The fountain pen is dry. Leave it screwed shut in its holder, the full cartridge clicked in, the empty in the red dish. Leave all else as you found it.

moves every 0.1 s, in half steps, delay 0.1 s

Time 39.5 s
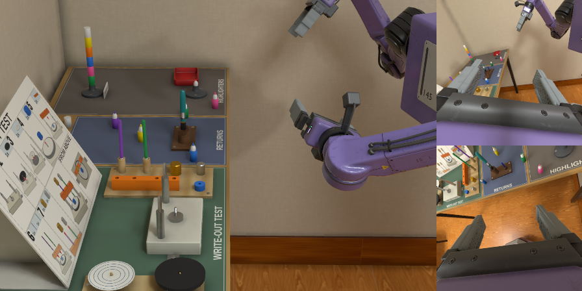C529 R547668710438573471495534594094e627697739 L546660571489507599590542507094e629627504

hold
B505500495
B518500482
B534499466
R492504500 L489506500 B547498453
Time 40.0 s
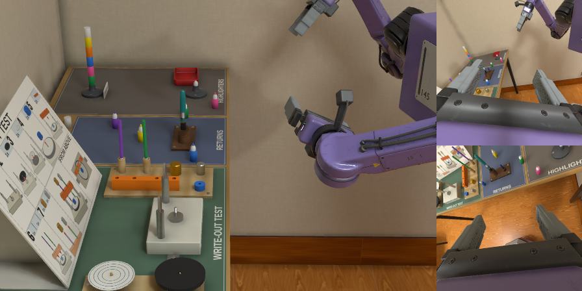C529 R547667712437573473498534594094e626697738 L541659573492507599590543504094e624627503

L487506501 B552498448
B550498451
B541498459
B525499474
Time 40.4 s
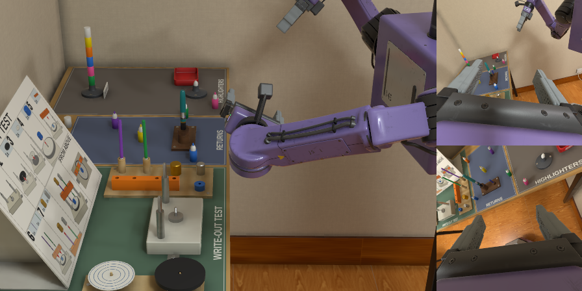C529 R538668721434573483514533593094e622697734 L509660585508507599590542489094e579627504

hold
R507496499 L509496497
hold
hold
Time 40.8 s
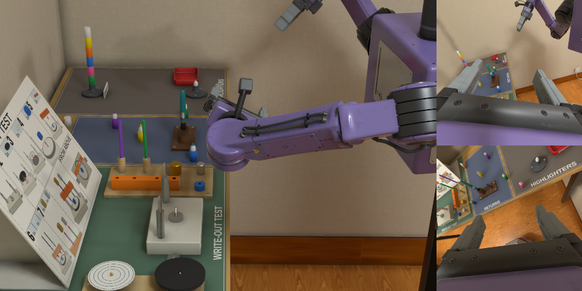C529 R538668722434573484515534593094e622697734 L508660587510507599590543488094e575627504

hold
hold
hold
L504498499
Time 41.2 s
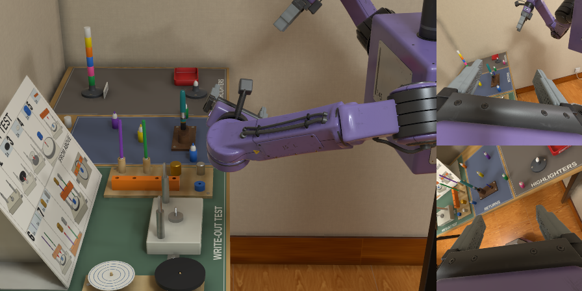C529 R538668722434573484515534593094e622697734 L507660587510507599590542488094e576627504

hold
hold
R479504484489514491460 L495512521492494494460
R460508466477532481460 L491526546482488487460
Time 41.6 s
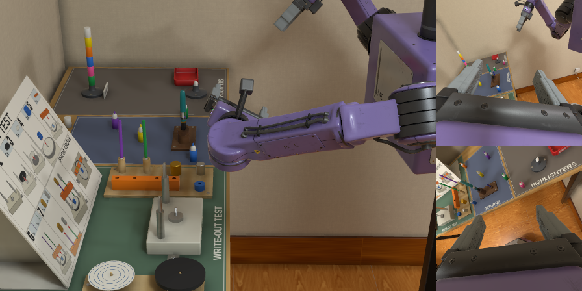C529 R537668722434573484515534593093e622697734 L507660587510507599590542488094e576627504

R429514441460556466460 L484544580470478476460
R405520424449576457480 L475560605462468467473
R391522412445592453500 L471568619458458463500
R387522408448602450500e358370558 L470574623459452465500
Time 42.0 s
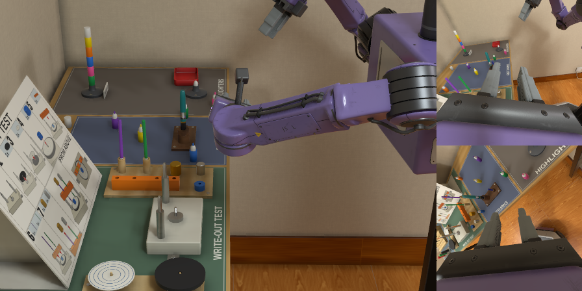C529 R523671711446583486556548568034e605686745 L504668602497526597597525496034e572618513

R387522405452606452500e370334545 L471574622463446466500
R389522404458610452500 L470574621467440468500
R388524402463612455500 L470572621473436471500
R386522404468614456500 L470572621477434475500
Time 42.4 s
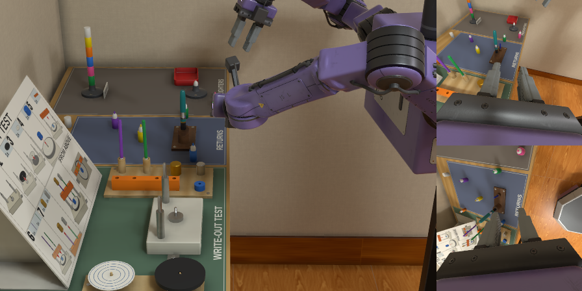C529 R505674695465593492593536510034e583656750 L499680623475546585597509524034e566611528

R385522405473616459500 L473572621482432478500
R385522402479614462500e355366394 L474570619485430481500e412606546
R388532402486616464500e353412377 L473566615492428486500e410622562
R395542404490614466500 L472556611497430491500
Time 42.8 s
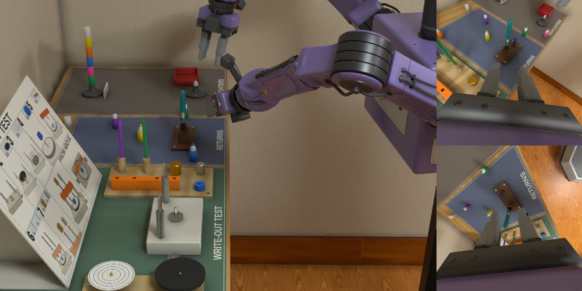C529 R486678681484599498583512446034e559630735 L494693643452558566582502558034e553623539

R417548422494600470500 L474542595503440497500
R440544444498580477500 L482530577506454500500
R467530468499550487500 L491518546504470502500
R486514483499526493500 L498508524
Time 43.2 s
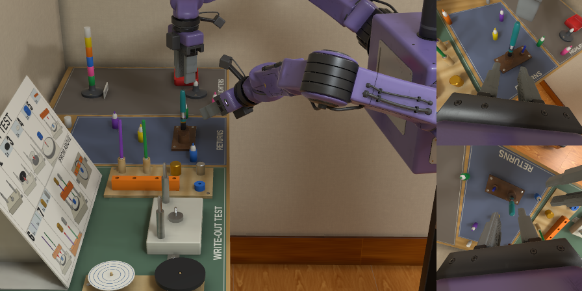C529 R475686670499600501549501413034e543628719 L491699656436558550562500578034e547633554

R496504493499510499500
hold
hold
hold
R500518500
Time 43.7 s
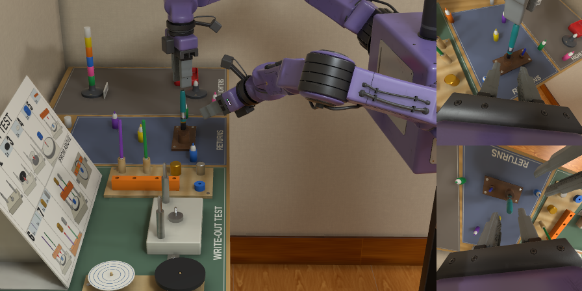C529 R474686669500600500545500410034e543628718 L491699657434558549560500580034e546634556

R501538499
R501560499
R500568500
R500560500
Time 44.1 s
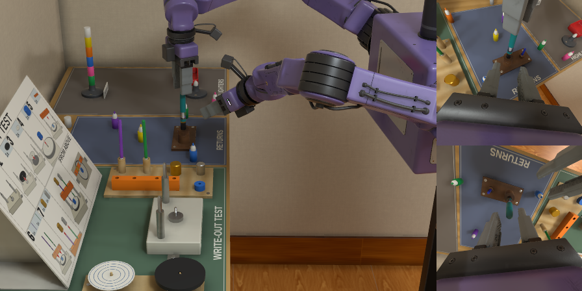C529 R474692669500600500545500411034e542630718 L491699657434558549560500580034e546634556

R500546500
R500526500
R500512500
hold
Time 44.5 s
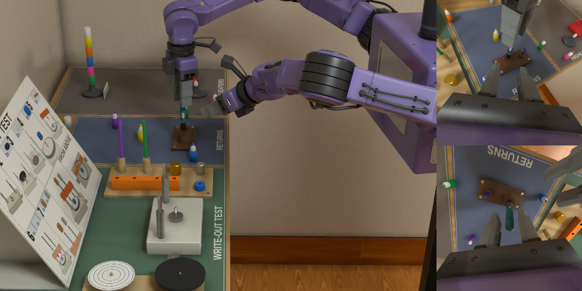C529 R474700669500600500545500411034e541634719 L491699657434558549560500580034e546634556

hold
R500500500500500500475
hold
hold
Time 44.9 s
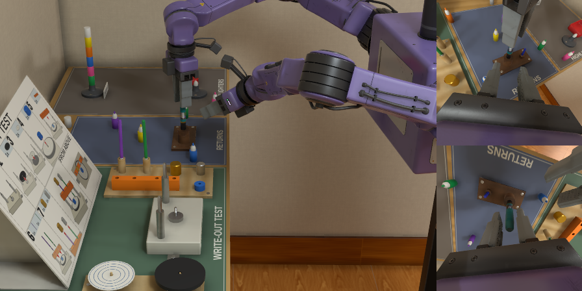C529 R474700669500600500545500411014e541634719 L491699657434558549560500580034e546634556

hold
hold
R501500499500500500495
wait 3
R500500500500450500500
R500500500500400500500
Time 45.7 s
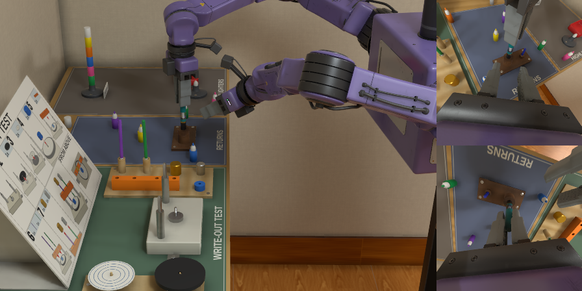C529 R474700669500600500545500411014e541634719 L491699657434558549560500580034e546634556

R500500500500362500500
R500500500500348500500
R500500500500344500500
R500498500500344500500
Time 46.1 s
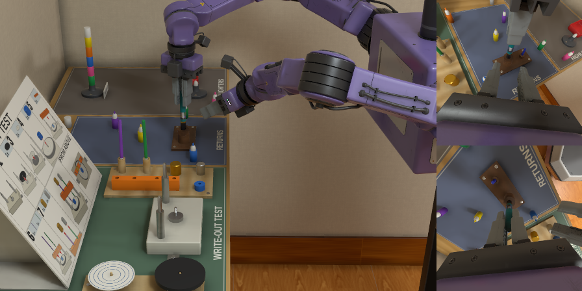C529 R474700669500600500597500476014e541633719 L491699657434558549560500580034e546634556

R500498500500344500500
R500498500500344500500
R500498500500342500500
R500498500501342501500
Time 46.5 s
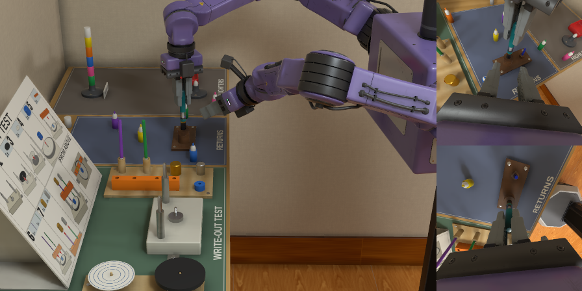C529 R474700669500600500586500551014e541632718 L491699657434558549560500580034e546634556

R500500500501342501500
R500500500501344501500
R500500500500344500500
R500500500500344500500
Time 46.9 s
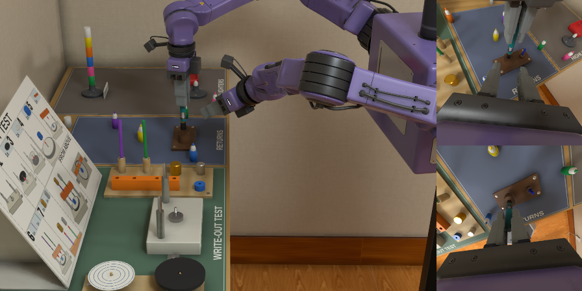C529 R474700669500600500515500599014e541631718 L491699657434558549560500580034e546634556

R500500500500342500500
R500498500500342500500
R500500500500342500500
R500500500500344500500
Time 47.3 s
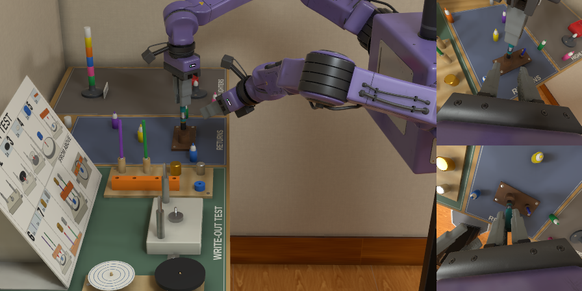C529 R474700669500600500424500565014e541630717 L491699657434558549560500580034e546634556

R500500500500344500500
R500500500499342501500
R500498500500342500500
R500498500500342500500
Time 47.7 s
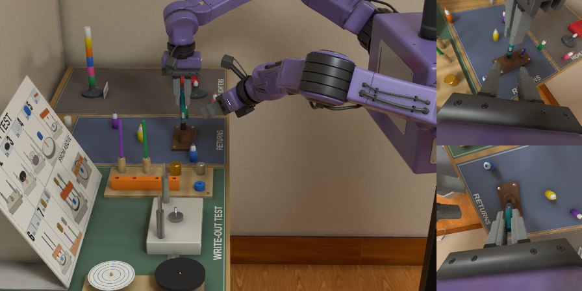C529 R474700669500600500402500482014e541630717 L491699657434558549560500580034e546634556

R500498500500344500500
R500498500500344500500
R500498500500344500500
R500500500500350500500
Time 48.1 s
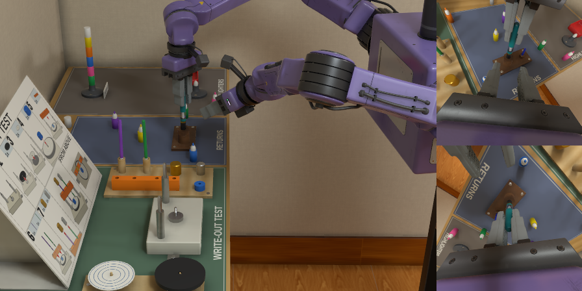C529 R474700669500600500442500418014e541630717 L491699657434558549560500580034e546634556

R500500500500392500500
R500500500500440500500
hold
hold
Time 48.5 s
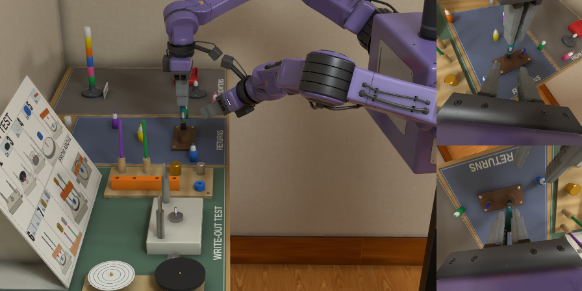C529 R474700669500600500496500400014e541629717 L491699657434558549560500580034e546634556

hold
hold
R500500500500500500513
hold
hold
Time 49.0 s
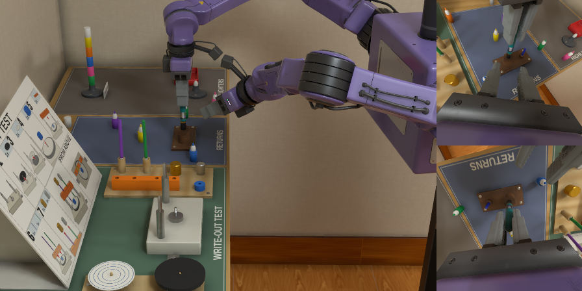C529 R474700669500600500498500400027e541629717 L491699657434558549560500580034e546634556

hold
R500498500500526500500
R500498500500572500500
R500498500500616500500
R501500499500642500500
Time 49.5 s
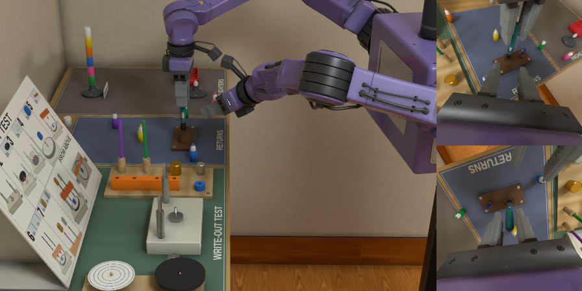C529 R474700669500600500476500403027e541629717 L491699657434558549560500580034e546634556

R501500499500652500500
R501500499500654500500
R500500500500654500500
R500500500500654500500
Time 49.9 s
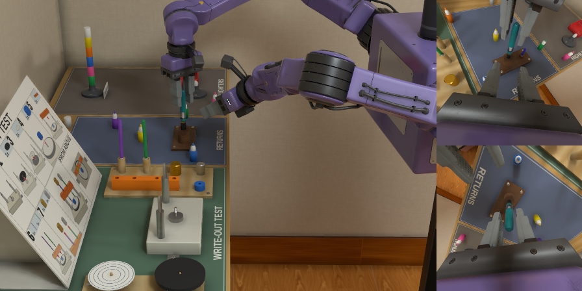C529 R474700669500600500411500454027e541630717 L491699657434558549560500580034e546634556

R500500500500656500500
R500500500500656500500
R500500500500656500500
R500500500500654500500
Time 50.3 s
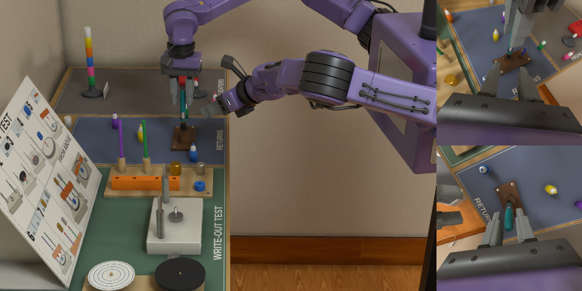C529 R474700669500600500404500529027e541630717 L491699657434558549560500580034e546634556

R500498500500654500500
R500498500500654500500
R500500500500656500500
R501500499500656500500
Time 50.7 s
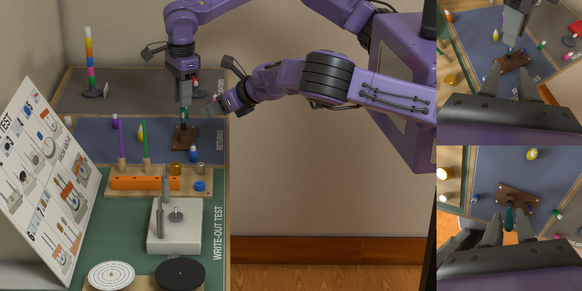C529 R474700669500600500471500596027e541631718 L491699657434558549560500580034e546634556

R501500499500654500500
R501500499501654499500
R500500500501654499500
R500500500500656500500
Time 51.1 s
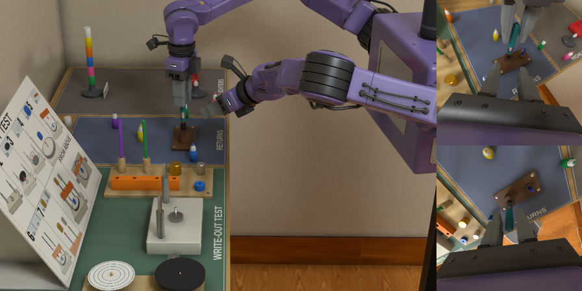C529 R474700669500600500555500583027e541631718 L491699657434558549560500580034e546634556

R500500500500656500500
R500500500500654500500
R500498500500654500500
R500498500500654500500
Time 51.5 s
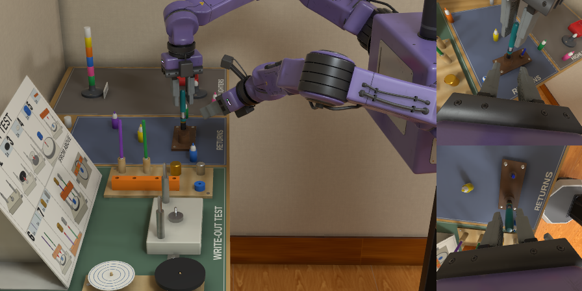C529 R474700669500600500599500510027e541632718 L491699657434558549560500580034e546634556

R500500500500656500500
R503500500500656500500
R503500500500634500500
R500500500500596500500
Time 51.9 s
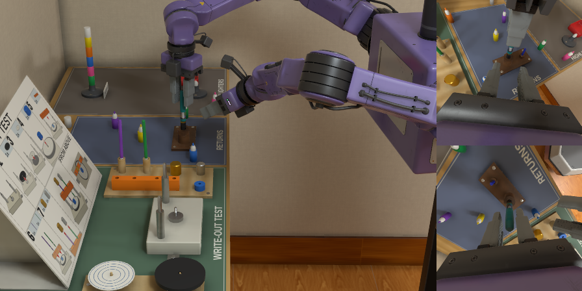C529 R474700669500600500578500438027e541632719 L491699657434558549560500580034e546634556

R500500500500556500482
hold
hold
hold
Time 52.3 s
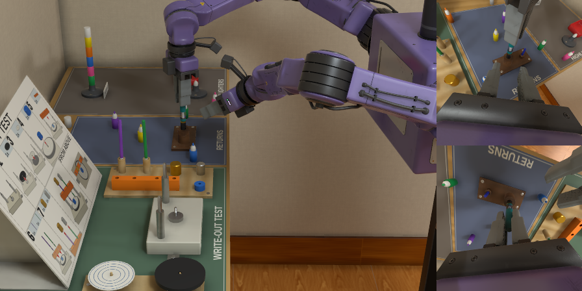C529 R474700669500600500544500410014e541633719 L491699657434558549560500580034e546634556

R500500500500474500500
R500500500500426500495
R500500500500382500500
R500500500500356500500
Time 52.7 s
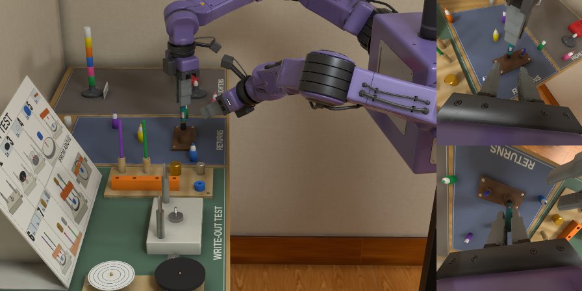C529 R474700669500600500563500422014e541633719 L491699657434558549560500580034e546634556

R500500500500346500500
R500500500500344500500
R501500499500342500500
R501500499500342500500
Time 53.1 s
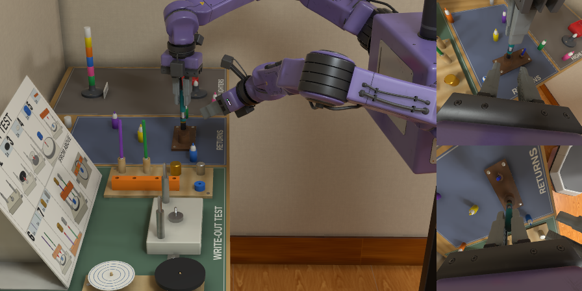C529 R474700669500600500599500486014e541632718 L491699657434558549560500580034e546634556

R501500499500342500500
R500500500500344500500
R500500500500344500500
R500500500500344500500
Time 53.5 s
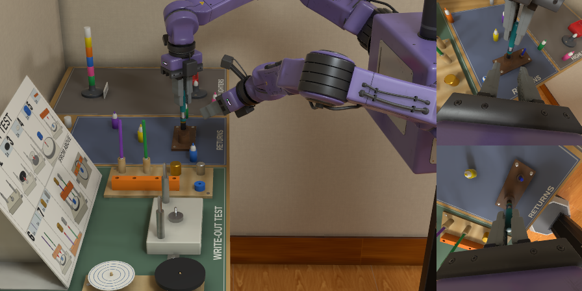C529 R474700669500600500565500576014e541631718 L491699657434558549560500580034e546634556

R500500500500342500500
R500500500500342500500
R500500500500342500500
R500500500500342500500
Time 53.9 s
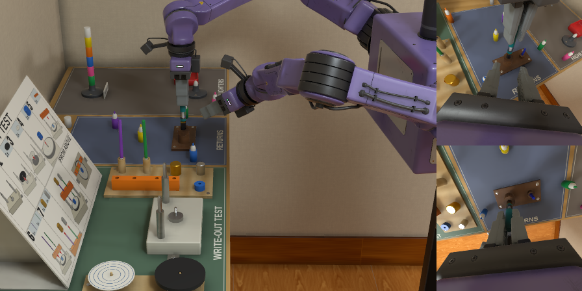C529 R474700669500600500482500598014e541630717 L491699657434558549560500580034e546634556

R500500500500342500500
R500500500500344500500
R500500500499344501500
R500500500499344501500
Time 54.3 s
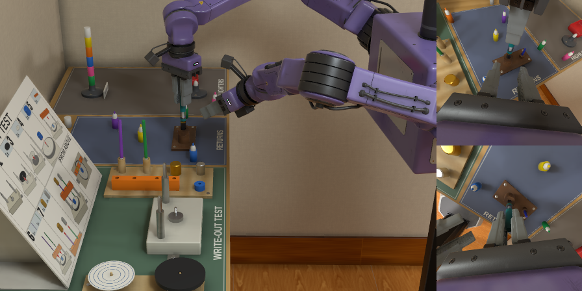C529 R474700669501600500412500547014e541630717 L491699657434558549560500580034e546634556

R500500500500342500500
R500500500500342500500
R500500500500342500500
R500500500500342500500
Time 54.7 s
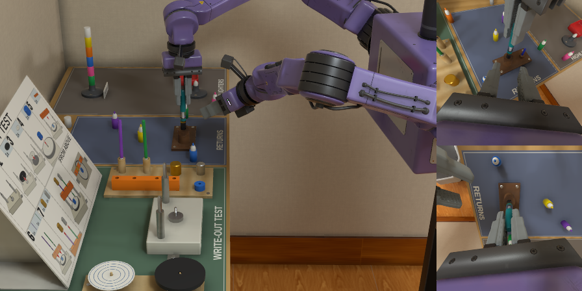C529 R474700669500600500404500472014e541630717 L491699657434558549560500580034e546634556

R500500500500342500500
R500500500500342500500
R500500500500370500500
R500500500500418500500
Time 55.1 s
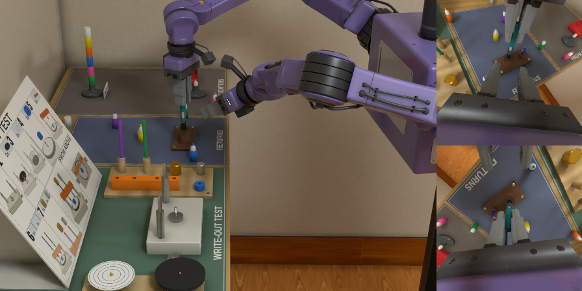C529 R474700669500600500472500404014e542629717 L491699657434558549560500580034e546634556

R500500500500462500500
hold
hold
hold
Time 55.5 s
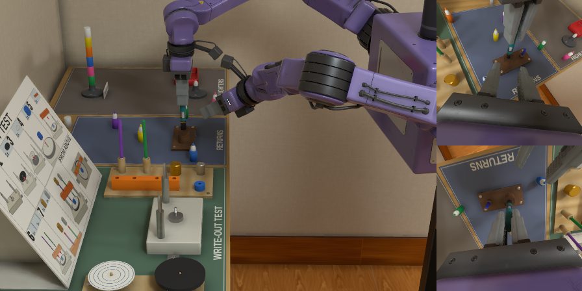C529 R474700669500600500498500400014e542629717 L491699657434558549560500580034e546634556

R500500500500500500513
hold
hold
hold
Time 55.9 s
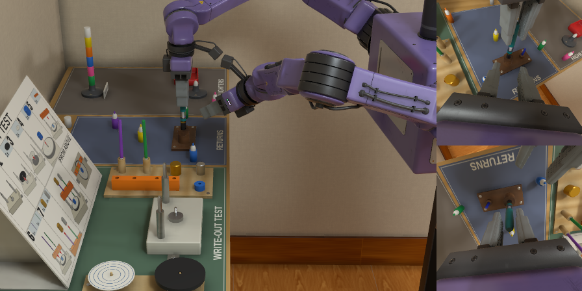C529 R474700669500600500498500400027e542629717 L491699657434558549560500580034e546634556

R500500500500508500500
R500500500500548500500
R500500500500596500500
R500498500500632500500
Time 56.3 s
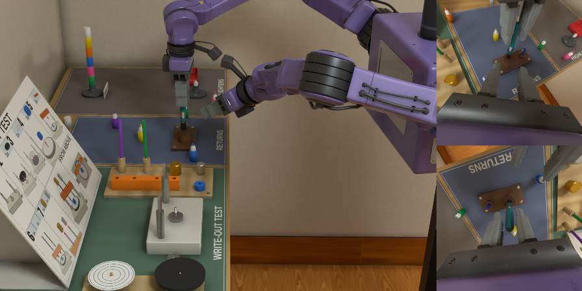C529 R474700669500600500484500401027e542629717 L491699657434558549560500580034e546634556

R501498499500648500500
R501498499500654500500
R501500499500654500500
R500500500500654500500
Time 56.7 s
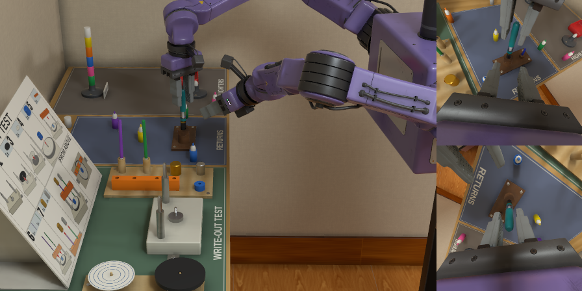C529 R474699669500600500417500445027e541629717 L491699657434558549560500580034e546634556

R500500500500654500500
R500500500500656500500
R500500500500656500500
R500500500500656500500
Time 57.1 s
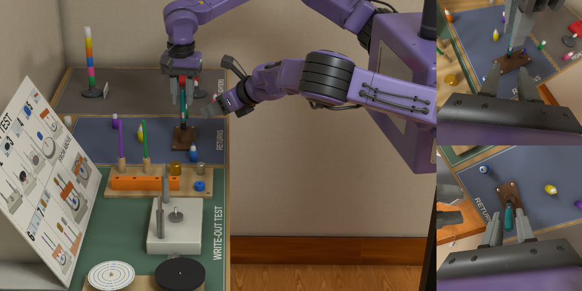C529 R474700669500600500404500529027e541630717 L491699657434558549560500580034e546634556

R500500500500654500500
R500500500500654500500
R500500500500654500500
R501498499500656500500
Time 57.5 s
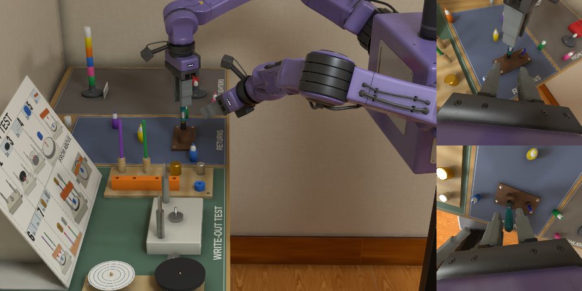C529 R474700669500600500471500596027e541630718 L491699657434558549560500580034e546634556

R501498499500656500500
R501500499500654500500
R500500500501654499500
R500500500501654499500
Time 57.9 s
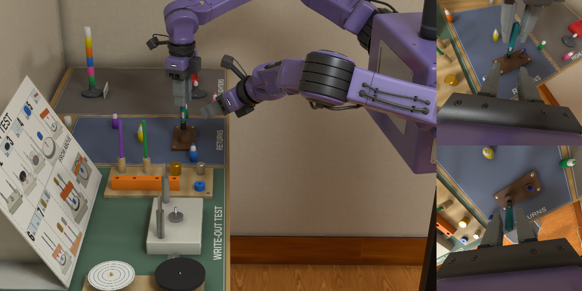C529 R474699669500600499546501589027e541631718 L491699657434558549560500580034e546634556

R500500500500656500500
R500500500500656500500
R500500500500654500500
R500500500500654500500
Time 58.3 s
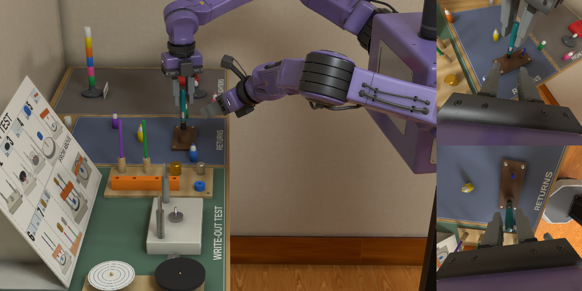C529 R474700669500600500598500521027e541631718 L491699657434558549560500580034e546634556

R500500500500654500500
R500500500500656500500
R501498499500648500500
R501500499500616500500
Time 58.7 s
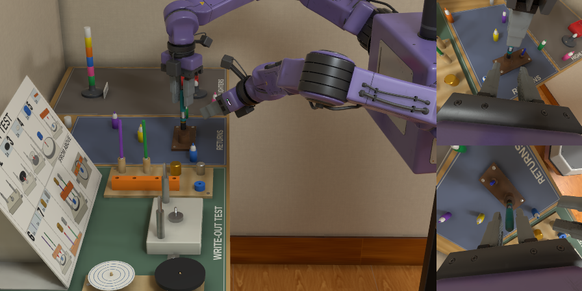C529 R474700669500600500579500438027e541632718 L491699657434558549560500580034e546634556

R501500499500576500482
R500500500500540500500
hold
hold
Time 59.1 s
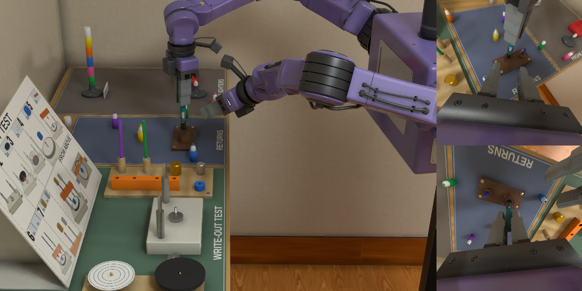C529 R474700669500600500544500410014e541632718 L491699657434558549560500580034e546634556

R501500501500492500500
R500500500500450500495
R500500500500402500500
R500500500500366500500
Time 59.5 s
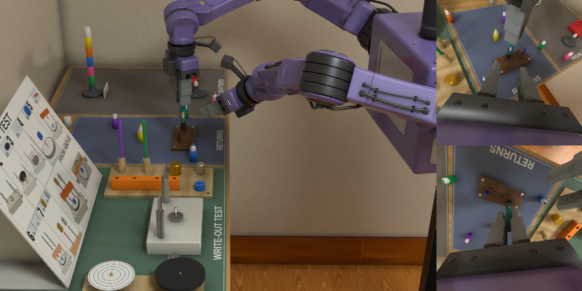C529 R474700669500600500563500422014e541632719 L491699657434558549560500580034e546634556

R500500500500350500500
R500500500500344500500
R500498500501342501500
R500500500501342501500
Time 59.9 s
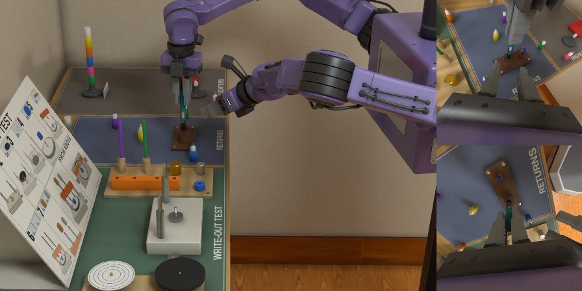C529 R474700669500600500600500497014e541632718 L491699657434558549560500580034e546634556

R500500500501342501500
R500500500500344500500
R500500500500344500500
R500498500500344500500
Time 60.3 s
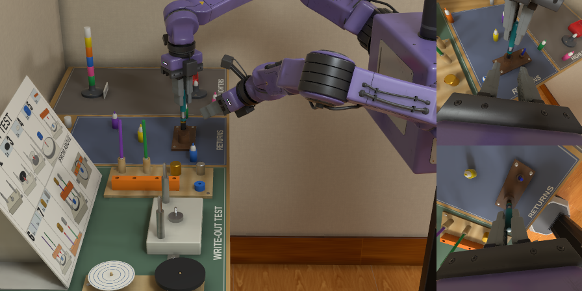C529 R474700669500600500573500568014e541631718 L491699657434558549560500580034e546634556

R500498500500342500500
R500498500500342500500
R500500500500342500500
R500500500499342501500
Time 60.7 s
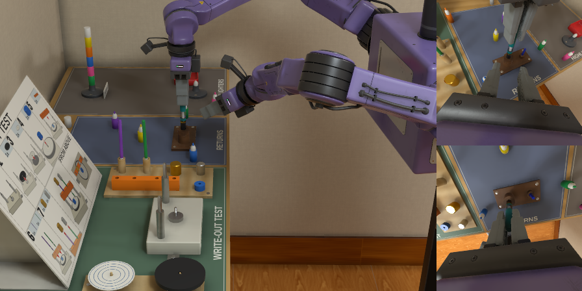C529 R474699669500600500493500600014e541630717 L491699657434558549560500580034e546634556

R500500500499342501500
R500498500500344500500
R500498500500344500500
R500498500500344500500
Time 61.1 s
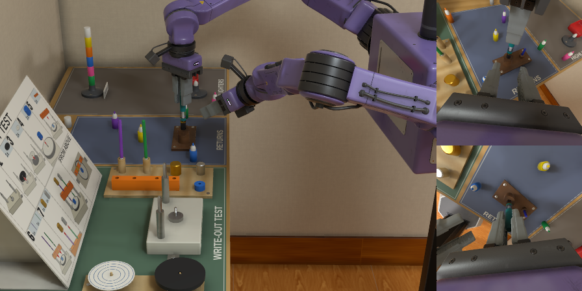C529 R474699669500600500412500547014e542630717 L491699657434558549560500580034e546634556

R500498500500342500500
R500500500500342500500
R500500500500342500500
R500500500500342500500
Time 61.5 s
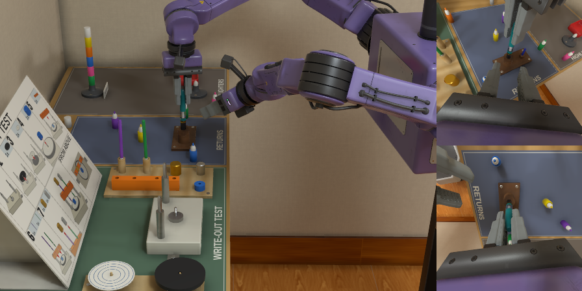C529 R474699669500600500408500461014e542629717 L491699657434558549560500580034e546634556

R500500500500342500500
R500500500500342500500
R500500500500352500500
R500500500500392500500
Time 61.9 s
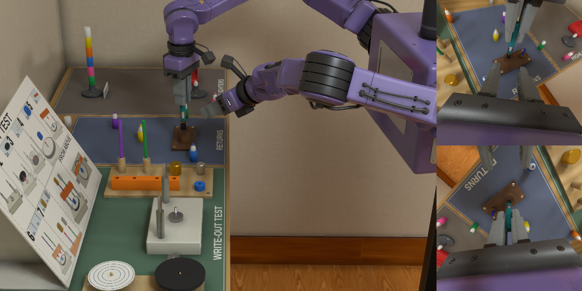C529 R474699669500600500462500407014e542629717 L491699657434558549560500580034e546634556

hold
hold
hold
hold
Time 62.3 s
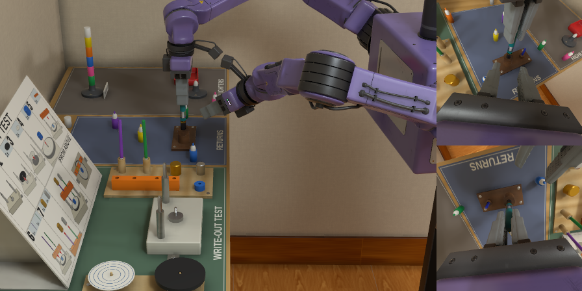C529 R474699669500600500497500400014e542629717 L491699657434558549560500580034e546634556

hold
R501500499501500501513
hold
hold
hold
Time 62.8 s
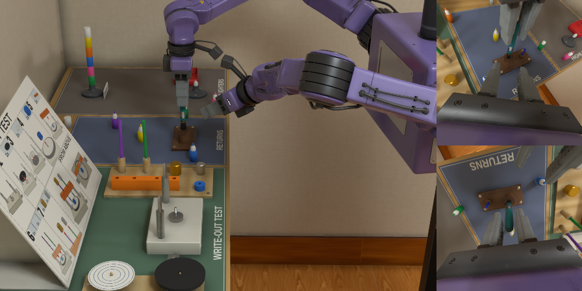C529 R474699669500600500497500400027e542629717 L491699657434558549560500580034e546634556

R500498500500526500500
R500498500500570500500
R500498500499614499500
R500500500499638499500
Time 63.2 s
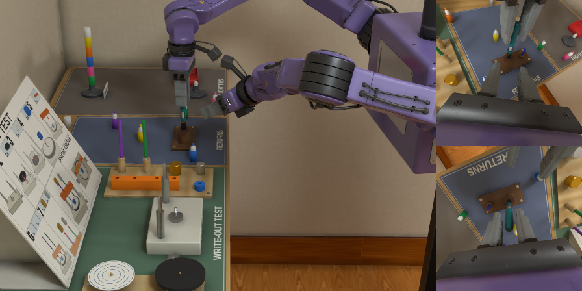C529 R474699669500600500467500405027e542629717 L491699657434558549560500580034e546634556

R500500500500648500500
R500500500500650500500
R500500500500650500500
R501500499500650500500
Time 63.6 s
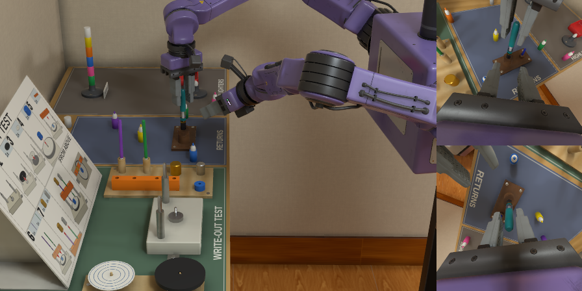C529 R474699669500600500412500452027e542629717 L491699657434558549560500580034e546634556

R500500500500652500500
R500500500500652500500
R501500501500632500500
R501498501500594500500
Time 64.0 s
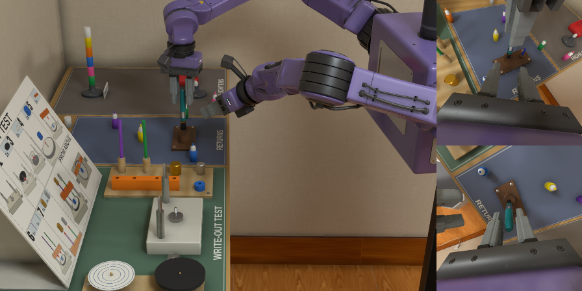C529 R474699669500600500410500543027e541630717 L491699657434558549560500580034e546634556

R501498499500554500482
R501498499500526500500
hold
R500500500
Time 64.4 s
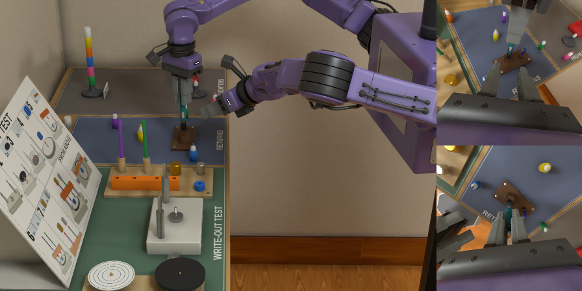C529 R474699669500600500423500563014e542630717 L491699657434558549560500580034e546634556

R500500500500474500495
R500500500500426500500
R500500500500380500500
R501500499500354500500
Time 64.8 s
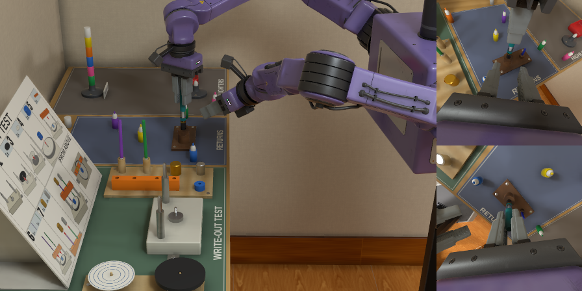C529 R474699669500600500407500536014e542630717 L491699657434558549560500580034e546634556

R501500499500346500500
R501500499500344500500
R501500499499344499500
R501500499499342499500
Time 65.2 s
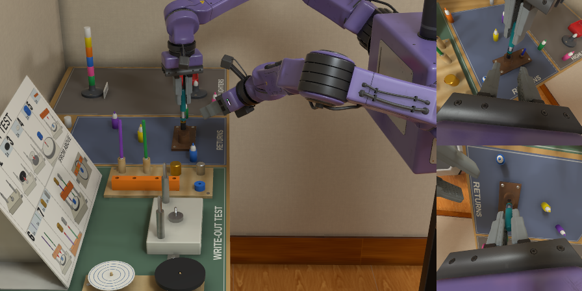C529 R474699669499600500408500461014e542629717 L491699657434558549560500580034e546634556

R501500499500342500500
R500500500500342500500
R500496500500370500500
R500490500501418499500
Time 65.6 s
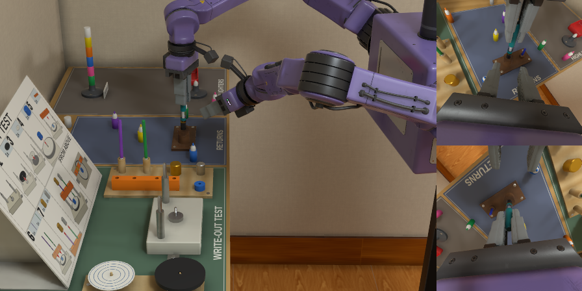C529 R474699669500600500481500402014e542629717 L491699657434558549560500580034e546634556

R500484500
R500480500
R500482500500496500500
hold
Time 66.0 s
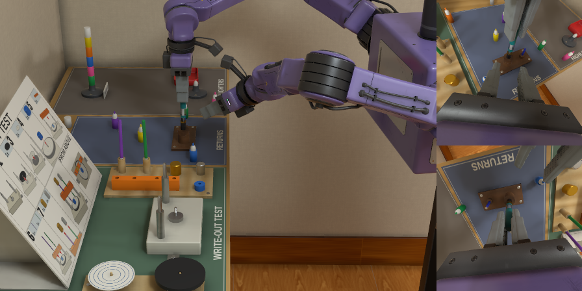C529 R474696669500600500497500400014e542628717 L491699657434558549560500580034e546634556

hold
hold
hold
R501476499500516500500
R499452501500534500500
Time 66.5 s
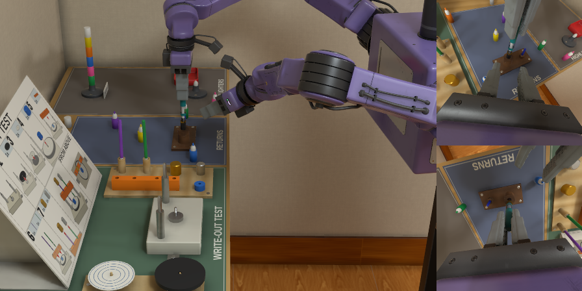C529 R474695669500600500496500400014e542627717 L491699657434558549560500580034e546634556

R491428508500558500500
R477424519500574500500
R449446542500584500500
R426478561500588500500
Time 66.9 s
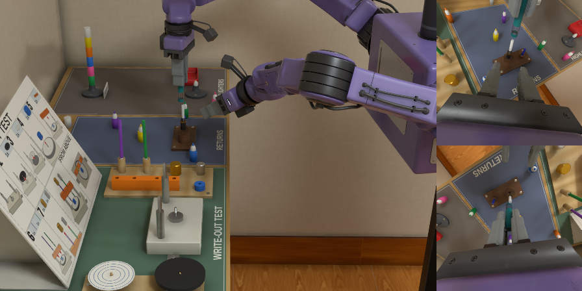C529 R471684672500600500460500408014e543624715 L491699657434558549560500580034e546634556

R415514570500590500500
R420540566501592501500
R440568550501592501500
R462592533501590501500
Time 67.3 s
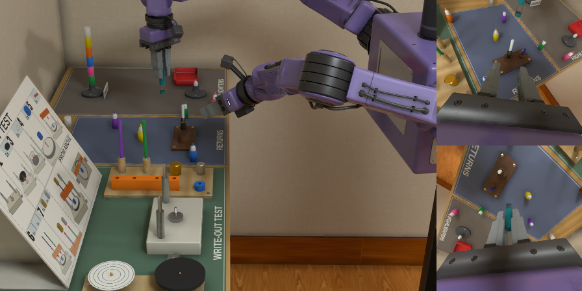C529 R458688683501600500420500440014e537629709 L490699657434558549560500580034e546634556

R481616518501586501500
R491626508501578501500
R497618503500554500500
R500598500
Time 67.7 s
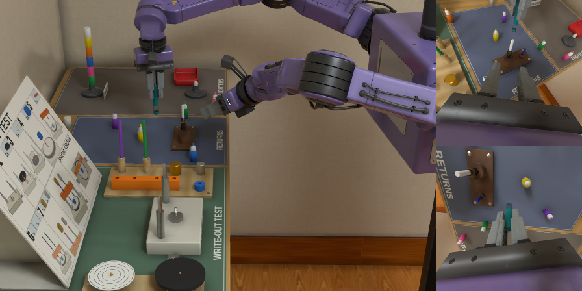C529 R455705685501600500403501478014e535635709 L491699657434558549560500580034e546634556

R501568499
R501542499
R501522499
R500510500
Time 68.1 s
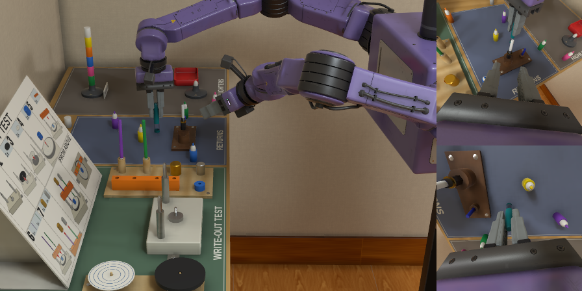C529 R455717685501600500401501485014e533642709 L491699657434558549560500580034e546634556

hold
hold
hold
R500502500500500500520
hold
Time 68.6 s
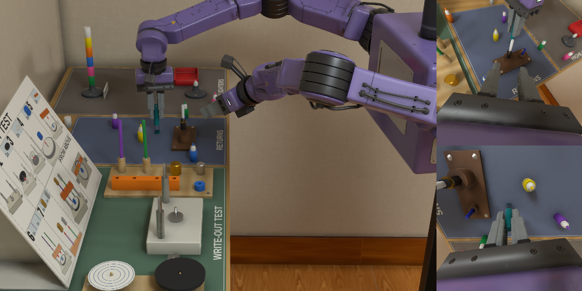C529 R455717685501600500401501485016e533642709 L491699657434558549560500580034e546634556

hold
hold
R500486500
R500466500
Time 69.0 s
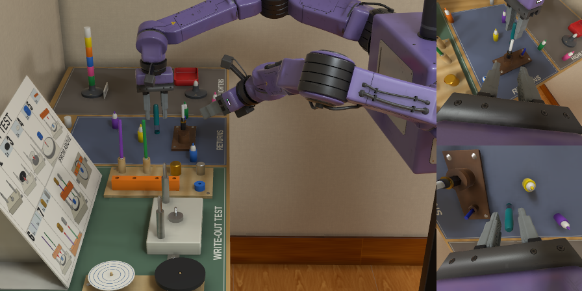C529 R455717685501600500401501485034e533642709 L491699657434558549560500580034e546634556

R501438499
R507410496
R522402488489500500500 L496504504
R543412476466500496500 L484514512
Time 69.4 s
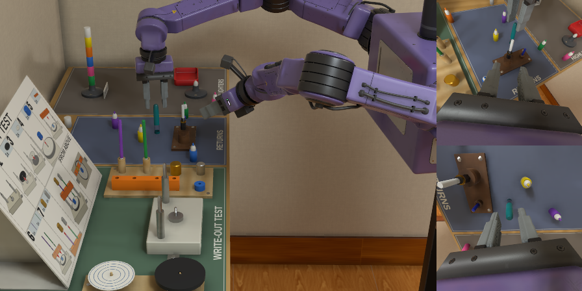C529 R456705684500600499401500485034e535636711 L490699657434558549560500580034e546634556

R566434463445500491500 L468528524
R584452455432500489500 L453540535501500501500
R582470456428500487493 L449544539
R567488460428500487500 L455538534
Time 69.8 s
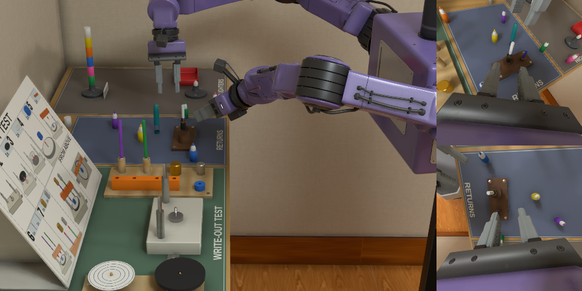C529 R468696678505594467401500485027e544637725 L484705662434557549560500580034e545640562

R544500470442500491494 L469526523
R522506482462500494500 L483514511
hold
hold
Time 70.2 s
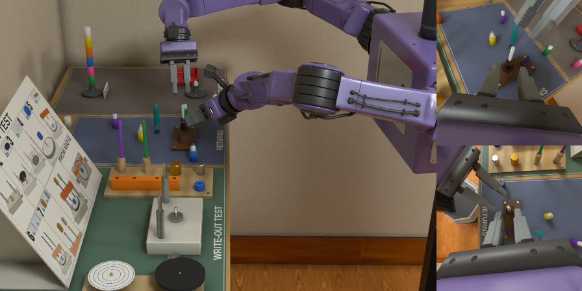C529 R473696674508583445401500485021e548642731 L480708665434557549560500580034e544644566

hold
L500500500
hold
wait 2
R502512490 L490508507
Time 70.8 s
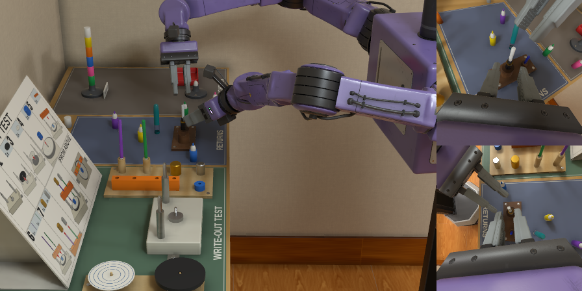C529 R473696674508582443401500485021e549643731 L480708665434557549560500580034e544644566

R504526480 L481518515
R504540472 L469528523
R504544469 L465532527
R505538473 L467526523
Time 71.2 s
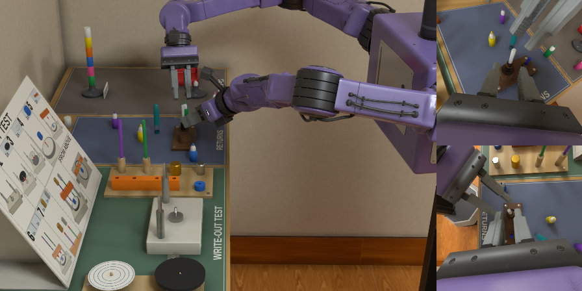C529 R474699672508582443401500485021e548644731 L478711667434557549560500580034e544647569

R504528480500502500500 L477520516
R503516489 L488510511
R502508493 L496504504500500500500
hold
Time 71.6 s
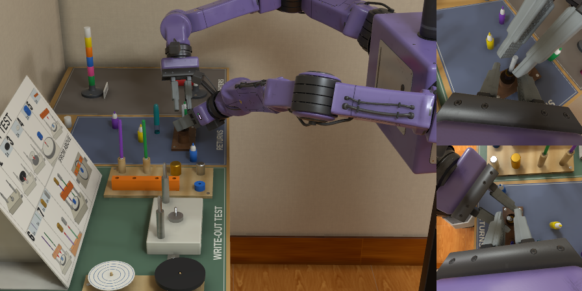C529 R474705668508582443401500486021e547646730 L473715670434557549560500580034e545652574

R500500500500500500493 L500500500500500500466
R500500500
R500500500500500500495
hold
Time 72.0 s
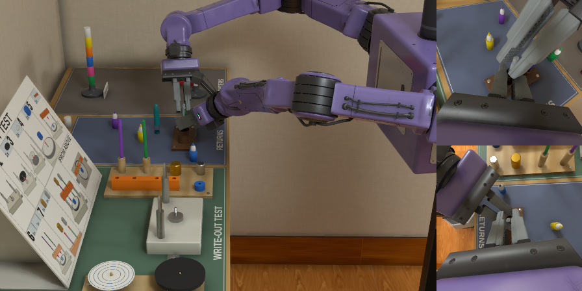C529 R474705668508582443401500486008e547646730 L473715671434557549560500580013e545652574

R500500500500500500497
hold
hold
hold
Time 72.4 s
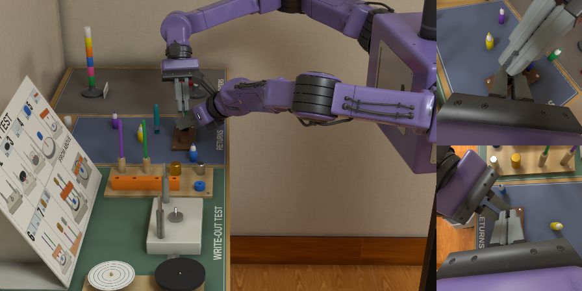C529 R474705668508582443401500486006e547646730 L473715671434557549560500580013e545652574

R500498500500500500497 L500504500
R500496500500500500504 L500510500
R500490500 L500514500
R500484500 L499518499
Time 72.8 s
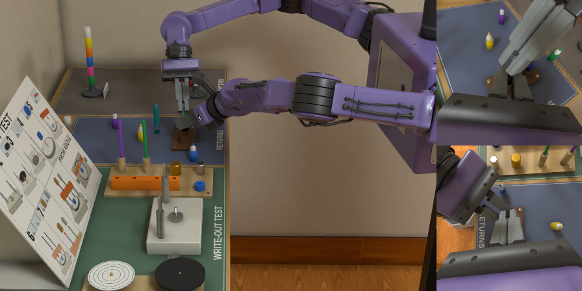C529 R475705668508582443401500486006e547646730 L473715671434556549560500580013e545652574

R500474500
R500464500
R499468501 L500518500497500497500
R496470501
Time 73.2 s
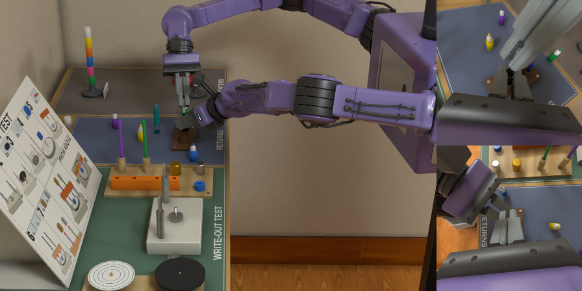C529 R475700668508582443401500486006e547644730 L473715670433556550560500580013e545653574

R496468501 L500514500
R499470501 L500510500
R497474500 L500506500
R497480500 L500502500
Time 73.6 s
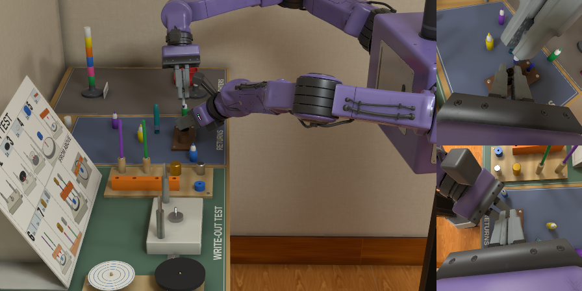C529 R475695668508582443401500486006e548643730 L473715671434556550560500580013e545653574

hold
hold
R500498500
hold
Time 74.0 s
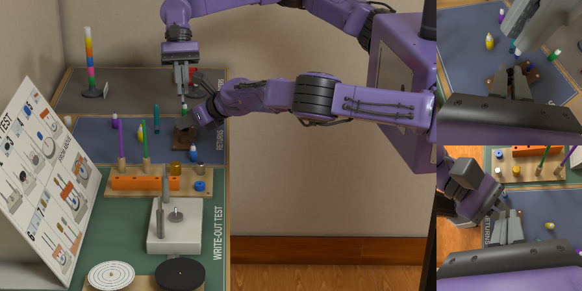C529 R474693668508582443401500486006e548642730 L473715671434557549560500580013e545652574

hold
R499504523506508497500 L500500500500500500520
R499506552510520493500
R499510591516534488500 L500500500
R500512620520546484500 L503498497
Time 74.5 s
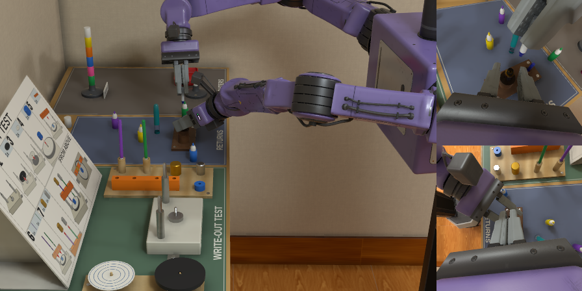C529 R474694671507583445401502490006e549642731 L473715670434557549560500580033e545652574

R499516640523554484500 L513488491
R499516649525560485500 L523478481
R499516651523562487500 L535468473
R499516651522562488500 L542462469
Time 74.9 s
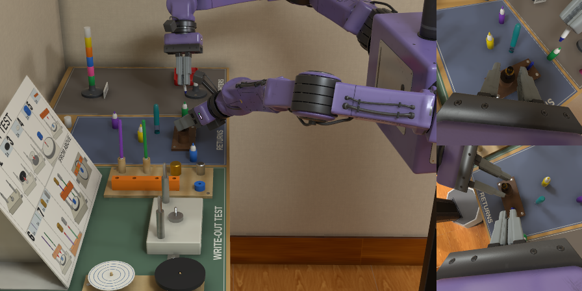C529 R474696692500589454402510519006e556642737 L474714669434557549560500580033e545650572

R500516653520564489500 L546460468
R500516653519564491500 L548460466
R498516654519566494500 L547460465
R497514653516566496500 L545460466
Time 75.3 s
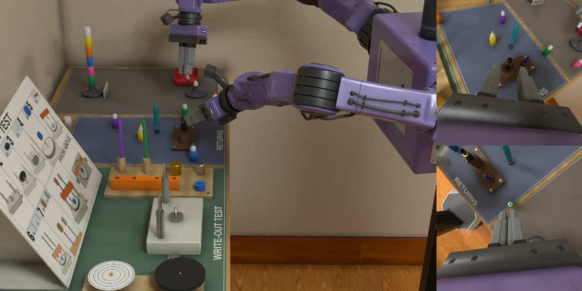C529 R474699717491593465416512553006e562644742 L481707664434557549560500580033e544643564

R497514653514566498500 L541464468
R497514653514566501500 L536468472
R498516654513566502500 L523478481
R497518653510566505500
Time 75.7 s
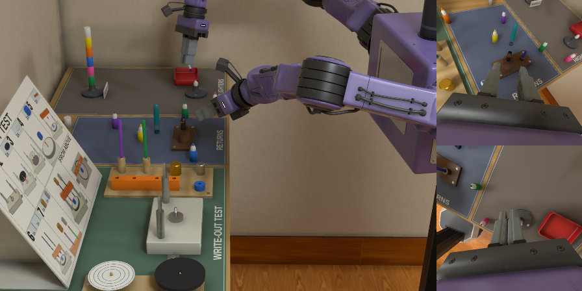C529 R474702745482596480445507584006e567647744 L489701658434557549560500580033e546636556

R497530647510566507500
R498544633508564509500
R498550603505554509500
R497546573505542509500
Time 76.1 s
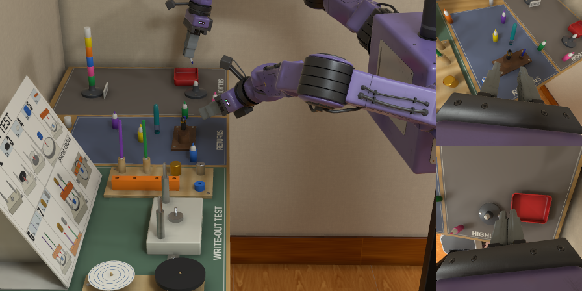C529 R473706766474596491475503597006e567648745 L490700658434557549560500580033e546636556

R497530541503526506500 L501500499
hold
hold
R500500500
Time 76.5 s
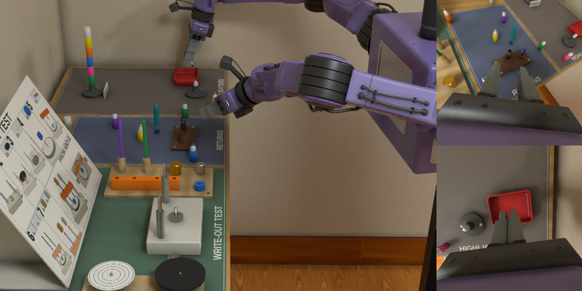C529 R473712776470595498494501600006e567650745 L490700658434557549560500580033e546636556

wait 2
R500516497501500501500
R500534497
R501546499
R501546499
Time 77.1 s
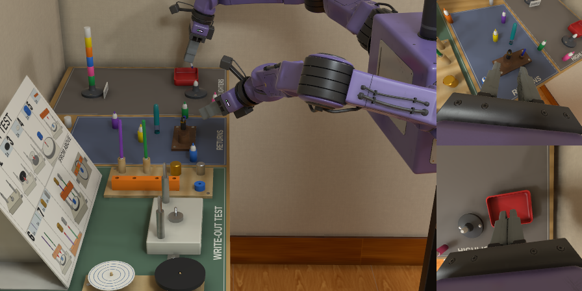C529 R473714775469595498494500600006e567651745 L490700657434557549560500580033e546636556

R500536500
R501526499500500500515
hold
R500506500
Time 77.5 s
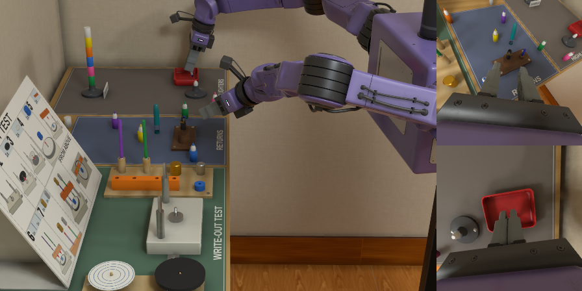C529 R473721775469595498494500600011e566652745 L490700658434557549560500580033e546636556

hold
R500500500
hold
hold
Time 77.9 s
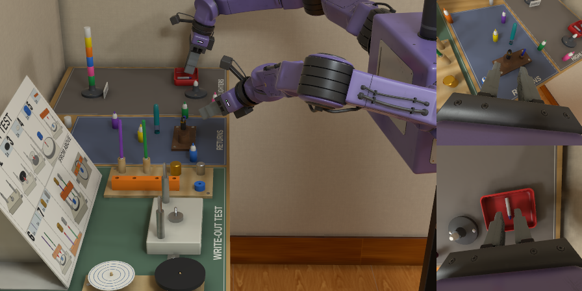C529 R473722775469595498494500600021e566652745 L490700658434557549560500580033e546636556

hold
hold
R501476499500492500500
R500450494497482500500
R501420472493468501500
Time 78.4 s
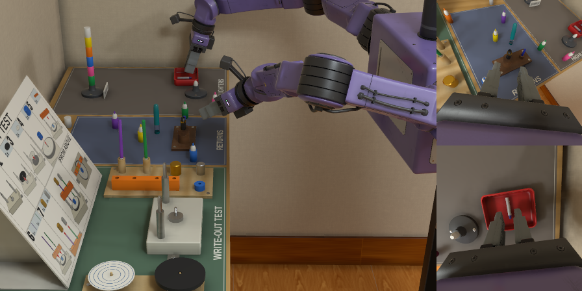C529 R473719775469595497490500600021e567652745 L490700658434557549560500580033e546636556

R504408442491454503500
R507426401490448504500
R509456372491448505500
R510482352490448507500
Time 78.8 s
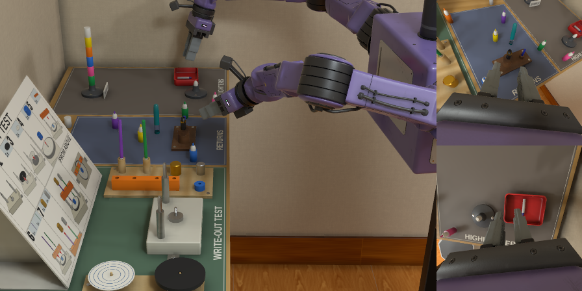C529 R474706762470594484465504593021e571650746 L490700658434557549560500580033e546636556

R511494345488450508500
R512498342490450510500
R512500339488452511500
R512500339488452514500
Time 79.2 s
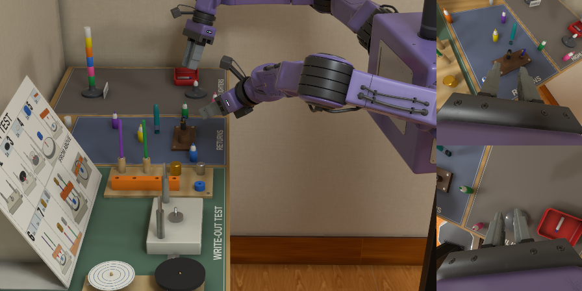C529 R475706740471592473443506582021e574652748 L490700658434557549560500580033e546636556

R512500339487454515500
R513500341488454517500
R512500342488454517500
R509508345488456519500
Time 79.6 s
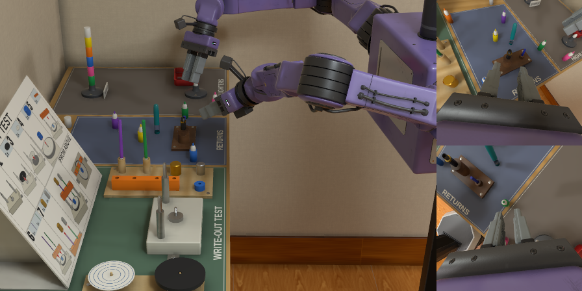C529 R477706714472587460423505563021e575653748 L490700658434557549560500580033e546636556

R505516353489460518500
R499530384491472514500
R495538418
R495532456
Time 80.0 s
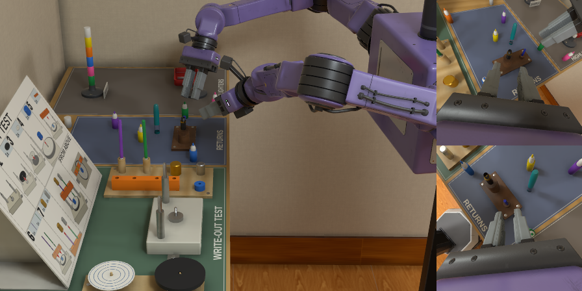C529 R477709691474582450411500545021e569650746 L490700657434557549560500580033e546636556

hold
hold
hold
hold
R495514491
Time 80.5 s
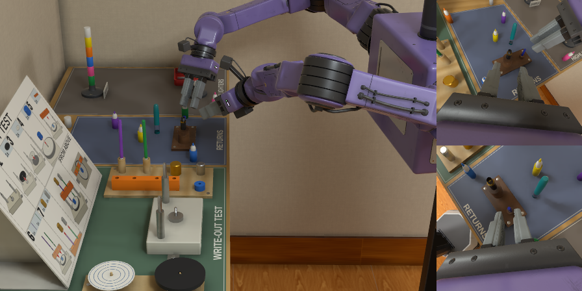C529 R477711688474582449411500545021e568650745 L490700658434557549560500580033e546636556

R491526484
R488538476
R487542474
R488536476
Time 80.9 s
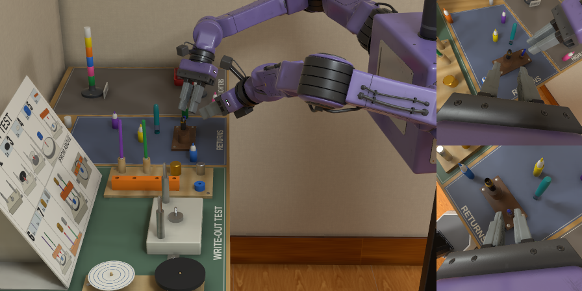C529 R475715686474582449411500545021e566650744 L490700658434557549560500580033e546636556

R491528481
hold
hold
hold
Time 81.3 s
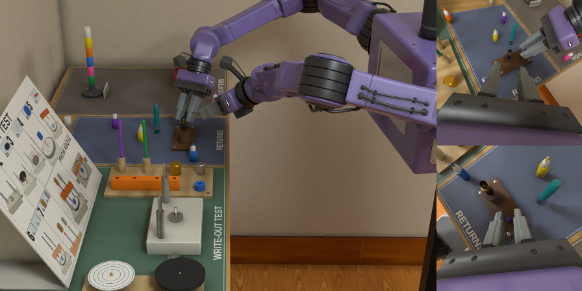C529 R474720683474582449411500545021e562649742 L490700657434557549560500580033e546636556

R500500500500500500493
hold
R500500500500500500495
hold
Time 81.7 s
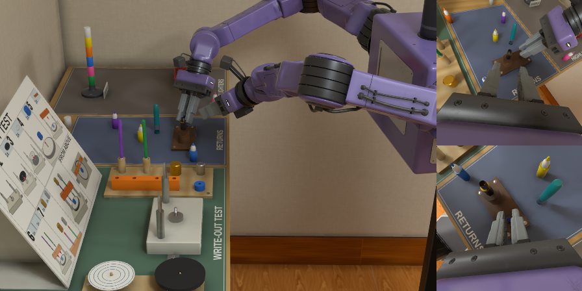C529 R474720683474582449411500545014e562649742 L490700658434557549560500580033e546636556

R500500500500500500497
hold
hold
R501500499500500500504
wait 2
R500500500
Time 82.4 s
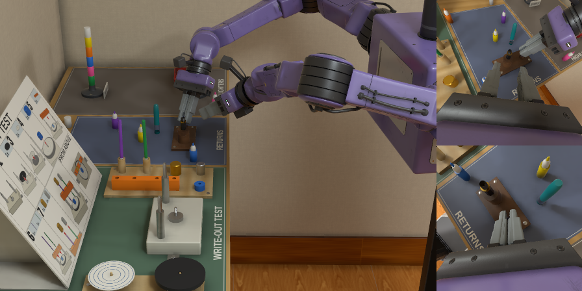C529 R474720683474582449411500545006e562649742 L490700658434557549560500580033e546636556

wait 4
R500474500
R500442497
R500402489
R501378475
R499394441e492474491
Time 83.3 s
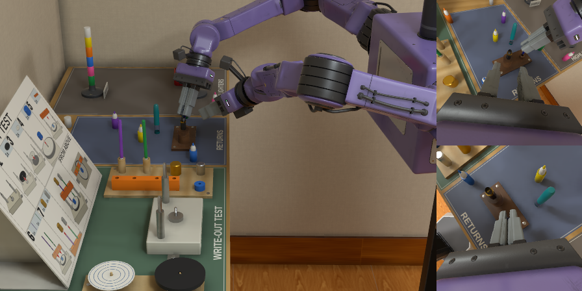C529 R474710682474582449411500545006e564647743 L490700658434557549560500580033e546636556

R499428414e472472479
R499476416e468482478
R499506441e472494482
R500518470
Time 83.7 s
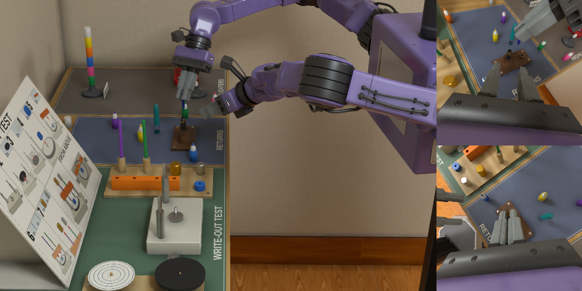C529 R474699672474582449411500545006e560644740 L490700657434557549560500580033e546636556

hold
hold
hold
R501500499
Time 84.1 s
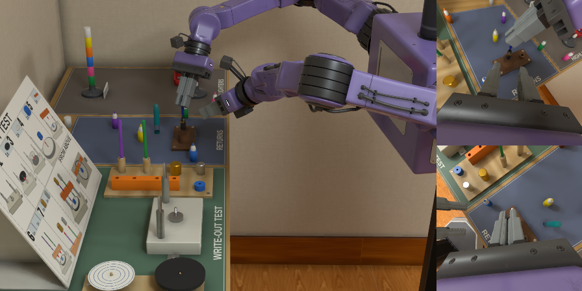C529 R473701668474582449411500545006e559644739 L490700658434557549560500580033e546636556

hold
R501502501
R501506501
R500512500
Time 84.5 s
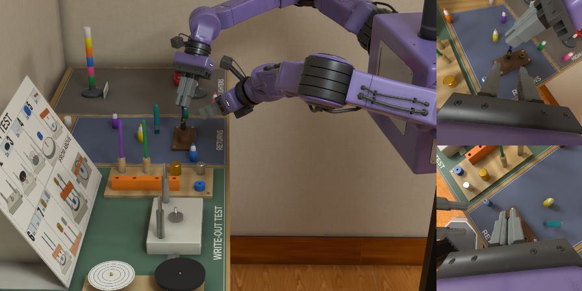C529 R474702668474582449411500545006e559644739 L490700658434557549560500580033e546636556

R501516499
R500520500
R500524500
R500530500
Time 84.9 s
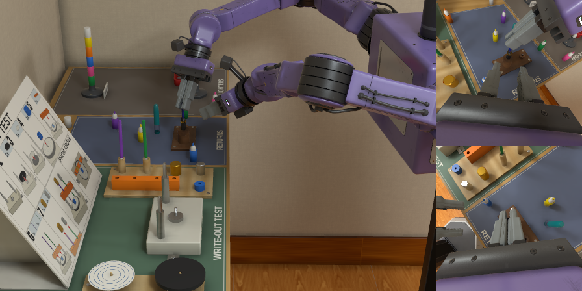C529 R474704668473582449411499545006e559645739 L490700657434557549560500580033e546636556

R500536500
R500538500
hold
R500530500
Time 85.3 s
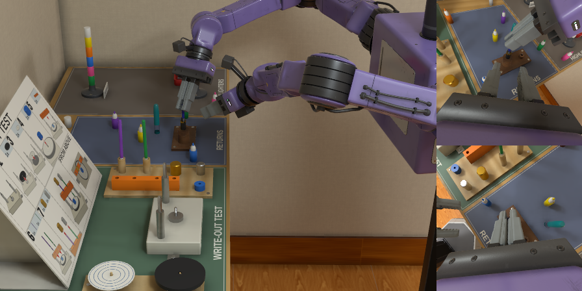C529 R474704668472581448411498545006e559645740 L491699657434557549560500580033e546636556

R500514500
R500502500
R500494500
R500490500
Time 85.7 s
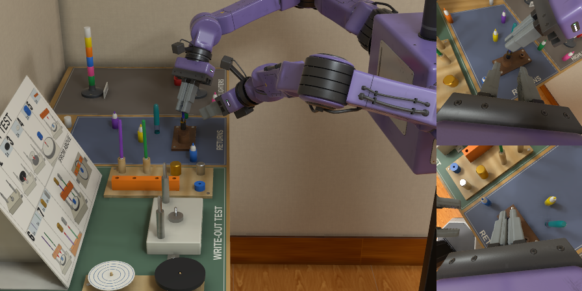C529 R474705668473581448411500545006e559645740 L490700657434557549560500580033e546636556

R500488500
hold
hold
hold
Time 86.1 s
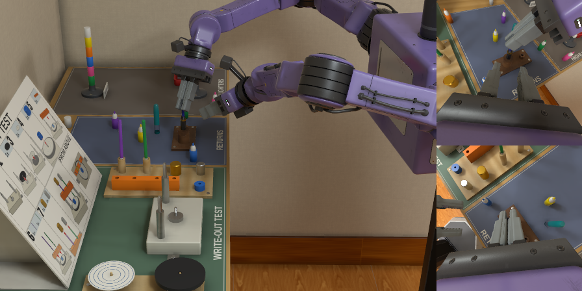C529 R474704668474582449411500545006e558645739 L490700657434557549560500580033e546636556

hold
R501504499
R501508499
R501510499
R500508500500500500515
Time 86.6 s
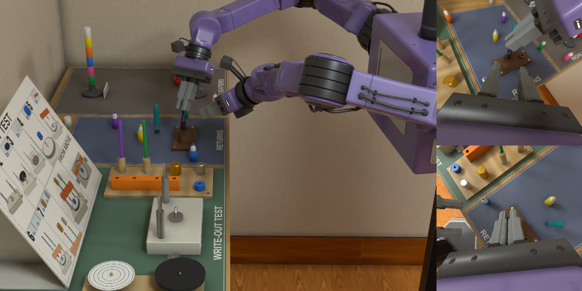C529 R474705668474582449411500545006e558645739 L490700658434557549560500580033e546636556

hold
R500502500
hold
hold
hold
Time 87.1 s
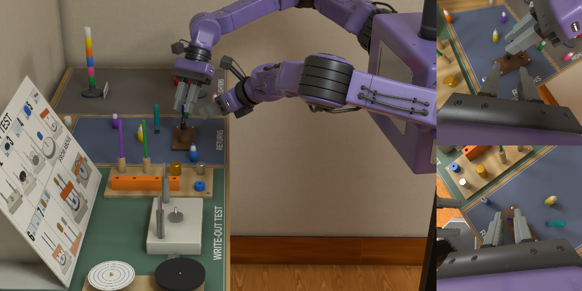C529 R474705668474582449411500545021e558645739 L490700658434557549560500580033e546636556

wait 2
R507480513
R510460526501500499513
R507446540510492502500
R493450548521480502500
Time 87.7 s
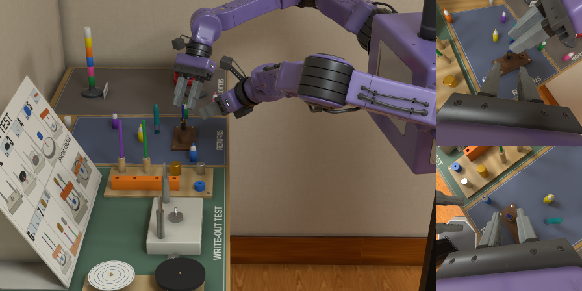C529 R474702670474582449411500545034e560645740 L490700657434557549560500580033e546636556

R468476548544458503500
R442502546562438502500
R425524542572422498500
R418532541572416493500
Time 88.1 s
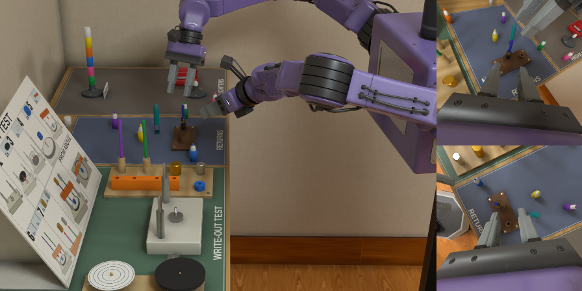C529 R467699680485594469402489514034e551637732 L490700658434557549560500580033e546636556

R424530535564420487500
R435524527553432486500
R458516517534454490500
R477508508
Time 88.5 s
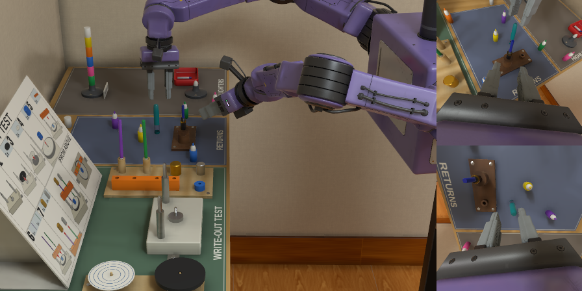C529 R456703684499600497404498473034e536634711 L490700657434557549560500580033e546636556

hold
hold
hold
hold
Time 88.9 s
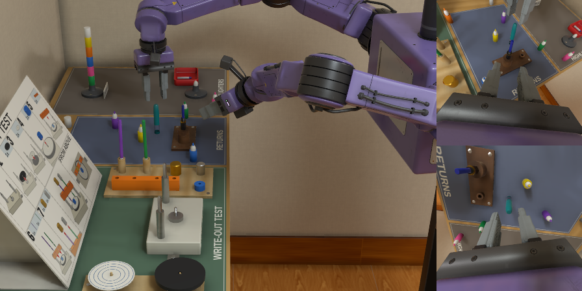C529 R455704685500600500405500469034e535635709 L490700658434557549560500580033e546636556

R501520499
R501540499
R503562500
R500568500
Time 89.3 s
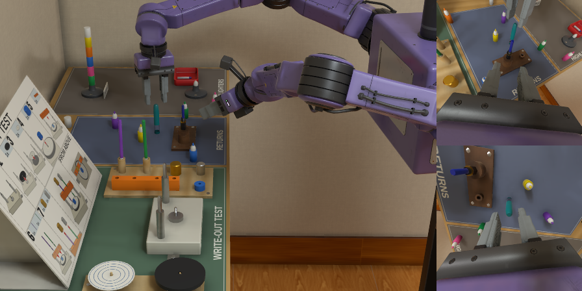C529 R456709685500600500405500469034e534637709 L490700658434557549560500580033e546636556

R500558500
R500542500
R501522499
hold
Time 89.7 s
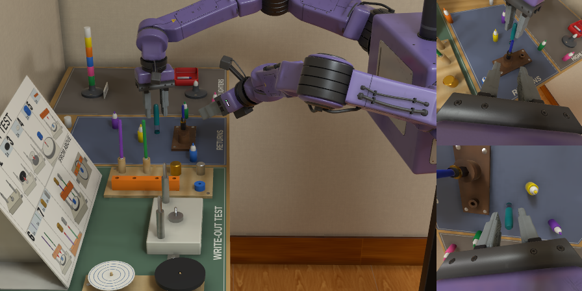C529 R456717685500600500405500469034e533641709 L490700657434557549560500580033e546636556

hold
hold
R500500500500500500475
hold
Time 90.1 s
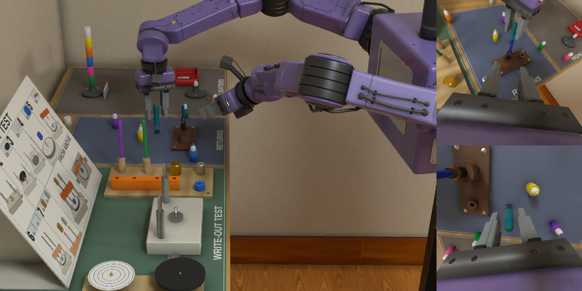C529 R456717685500600500405500469019e533641709 L490700657434557549560500580033e546636556

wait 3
R500500500500500500495
hold
hold
R500472500500484500500
R500440500500466500500
R500396500500442500500
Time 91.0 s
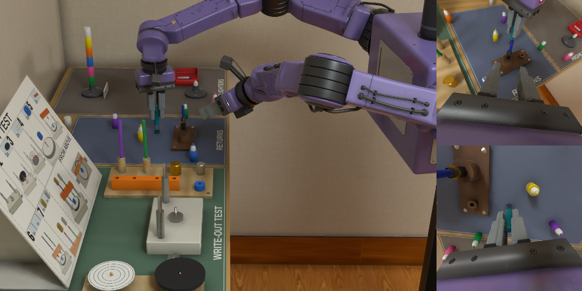C529 R455715685500600500406500465014e534639709 L490700658434557549560500580033e546636556

R504368499500424500500
R515358489500410500500
R529368476501404499500
R555398454501402499500
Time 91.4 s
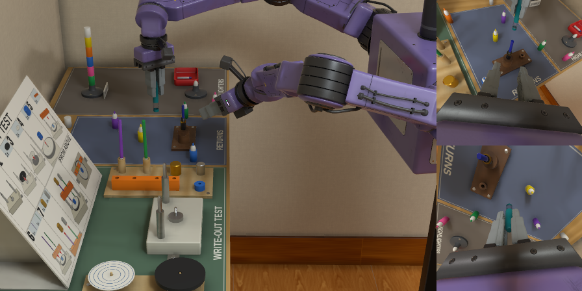C529 R456695684499600499429499429014e537630710 L490700658434557549560500580033e546636556

R577430434501404499500
R589468425500414500500
R586498428500426500500
R563532450499452499500
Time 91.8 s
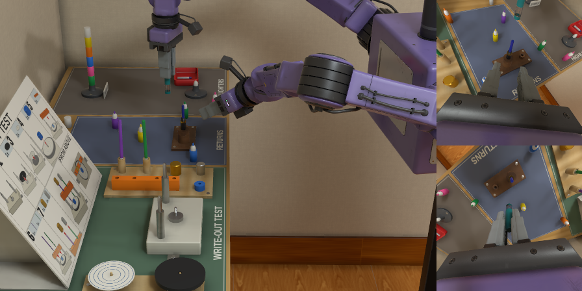C529 R466684676499600500469500405014e542624713 L490700657434557549560500580033e546636556

R534556472500474497500
R513568488
R504564496
R501544499
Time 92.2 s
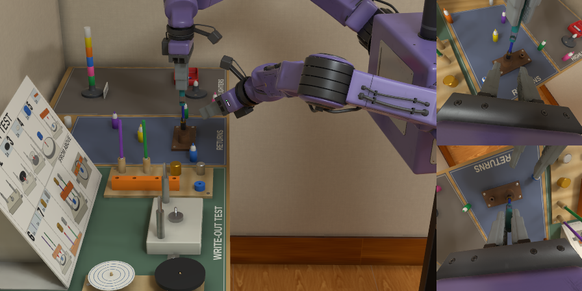C529 R474690669500600500490500400014e543625716 L490700658434557549560500580033e546636556

hold
R500508500
hold
hold
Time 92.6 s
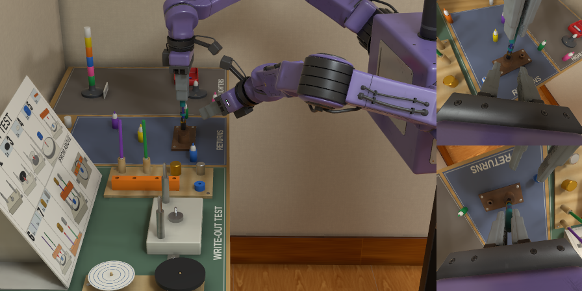C529 R474696669500600500490500400014e542627716 L490700657434557549560500580033e546636556

R500500500
R500502500
R501506499
R501510499
R501512499
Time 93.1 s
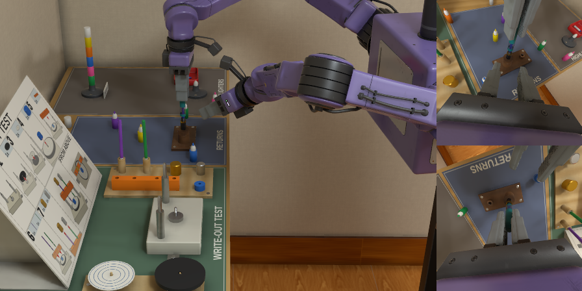C529 R474697669500600500490500400014e542627716 L490700658434557549560500580033e546636556

R500514500
R500514500
R500512500500526500500
R500508500500574500500
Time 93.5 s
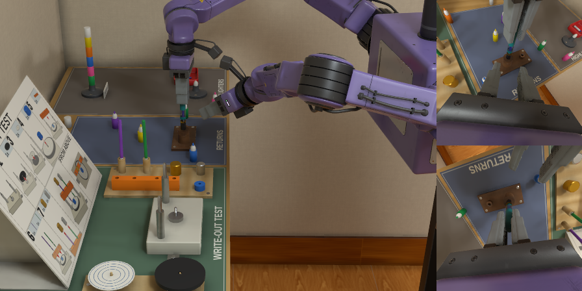C529 R474699669500600500490500401014e542628716 L490700658434557549560500580033e546636556

R500504500500618500500
R500504500500642500500
R500504500500652500500
R500504500500656500500e501496499
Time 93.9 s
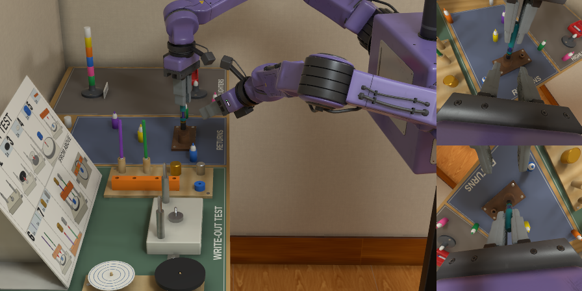C529 R474699669500600500442500419014e542628716 L490700657434557549560500580033e546636556

R500504500500656500500
R500504500500656500500
R501504501500656500500
R501504501500658500500
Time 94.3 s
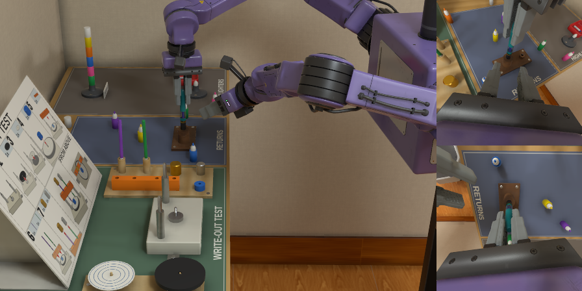C529 R474699669500600500400500492014e542628716 L490700657434557549560500580033e546636556

R501504501500658500500
R501504501499656499500
R501504501499656499500
R501504501499656499500
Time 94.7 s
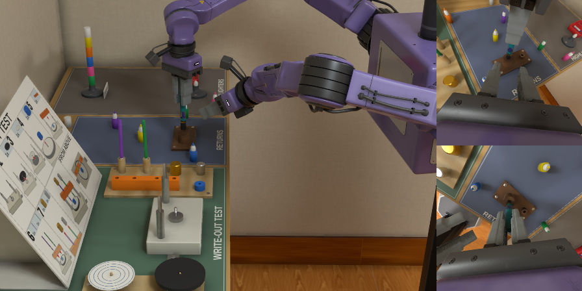C529 R474699669500600500439500580014e542628716 L490700657434557549560500580033e546636556

R500504500500658497500
R500504500501656499500
R501504499501656499500
R501504499500656500500
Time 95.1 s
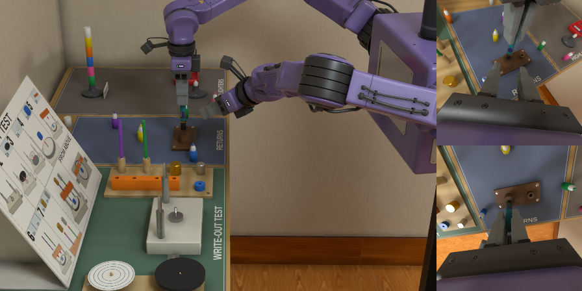C529 R474700669500600500523500597014e542628716 L490700657434557549560500580033e546636556

R503504500500658500500
R500504500499658499500
R500504500499656499500
R501504499499656499500
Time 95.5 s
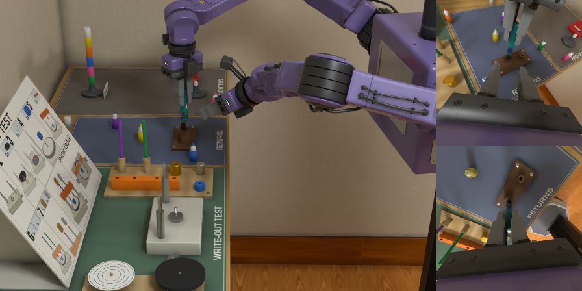C529 R474700669500600500590500543014e542628716 L490700658434557549560500580033e546636556

R501504499500656500500e501496499
R501504499500656500500
R501504499500656500500
R499504499500658500500
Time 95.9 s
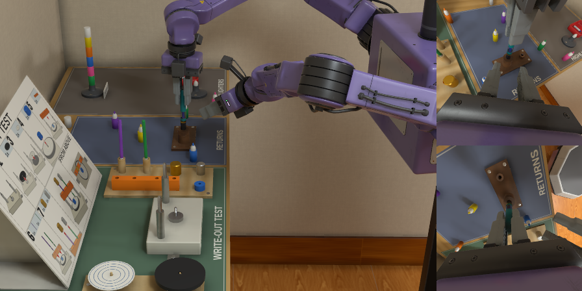C529 R474700669500600500591500458014e542628716 L490700658434557549560500580033e546636556

R499504499500632500500
R500504500499584499500
hold
hold
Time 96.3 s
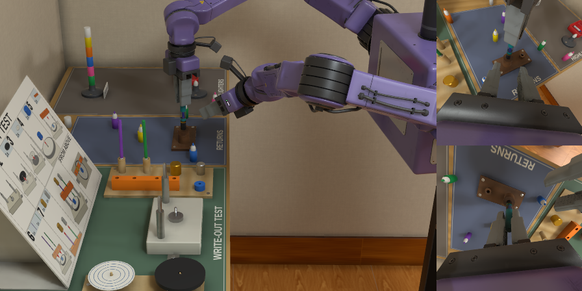C529 R474700669500600500545500411014e542628716 L490700657434557549560500580033e546636556

hold
hold
R500504500500500500513
hold
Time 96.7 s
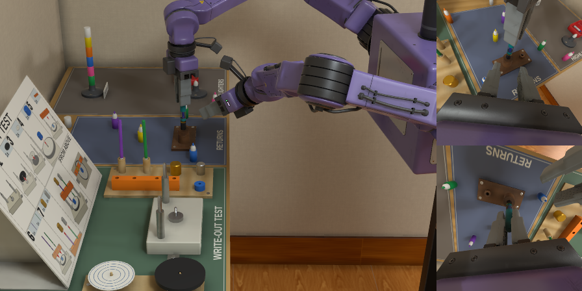C529 R474700669500600500543500410014e542628716 L490700657434557549560500580033e546636556

hold
hold
R501498499500492500500
R501498499500452500500
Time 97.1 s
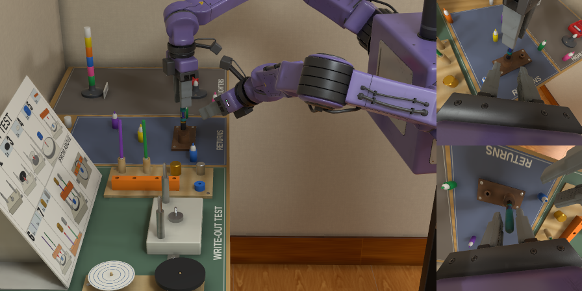C529 R474700669500600500543500410027e542628716 L490700658434557549560500580033e546636556

R500498500500404500500
R499500499500368500500
R500500500500352500500
R500500500500346500500
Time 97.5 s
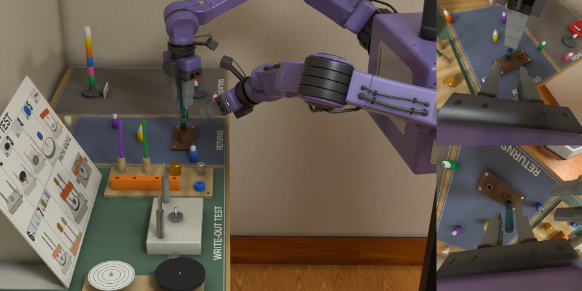C529 R474700669500600500576500435027e542628716 L490700657434557549560500580033e546636556

R500498500500344500500
R500498500500344500500
R500498500500344500500
R500500500499346501500
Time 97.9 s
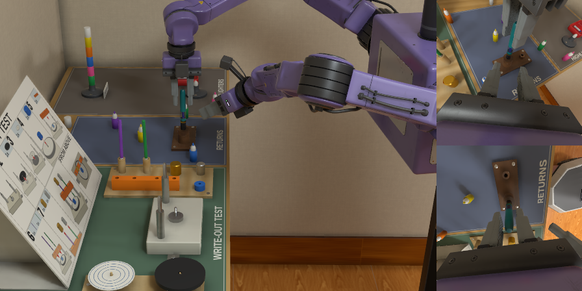C529 R474700669501600500596499527027e542628716 L490700658434557549560500580033e546636556

R500500500499346501500
R500500500499346501500
R500498500500344500500
R500498500501344501500
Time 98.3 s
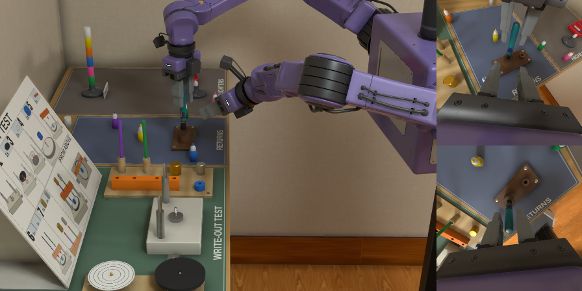C529 R474700669500600500541500591027e542628716 L490700658434557549560500580033e546636556

R500498500501344501500
R500500500500344500500
R500500500500344500500
R500500500500346500500
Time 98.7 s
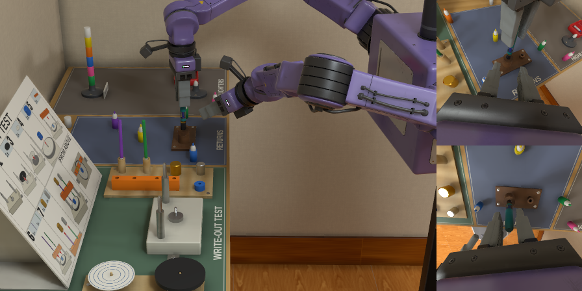C529 R474700669500600500455500589027e542628716 L490700657434557549560500580033e546636556

R500500500500346500500
R500498500500346500500
R501498499500344500500
R500498500500344500500
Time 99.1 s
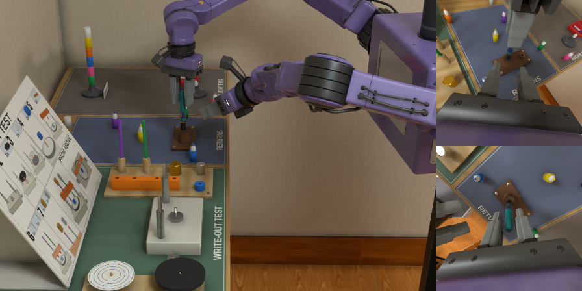C529 R474700669500600500406500533027e542628716 L490700658434557549560500580033e546636556

R500500500500344500500
R500500500500344500500
R500500500500344500500
R501500499500346500500
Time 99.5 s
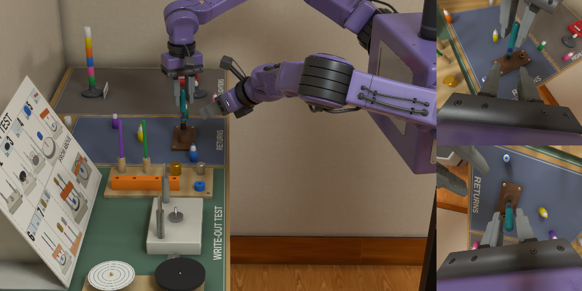C529 R474700669500600500415500448027e542628716 L490700658434557549560500580033e546636556

R500500500500352500500
R500500500500384500500
R500498500500424500482
R500498500500460500500
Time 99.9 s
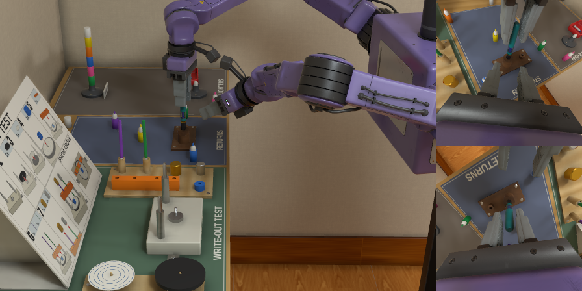C529 R474700669500600500486500401022e542628717 L490700658434557549560500580033e546636556

hold
hold
R501500499500508500495
R501500499500550500500
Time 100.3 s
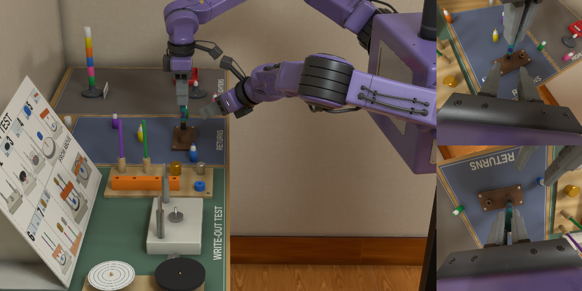C529 R474700669500600500498500400014e542628717 L490700658434557549560500580033e546636556

R501500499500598500500
R500500500500634500500
R500500500500650500500
R500500500500656500500
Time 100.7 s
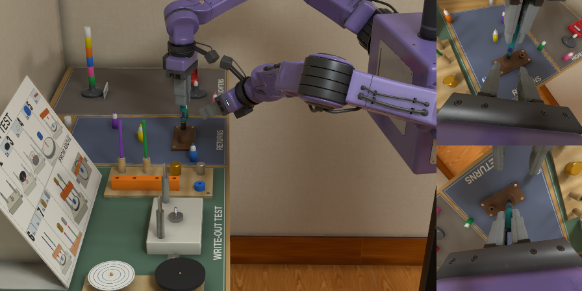C529 R474700669500600500447500415014e542628716 L490700658434557549560500580033e546636556

R500500500500658500500
R500500500500658500500
R500500500500658500500
R500500500500658500500e500494497
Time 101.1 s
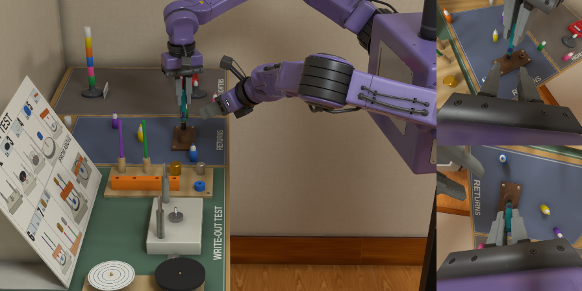C529 R474700669500600500403500477014e542628716 L490700657434557549560500580033e546636556

R500500500500658500500
R500500500500658500500
R500500500500658500500
R500500500500658500500
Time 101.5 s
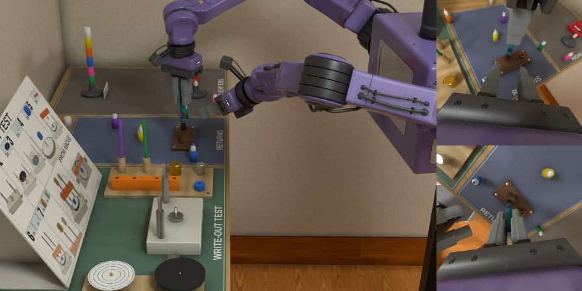C529 R474700669500600500421500561014e542628716 L490700657434557549560500580033e546635556

R500500500501658501500
R500500500501658501500
R500500500500658500500
R500500500500658500500
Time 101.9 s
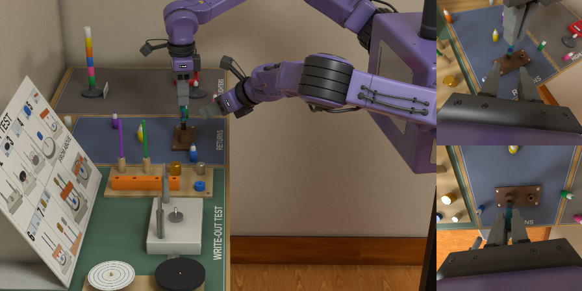C529 R474700669500600500499500600014e542628716 L490700657434557549560500580033e546635556

R500500500500658500500
R500500500501656499500
R500500500501656499500
R500500500501658499500
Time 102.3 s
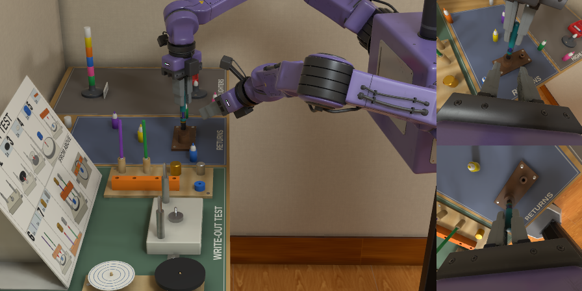C529 R474700669500600500584500555014e542628716 L490700657434557549560500580033e546635556

R500500500500658500500
R500500500500658500500
R500500500500658500500
R500500500500658500500
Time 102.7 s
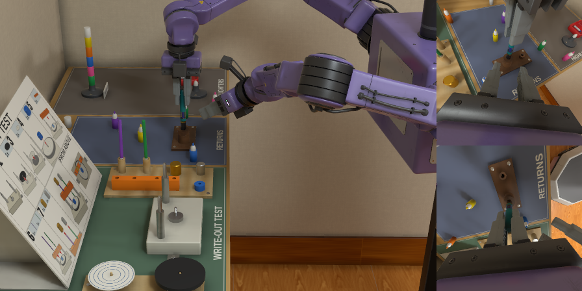C529 R474700669500600500595500469014e542628717 L490700658434557549560500580033e546635556

R501500499500650500500
R501500499500608500500
R501500499500560500500
hold
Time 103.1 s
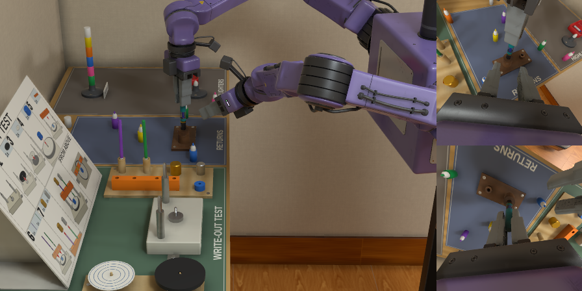C529 R474700669500600500547500412014e542628717 L490700658434557549560500580033e546635556

hold
hold
hold
R500500500499500499513
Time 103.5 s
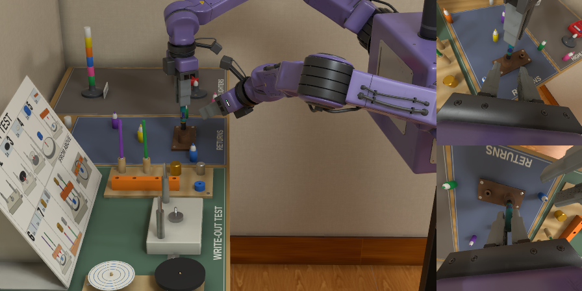C529 R474700669499600500542500409014e542628717 L490700658434557549560500580033e546635556

hold
hold
R500498500
R500498500500474500500
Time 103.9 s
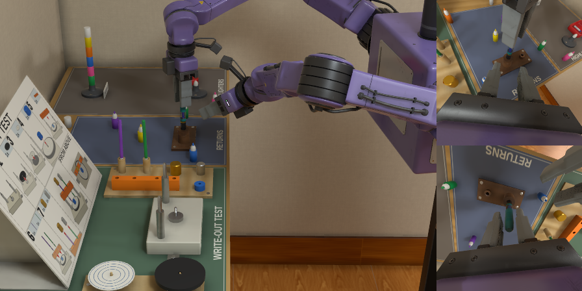C529 R474700669500600500542500409027e542628717 L490700657434557549560500580033e546635556

R500498500501426501500
R500500500501382501500
R500500500500358500500
R500500500500348500500
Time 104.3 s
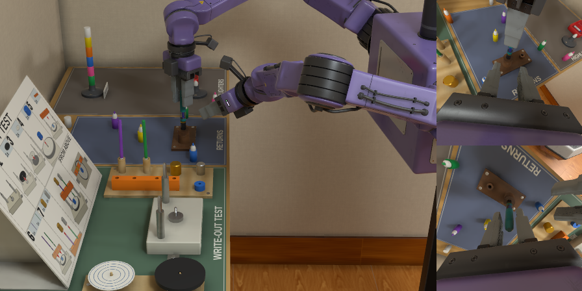C529 R474700669500600500576500435027e542628717 L490700657434557549560500580033e546635556

R500500500500346500500
R501500499500344500500
R501500499500344500500
R501498499500344500500
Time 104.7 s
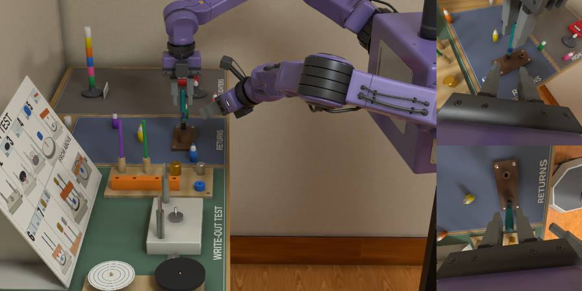C529 R474700669500600500596500527027e542628716 L490700658434557549560500580033e546635556

R500498500500346500500
R500500500500346500500
R500500500500346500500
R500500500500344500500
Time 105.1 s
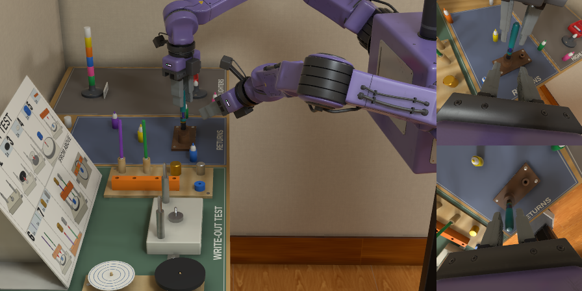C529 R474700669501600500541500591027e541628716 L490700658434557549560500580033e546635556

R500500500499344501500
R500500500499344501500
R500500500500346500500
R500498500500346500500
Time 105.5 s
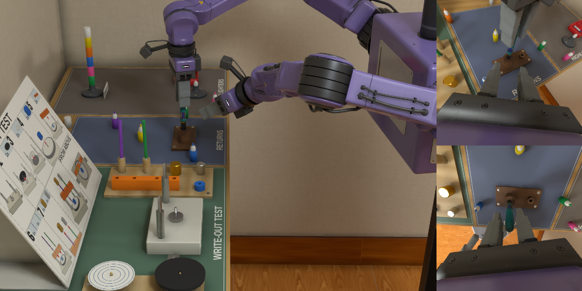C529 R474700669500600500465500594027e542628716 L490700657434557549560500580033e546635556

R500498500500346500500
R500500500500344500500
R501500501500344500500
R501500501500344500500
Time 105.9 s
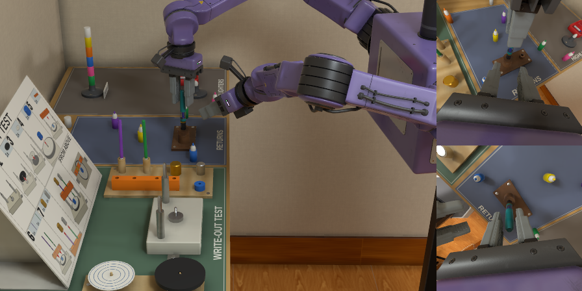C529 R474700669500600500402500522027e542628716 L490700657434557549560500580033e546635556

R500500500500344500500
R500500500500346500500
R500500500500346500500
R500500500500346500500
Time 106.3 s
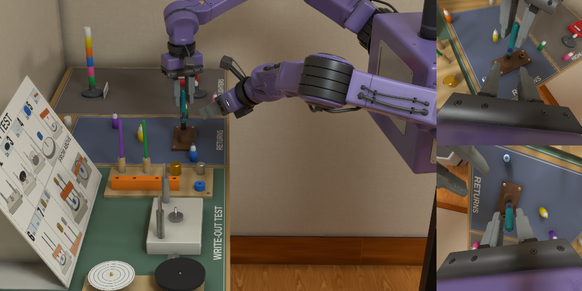C529 R474700669500600500421500439027e542628716 L490700657434557549560500580033e546635556

R500500500500344500500
R501500499500366500500
R501500499500402500500
R500498500500444500482
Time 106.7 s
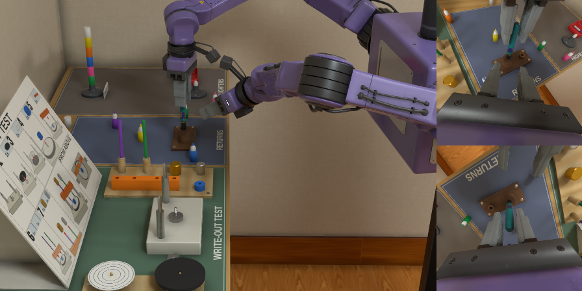C529 R474700669500600500480500402027e542628717 L490700658434557549560500580033e546635556

R500498500500474500500
hold
hold
R500500500500526500500
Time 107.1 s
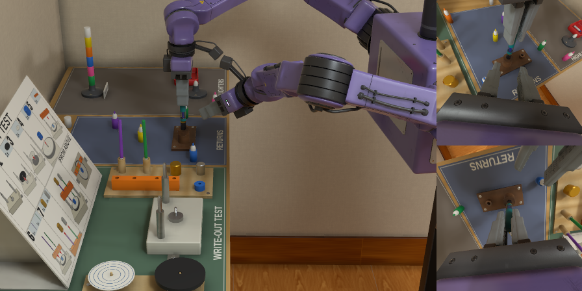C529 R474700669500600500498500400014e542628717 L490700658434557549560500580033e546635556

R500500500500574500495
R500500500500618500500
R500500500500644500500
R500500500500654500500
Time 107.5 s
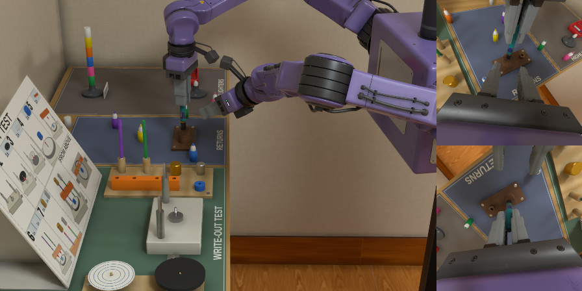C529 R474700669500600500457500410014e542628717 L490700657434557549560500580033e546635556

R500500500500658500500
R500500500500658500500
R500500500500658500500e500494494
R500500500500658500500
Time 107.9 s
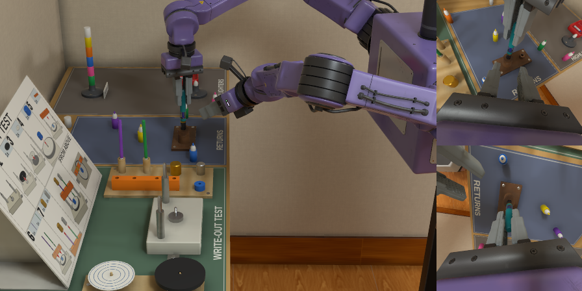C529 R474700669500600500401500488014e542628716 L490700657434557549560500580033e546636556

R500500500500658500500
R500500500500658500500
R500500500500658500500
R500500500500658500500
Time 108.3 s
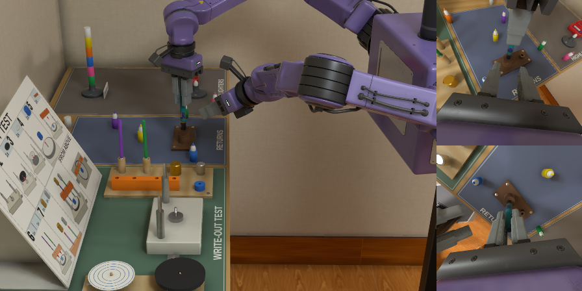C529 R474700669500600500421500561014e542628716 L490700657434557549560500580033e546636556

R500500500500658500500
R500500500500656500500
R500500500500656500500
R500500500500658500500
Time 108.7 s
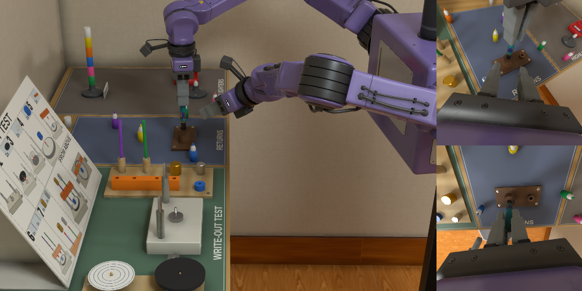C529 R474700669500600500509500600014e542628716 L490700658434557549560500580033e546636556

R501500499500658500500
R501500499501658499500
R500500500501658499500
R500500500500658500500
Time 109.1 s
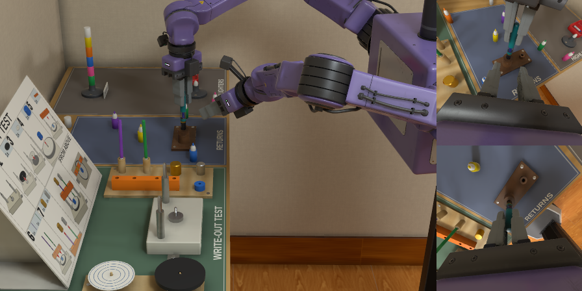C529 R474700669500600500577500564014e542628716 L490700658434557549560500580033e546636556

R500500500500658500500
R500500500500658500500
R500500500500658500500
R500500500500658500500
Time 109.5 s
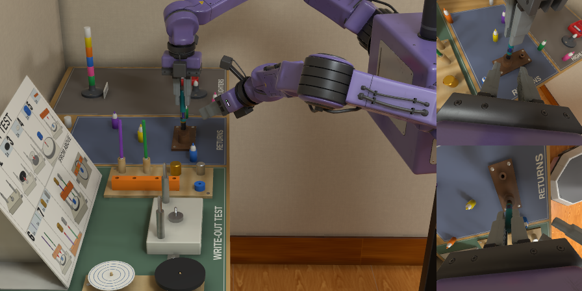C529 R474700669500600500595500469014e542628716 L490700658434557549560500580033e546636556

R500500500500658500500
R500500500500630500500
R500500500500582500500
R500500500500538500500
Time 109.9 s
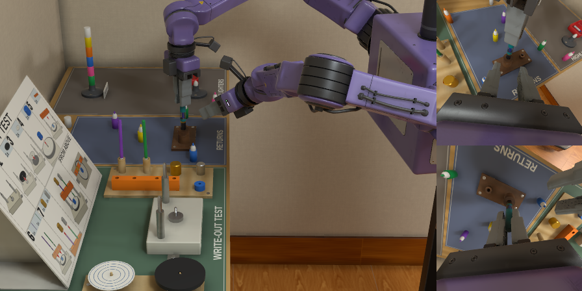C529 R474700669500600500548500412014e542628716 L490700658434557549560500580033e546636556

hold
hold
hold
R500500500500500500513
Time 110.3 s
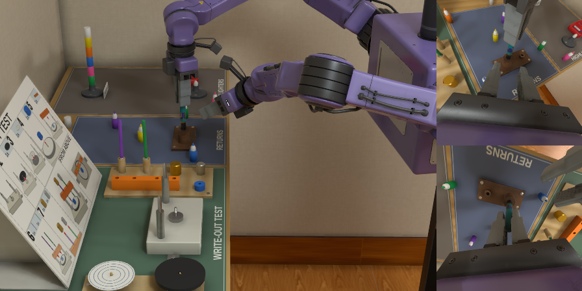C529 R474700669500600500543500410014e542628716 L490700657434557549560500580033e546636556

hold
hold
hold
R501498499500492500500
R501498499500456500500
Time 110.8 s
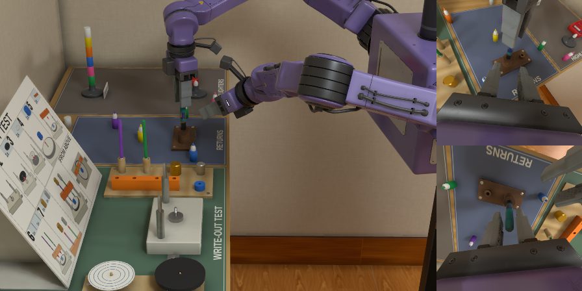C529 R474700669500600500543500410027e542628716 L490700658434557549560500580033e546636556

R500498500500412500500
R500500500500378500500
R500500500500364500500
R500500500500360500500
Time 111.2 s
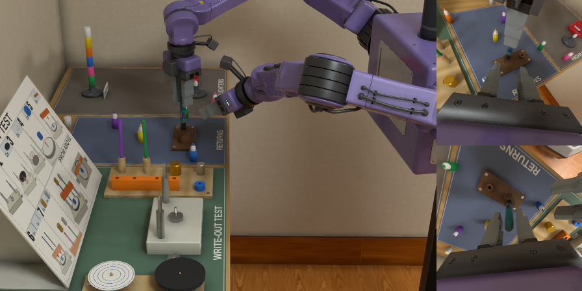C529 R474700669500600500573500432027e542628716 L490700657434557549560500580033e546636556

R500500500500360500500
R500500500500358500500
R501500499500358500500
R501500499500358500500
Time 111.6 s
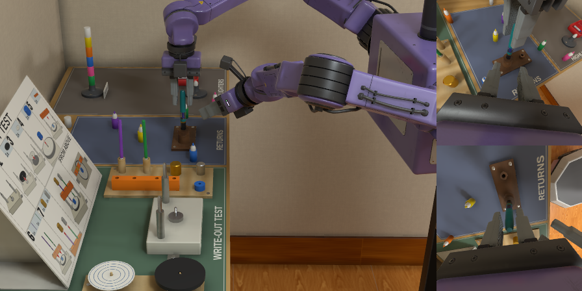C529 R474700669500600500600500505027e542628716 L490700658434557549560500580033e546636556

R500500500500358500500
R500500500500358500500
R500500500500358500500
R500500500500358500500
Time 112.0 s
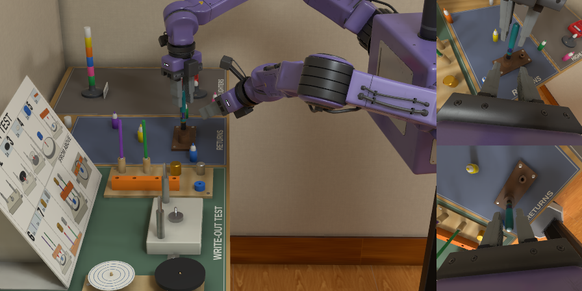C529 R474700669500600500557500582027e542628716 L490700658434557549560500580033e546636556

R500498500500364500500
R500498500500394500500
R500498500500428500482
hold
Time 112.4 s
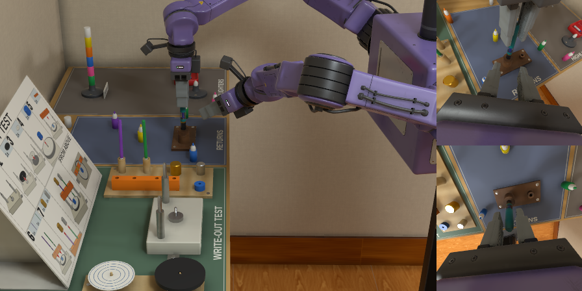C529 R474700669500600500490500600027e542628716 L490700658434557549560500580033e546636556

R500500500500484500500
hold
R500500500500506500500
R500500500500542500494
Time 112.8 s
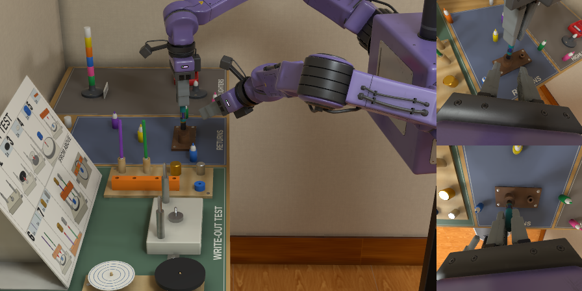C529 R474700669500600500479500598014e542628716 L490700658434557549560500580033e546636556

R500500500500582500500
R500500500500612500500
R500500500500626500500
R500500500500630500500
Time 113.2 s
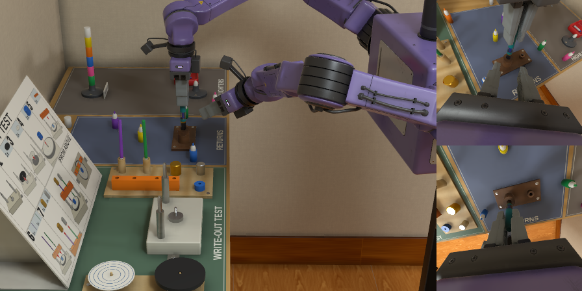C529 R474700669500600500515500599014e542628716 L490700657434557549560500580033e546636556

R500500500500630500500
R501500499500630500500
R501500499500630500500e501494499
R501500499500630500500
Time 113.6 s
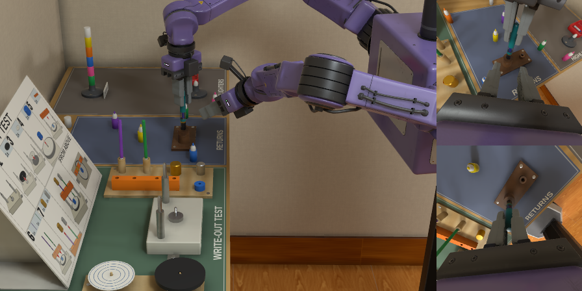C529 R474700669500600500577500563014e542629716 L490700658434557549560500580033e546636556

R500500500500628500500
R500500500500610500500
R500500500500586500500
R500500500500552500500
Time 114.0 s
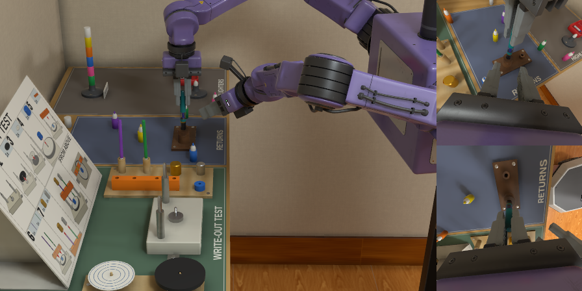C529 R474700669500600500600500491014e542628716 L490700657434557549560500580033e546636556

R500500500500526500500
hold
hold
hold
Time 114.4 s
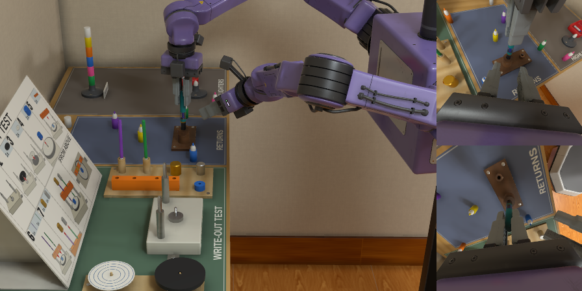C529 R474700669500600500597500475014e542628716 L490700658434557549560500580033e546636556

R500500500500516500500
R500500500500528500500
R500500500500528500500
hold
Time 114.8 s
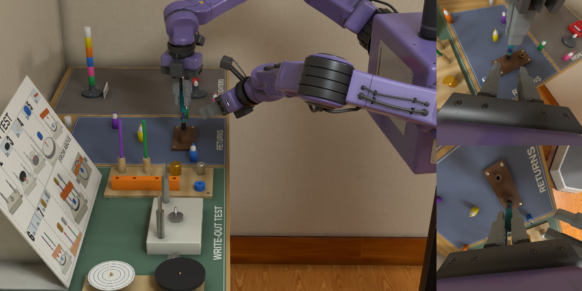C529 R474700669500600500594500466014e542628716 L490700657434557549560500580033e546636556

hold
hold
hold
R500500500500500500520 L513490491497500494532
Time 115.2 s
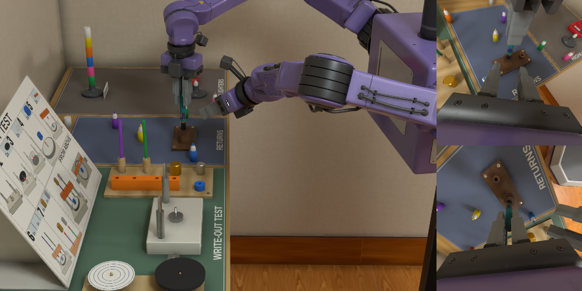C529 R474700669500600500592500462014e542628716 L490700657434557549560500580033e546636556

R500496500 L528480480493500490500
R501478499 L541468470489500485500
R503452500 L548464464488500484500e526436478
R507420499 L554460461486500483500e529436476
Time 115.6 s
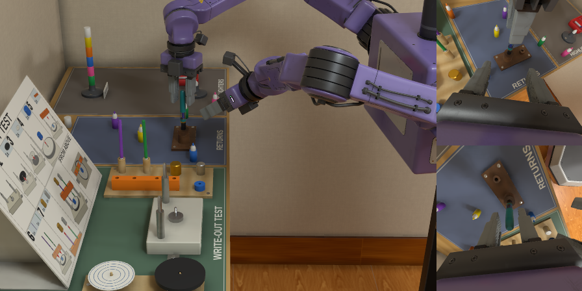C529 R474697669500600500592500462034e542627716 L495696654438564546560500580065e548629553

R517400501500498503540 L555460460485500481500
R535410503499482517540 L551462464486500483500
R556434505502462534530 L542468469489500485500
R578460507504446548500 L529480481493500490500
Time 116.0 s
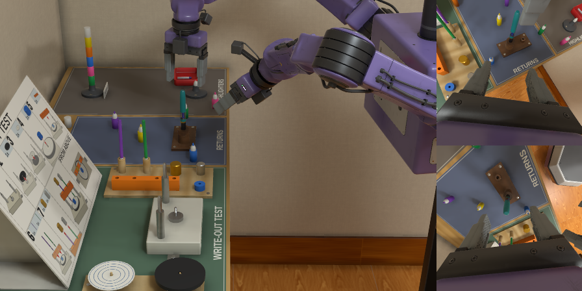C529 R477684669495600499594504466088e546622718 L503690648444571542560500580065e552622549

R590476509508438555500
R599482507513436556500
R599484504518438557500 L501500499499500499500
R586486502518448549500e579590577
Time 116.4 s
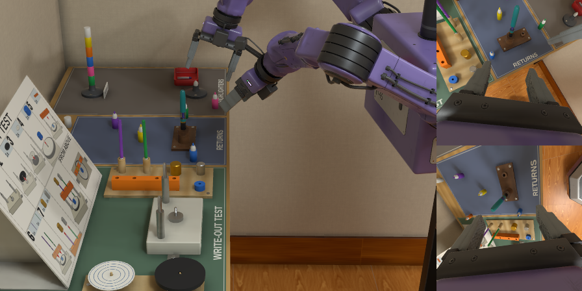C529 R492679671465594498594535500094e563625735 L505688646446574540560500580065e554619547

R569488501517460539500e556594557
R542492502512476524500
hold
R506500500
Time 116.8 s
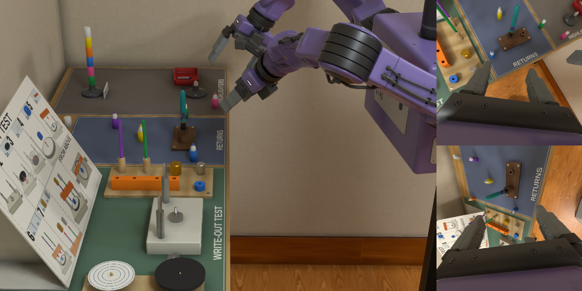C529 R503677672446584495581554524094e574640746 L505688646447574540560500580065e554619547

hold
hold
hold
hold
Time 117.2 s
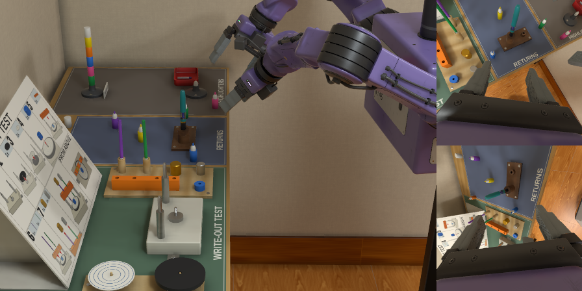C529 R503677671446584496581554524094e575640746 L505688646447574540560500580065e554619547

hold
hold
hold
hold
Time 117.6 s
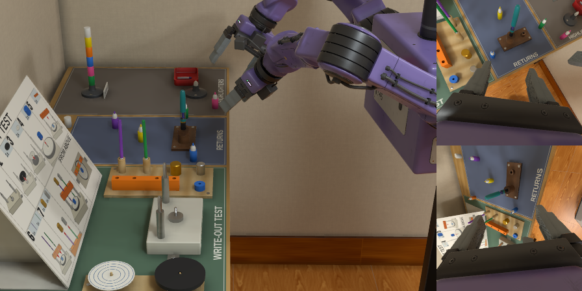C529 R503678672446584496581554524094e574640746 L505688646447574540560500580065e554619547

hold
hold
hold
hold
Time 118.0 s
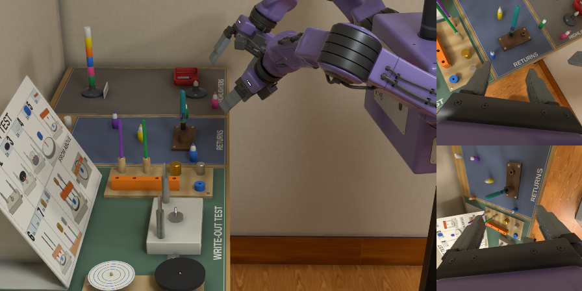C529 R503678672446584496581554524094e574640746 L505688646447574540560500580065e554619547

done
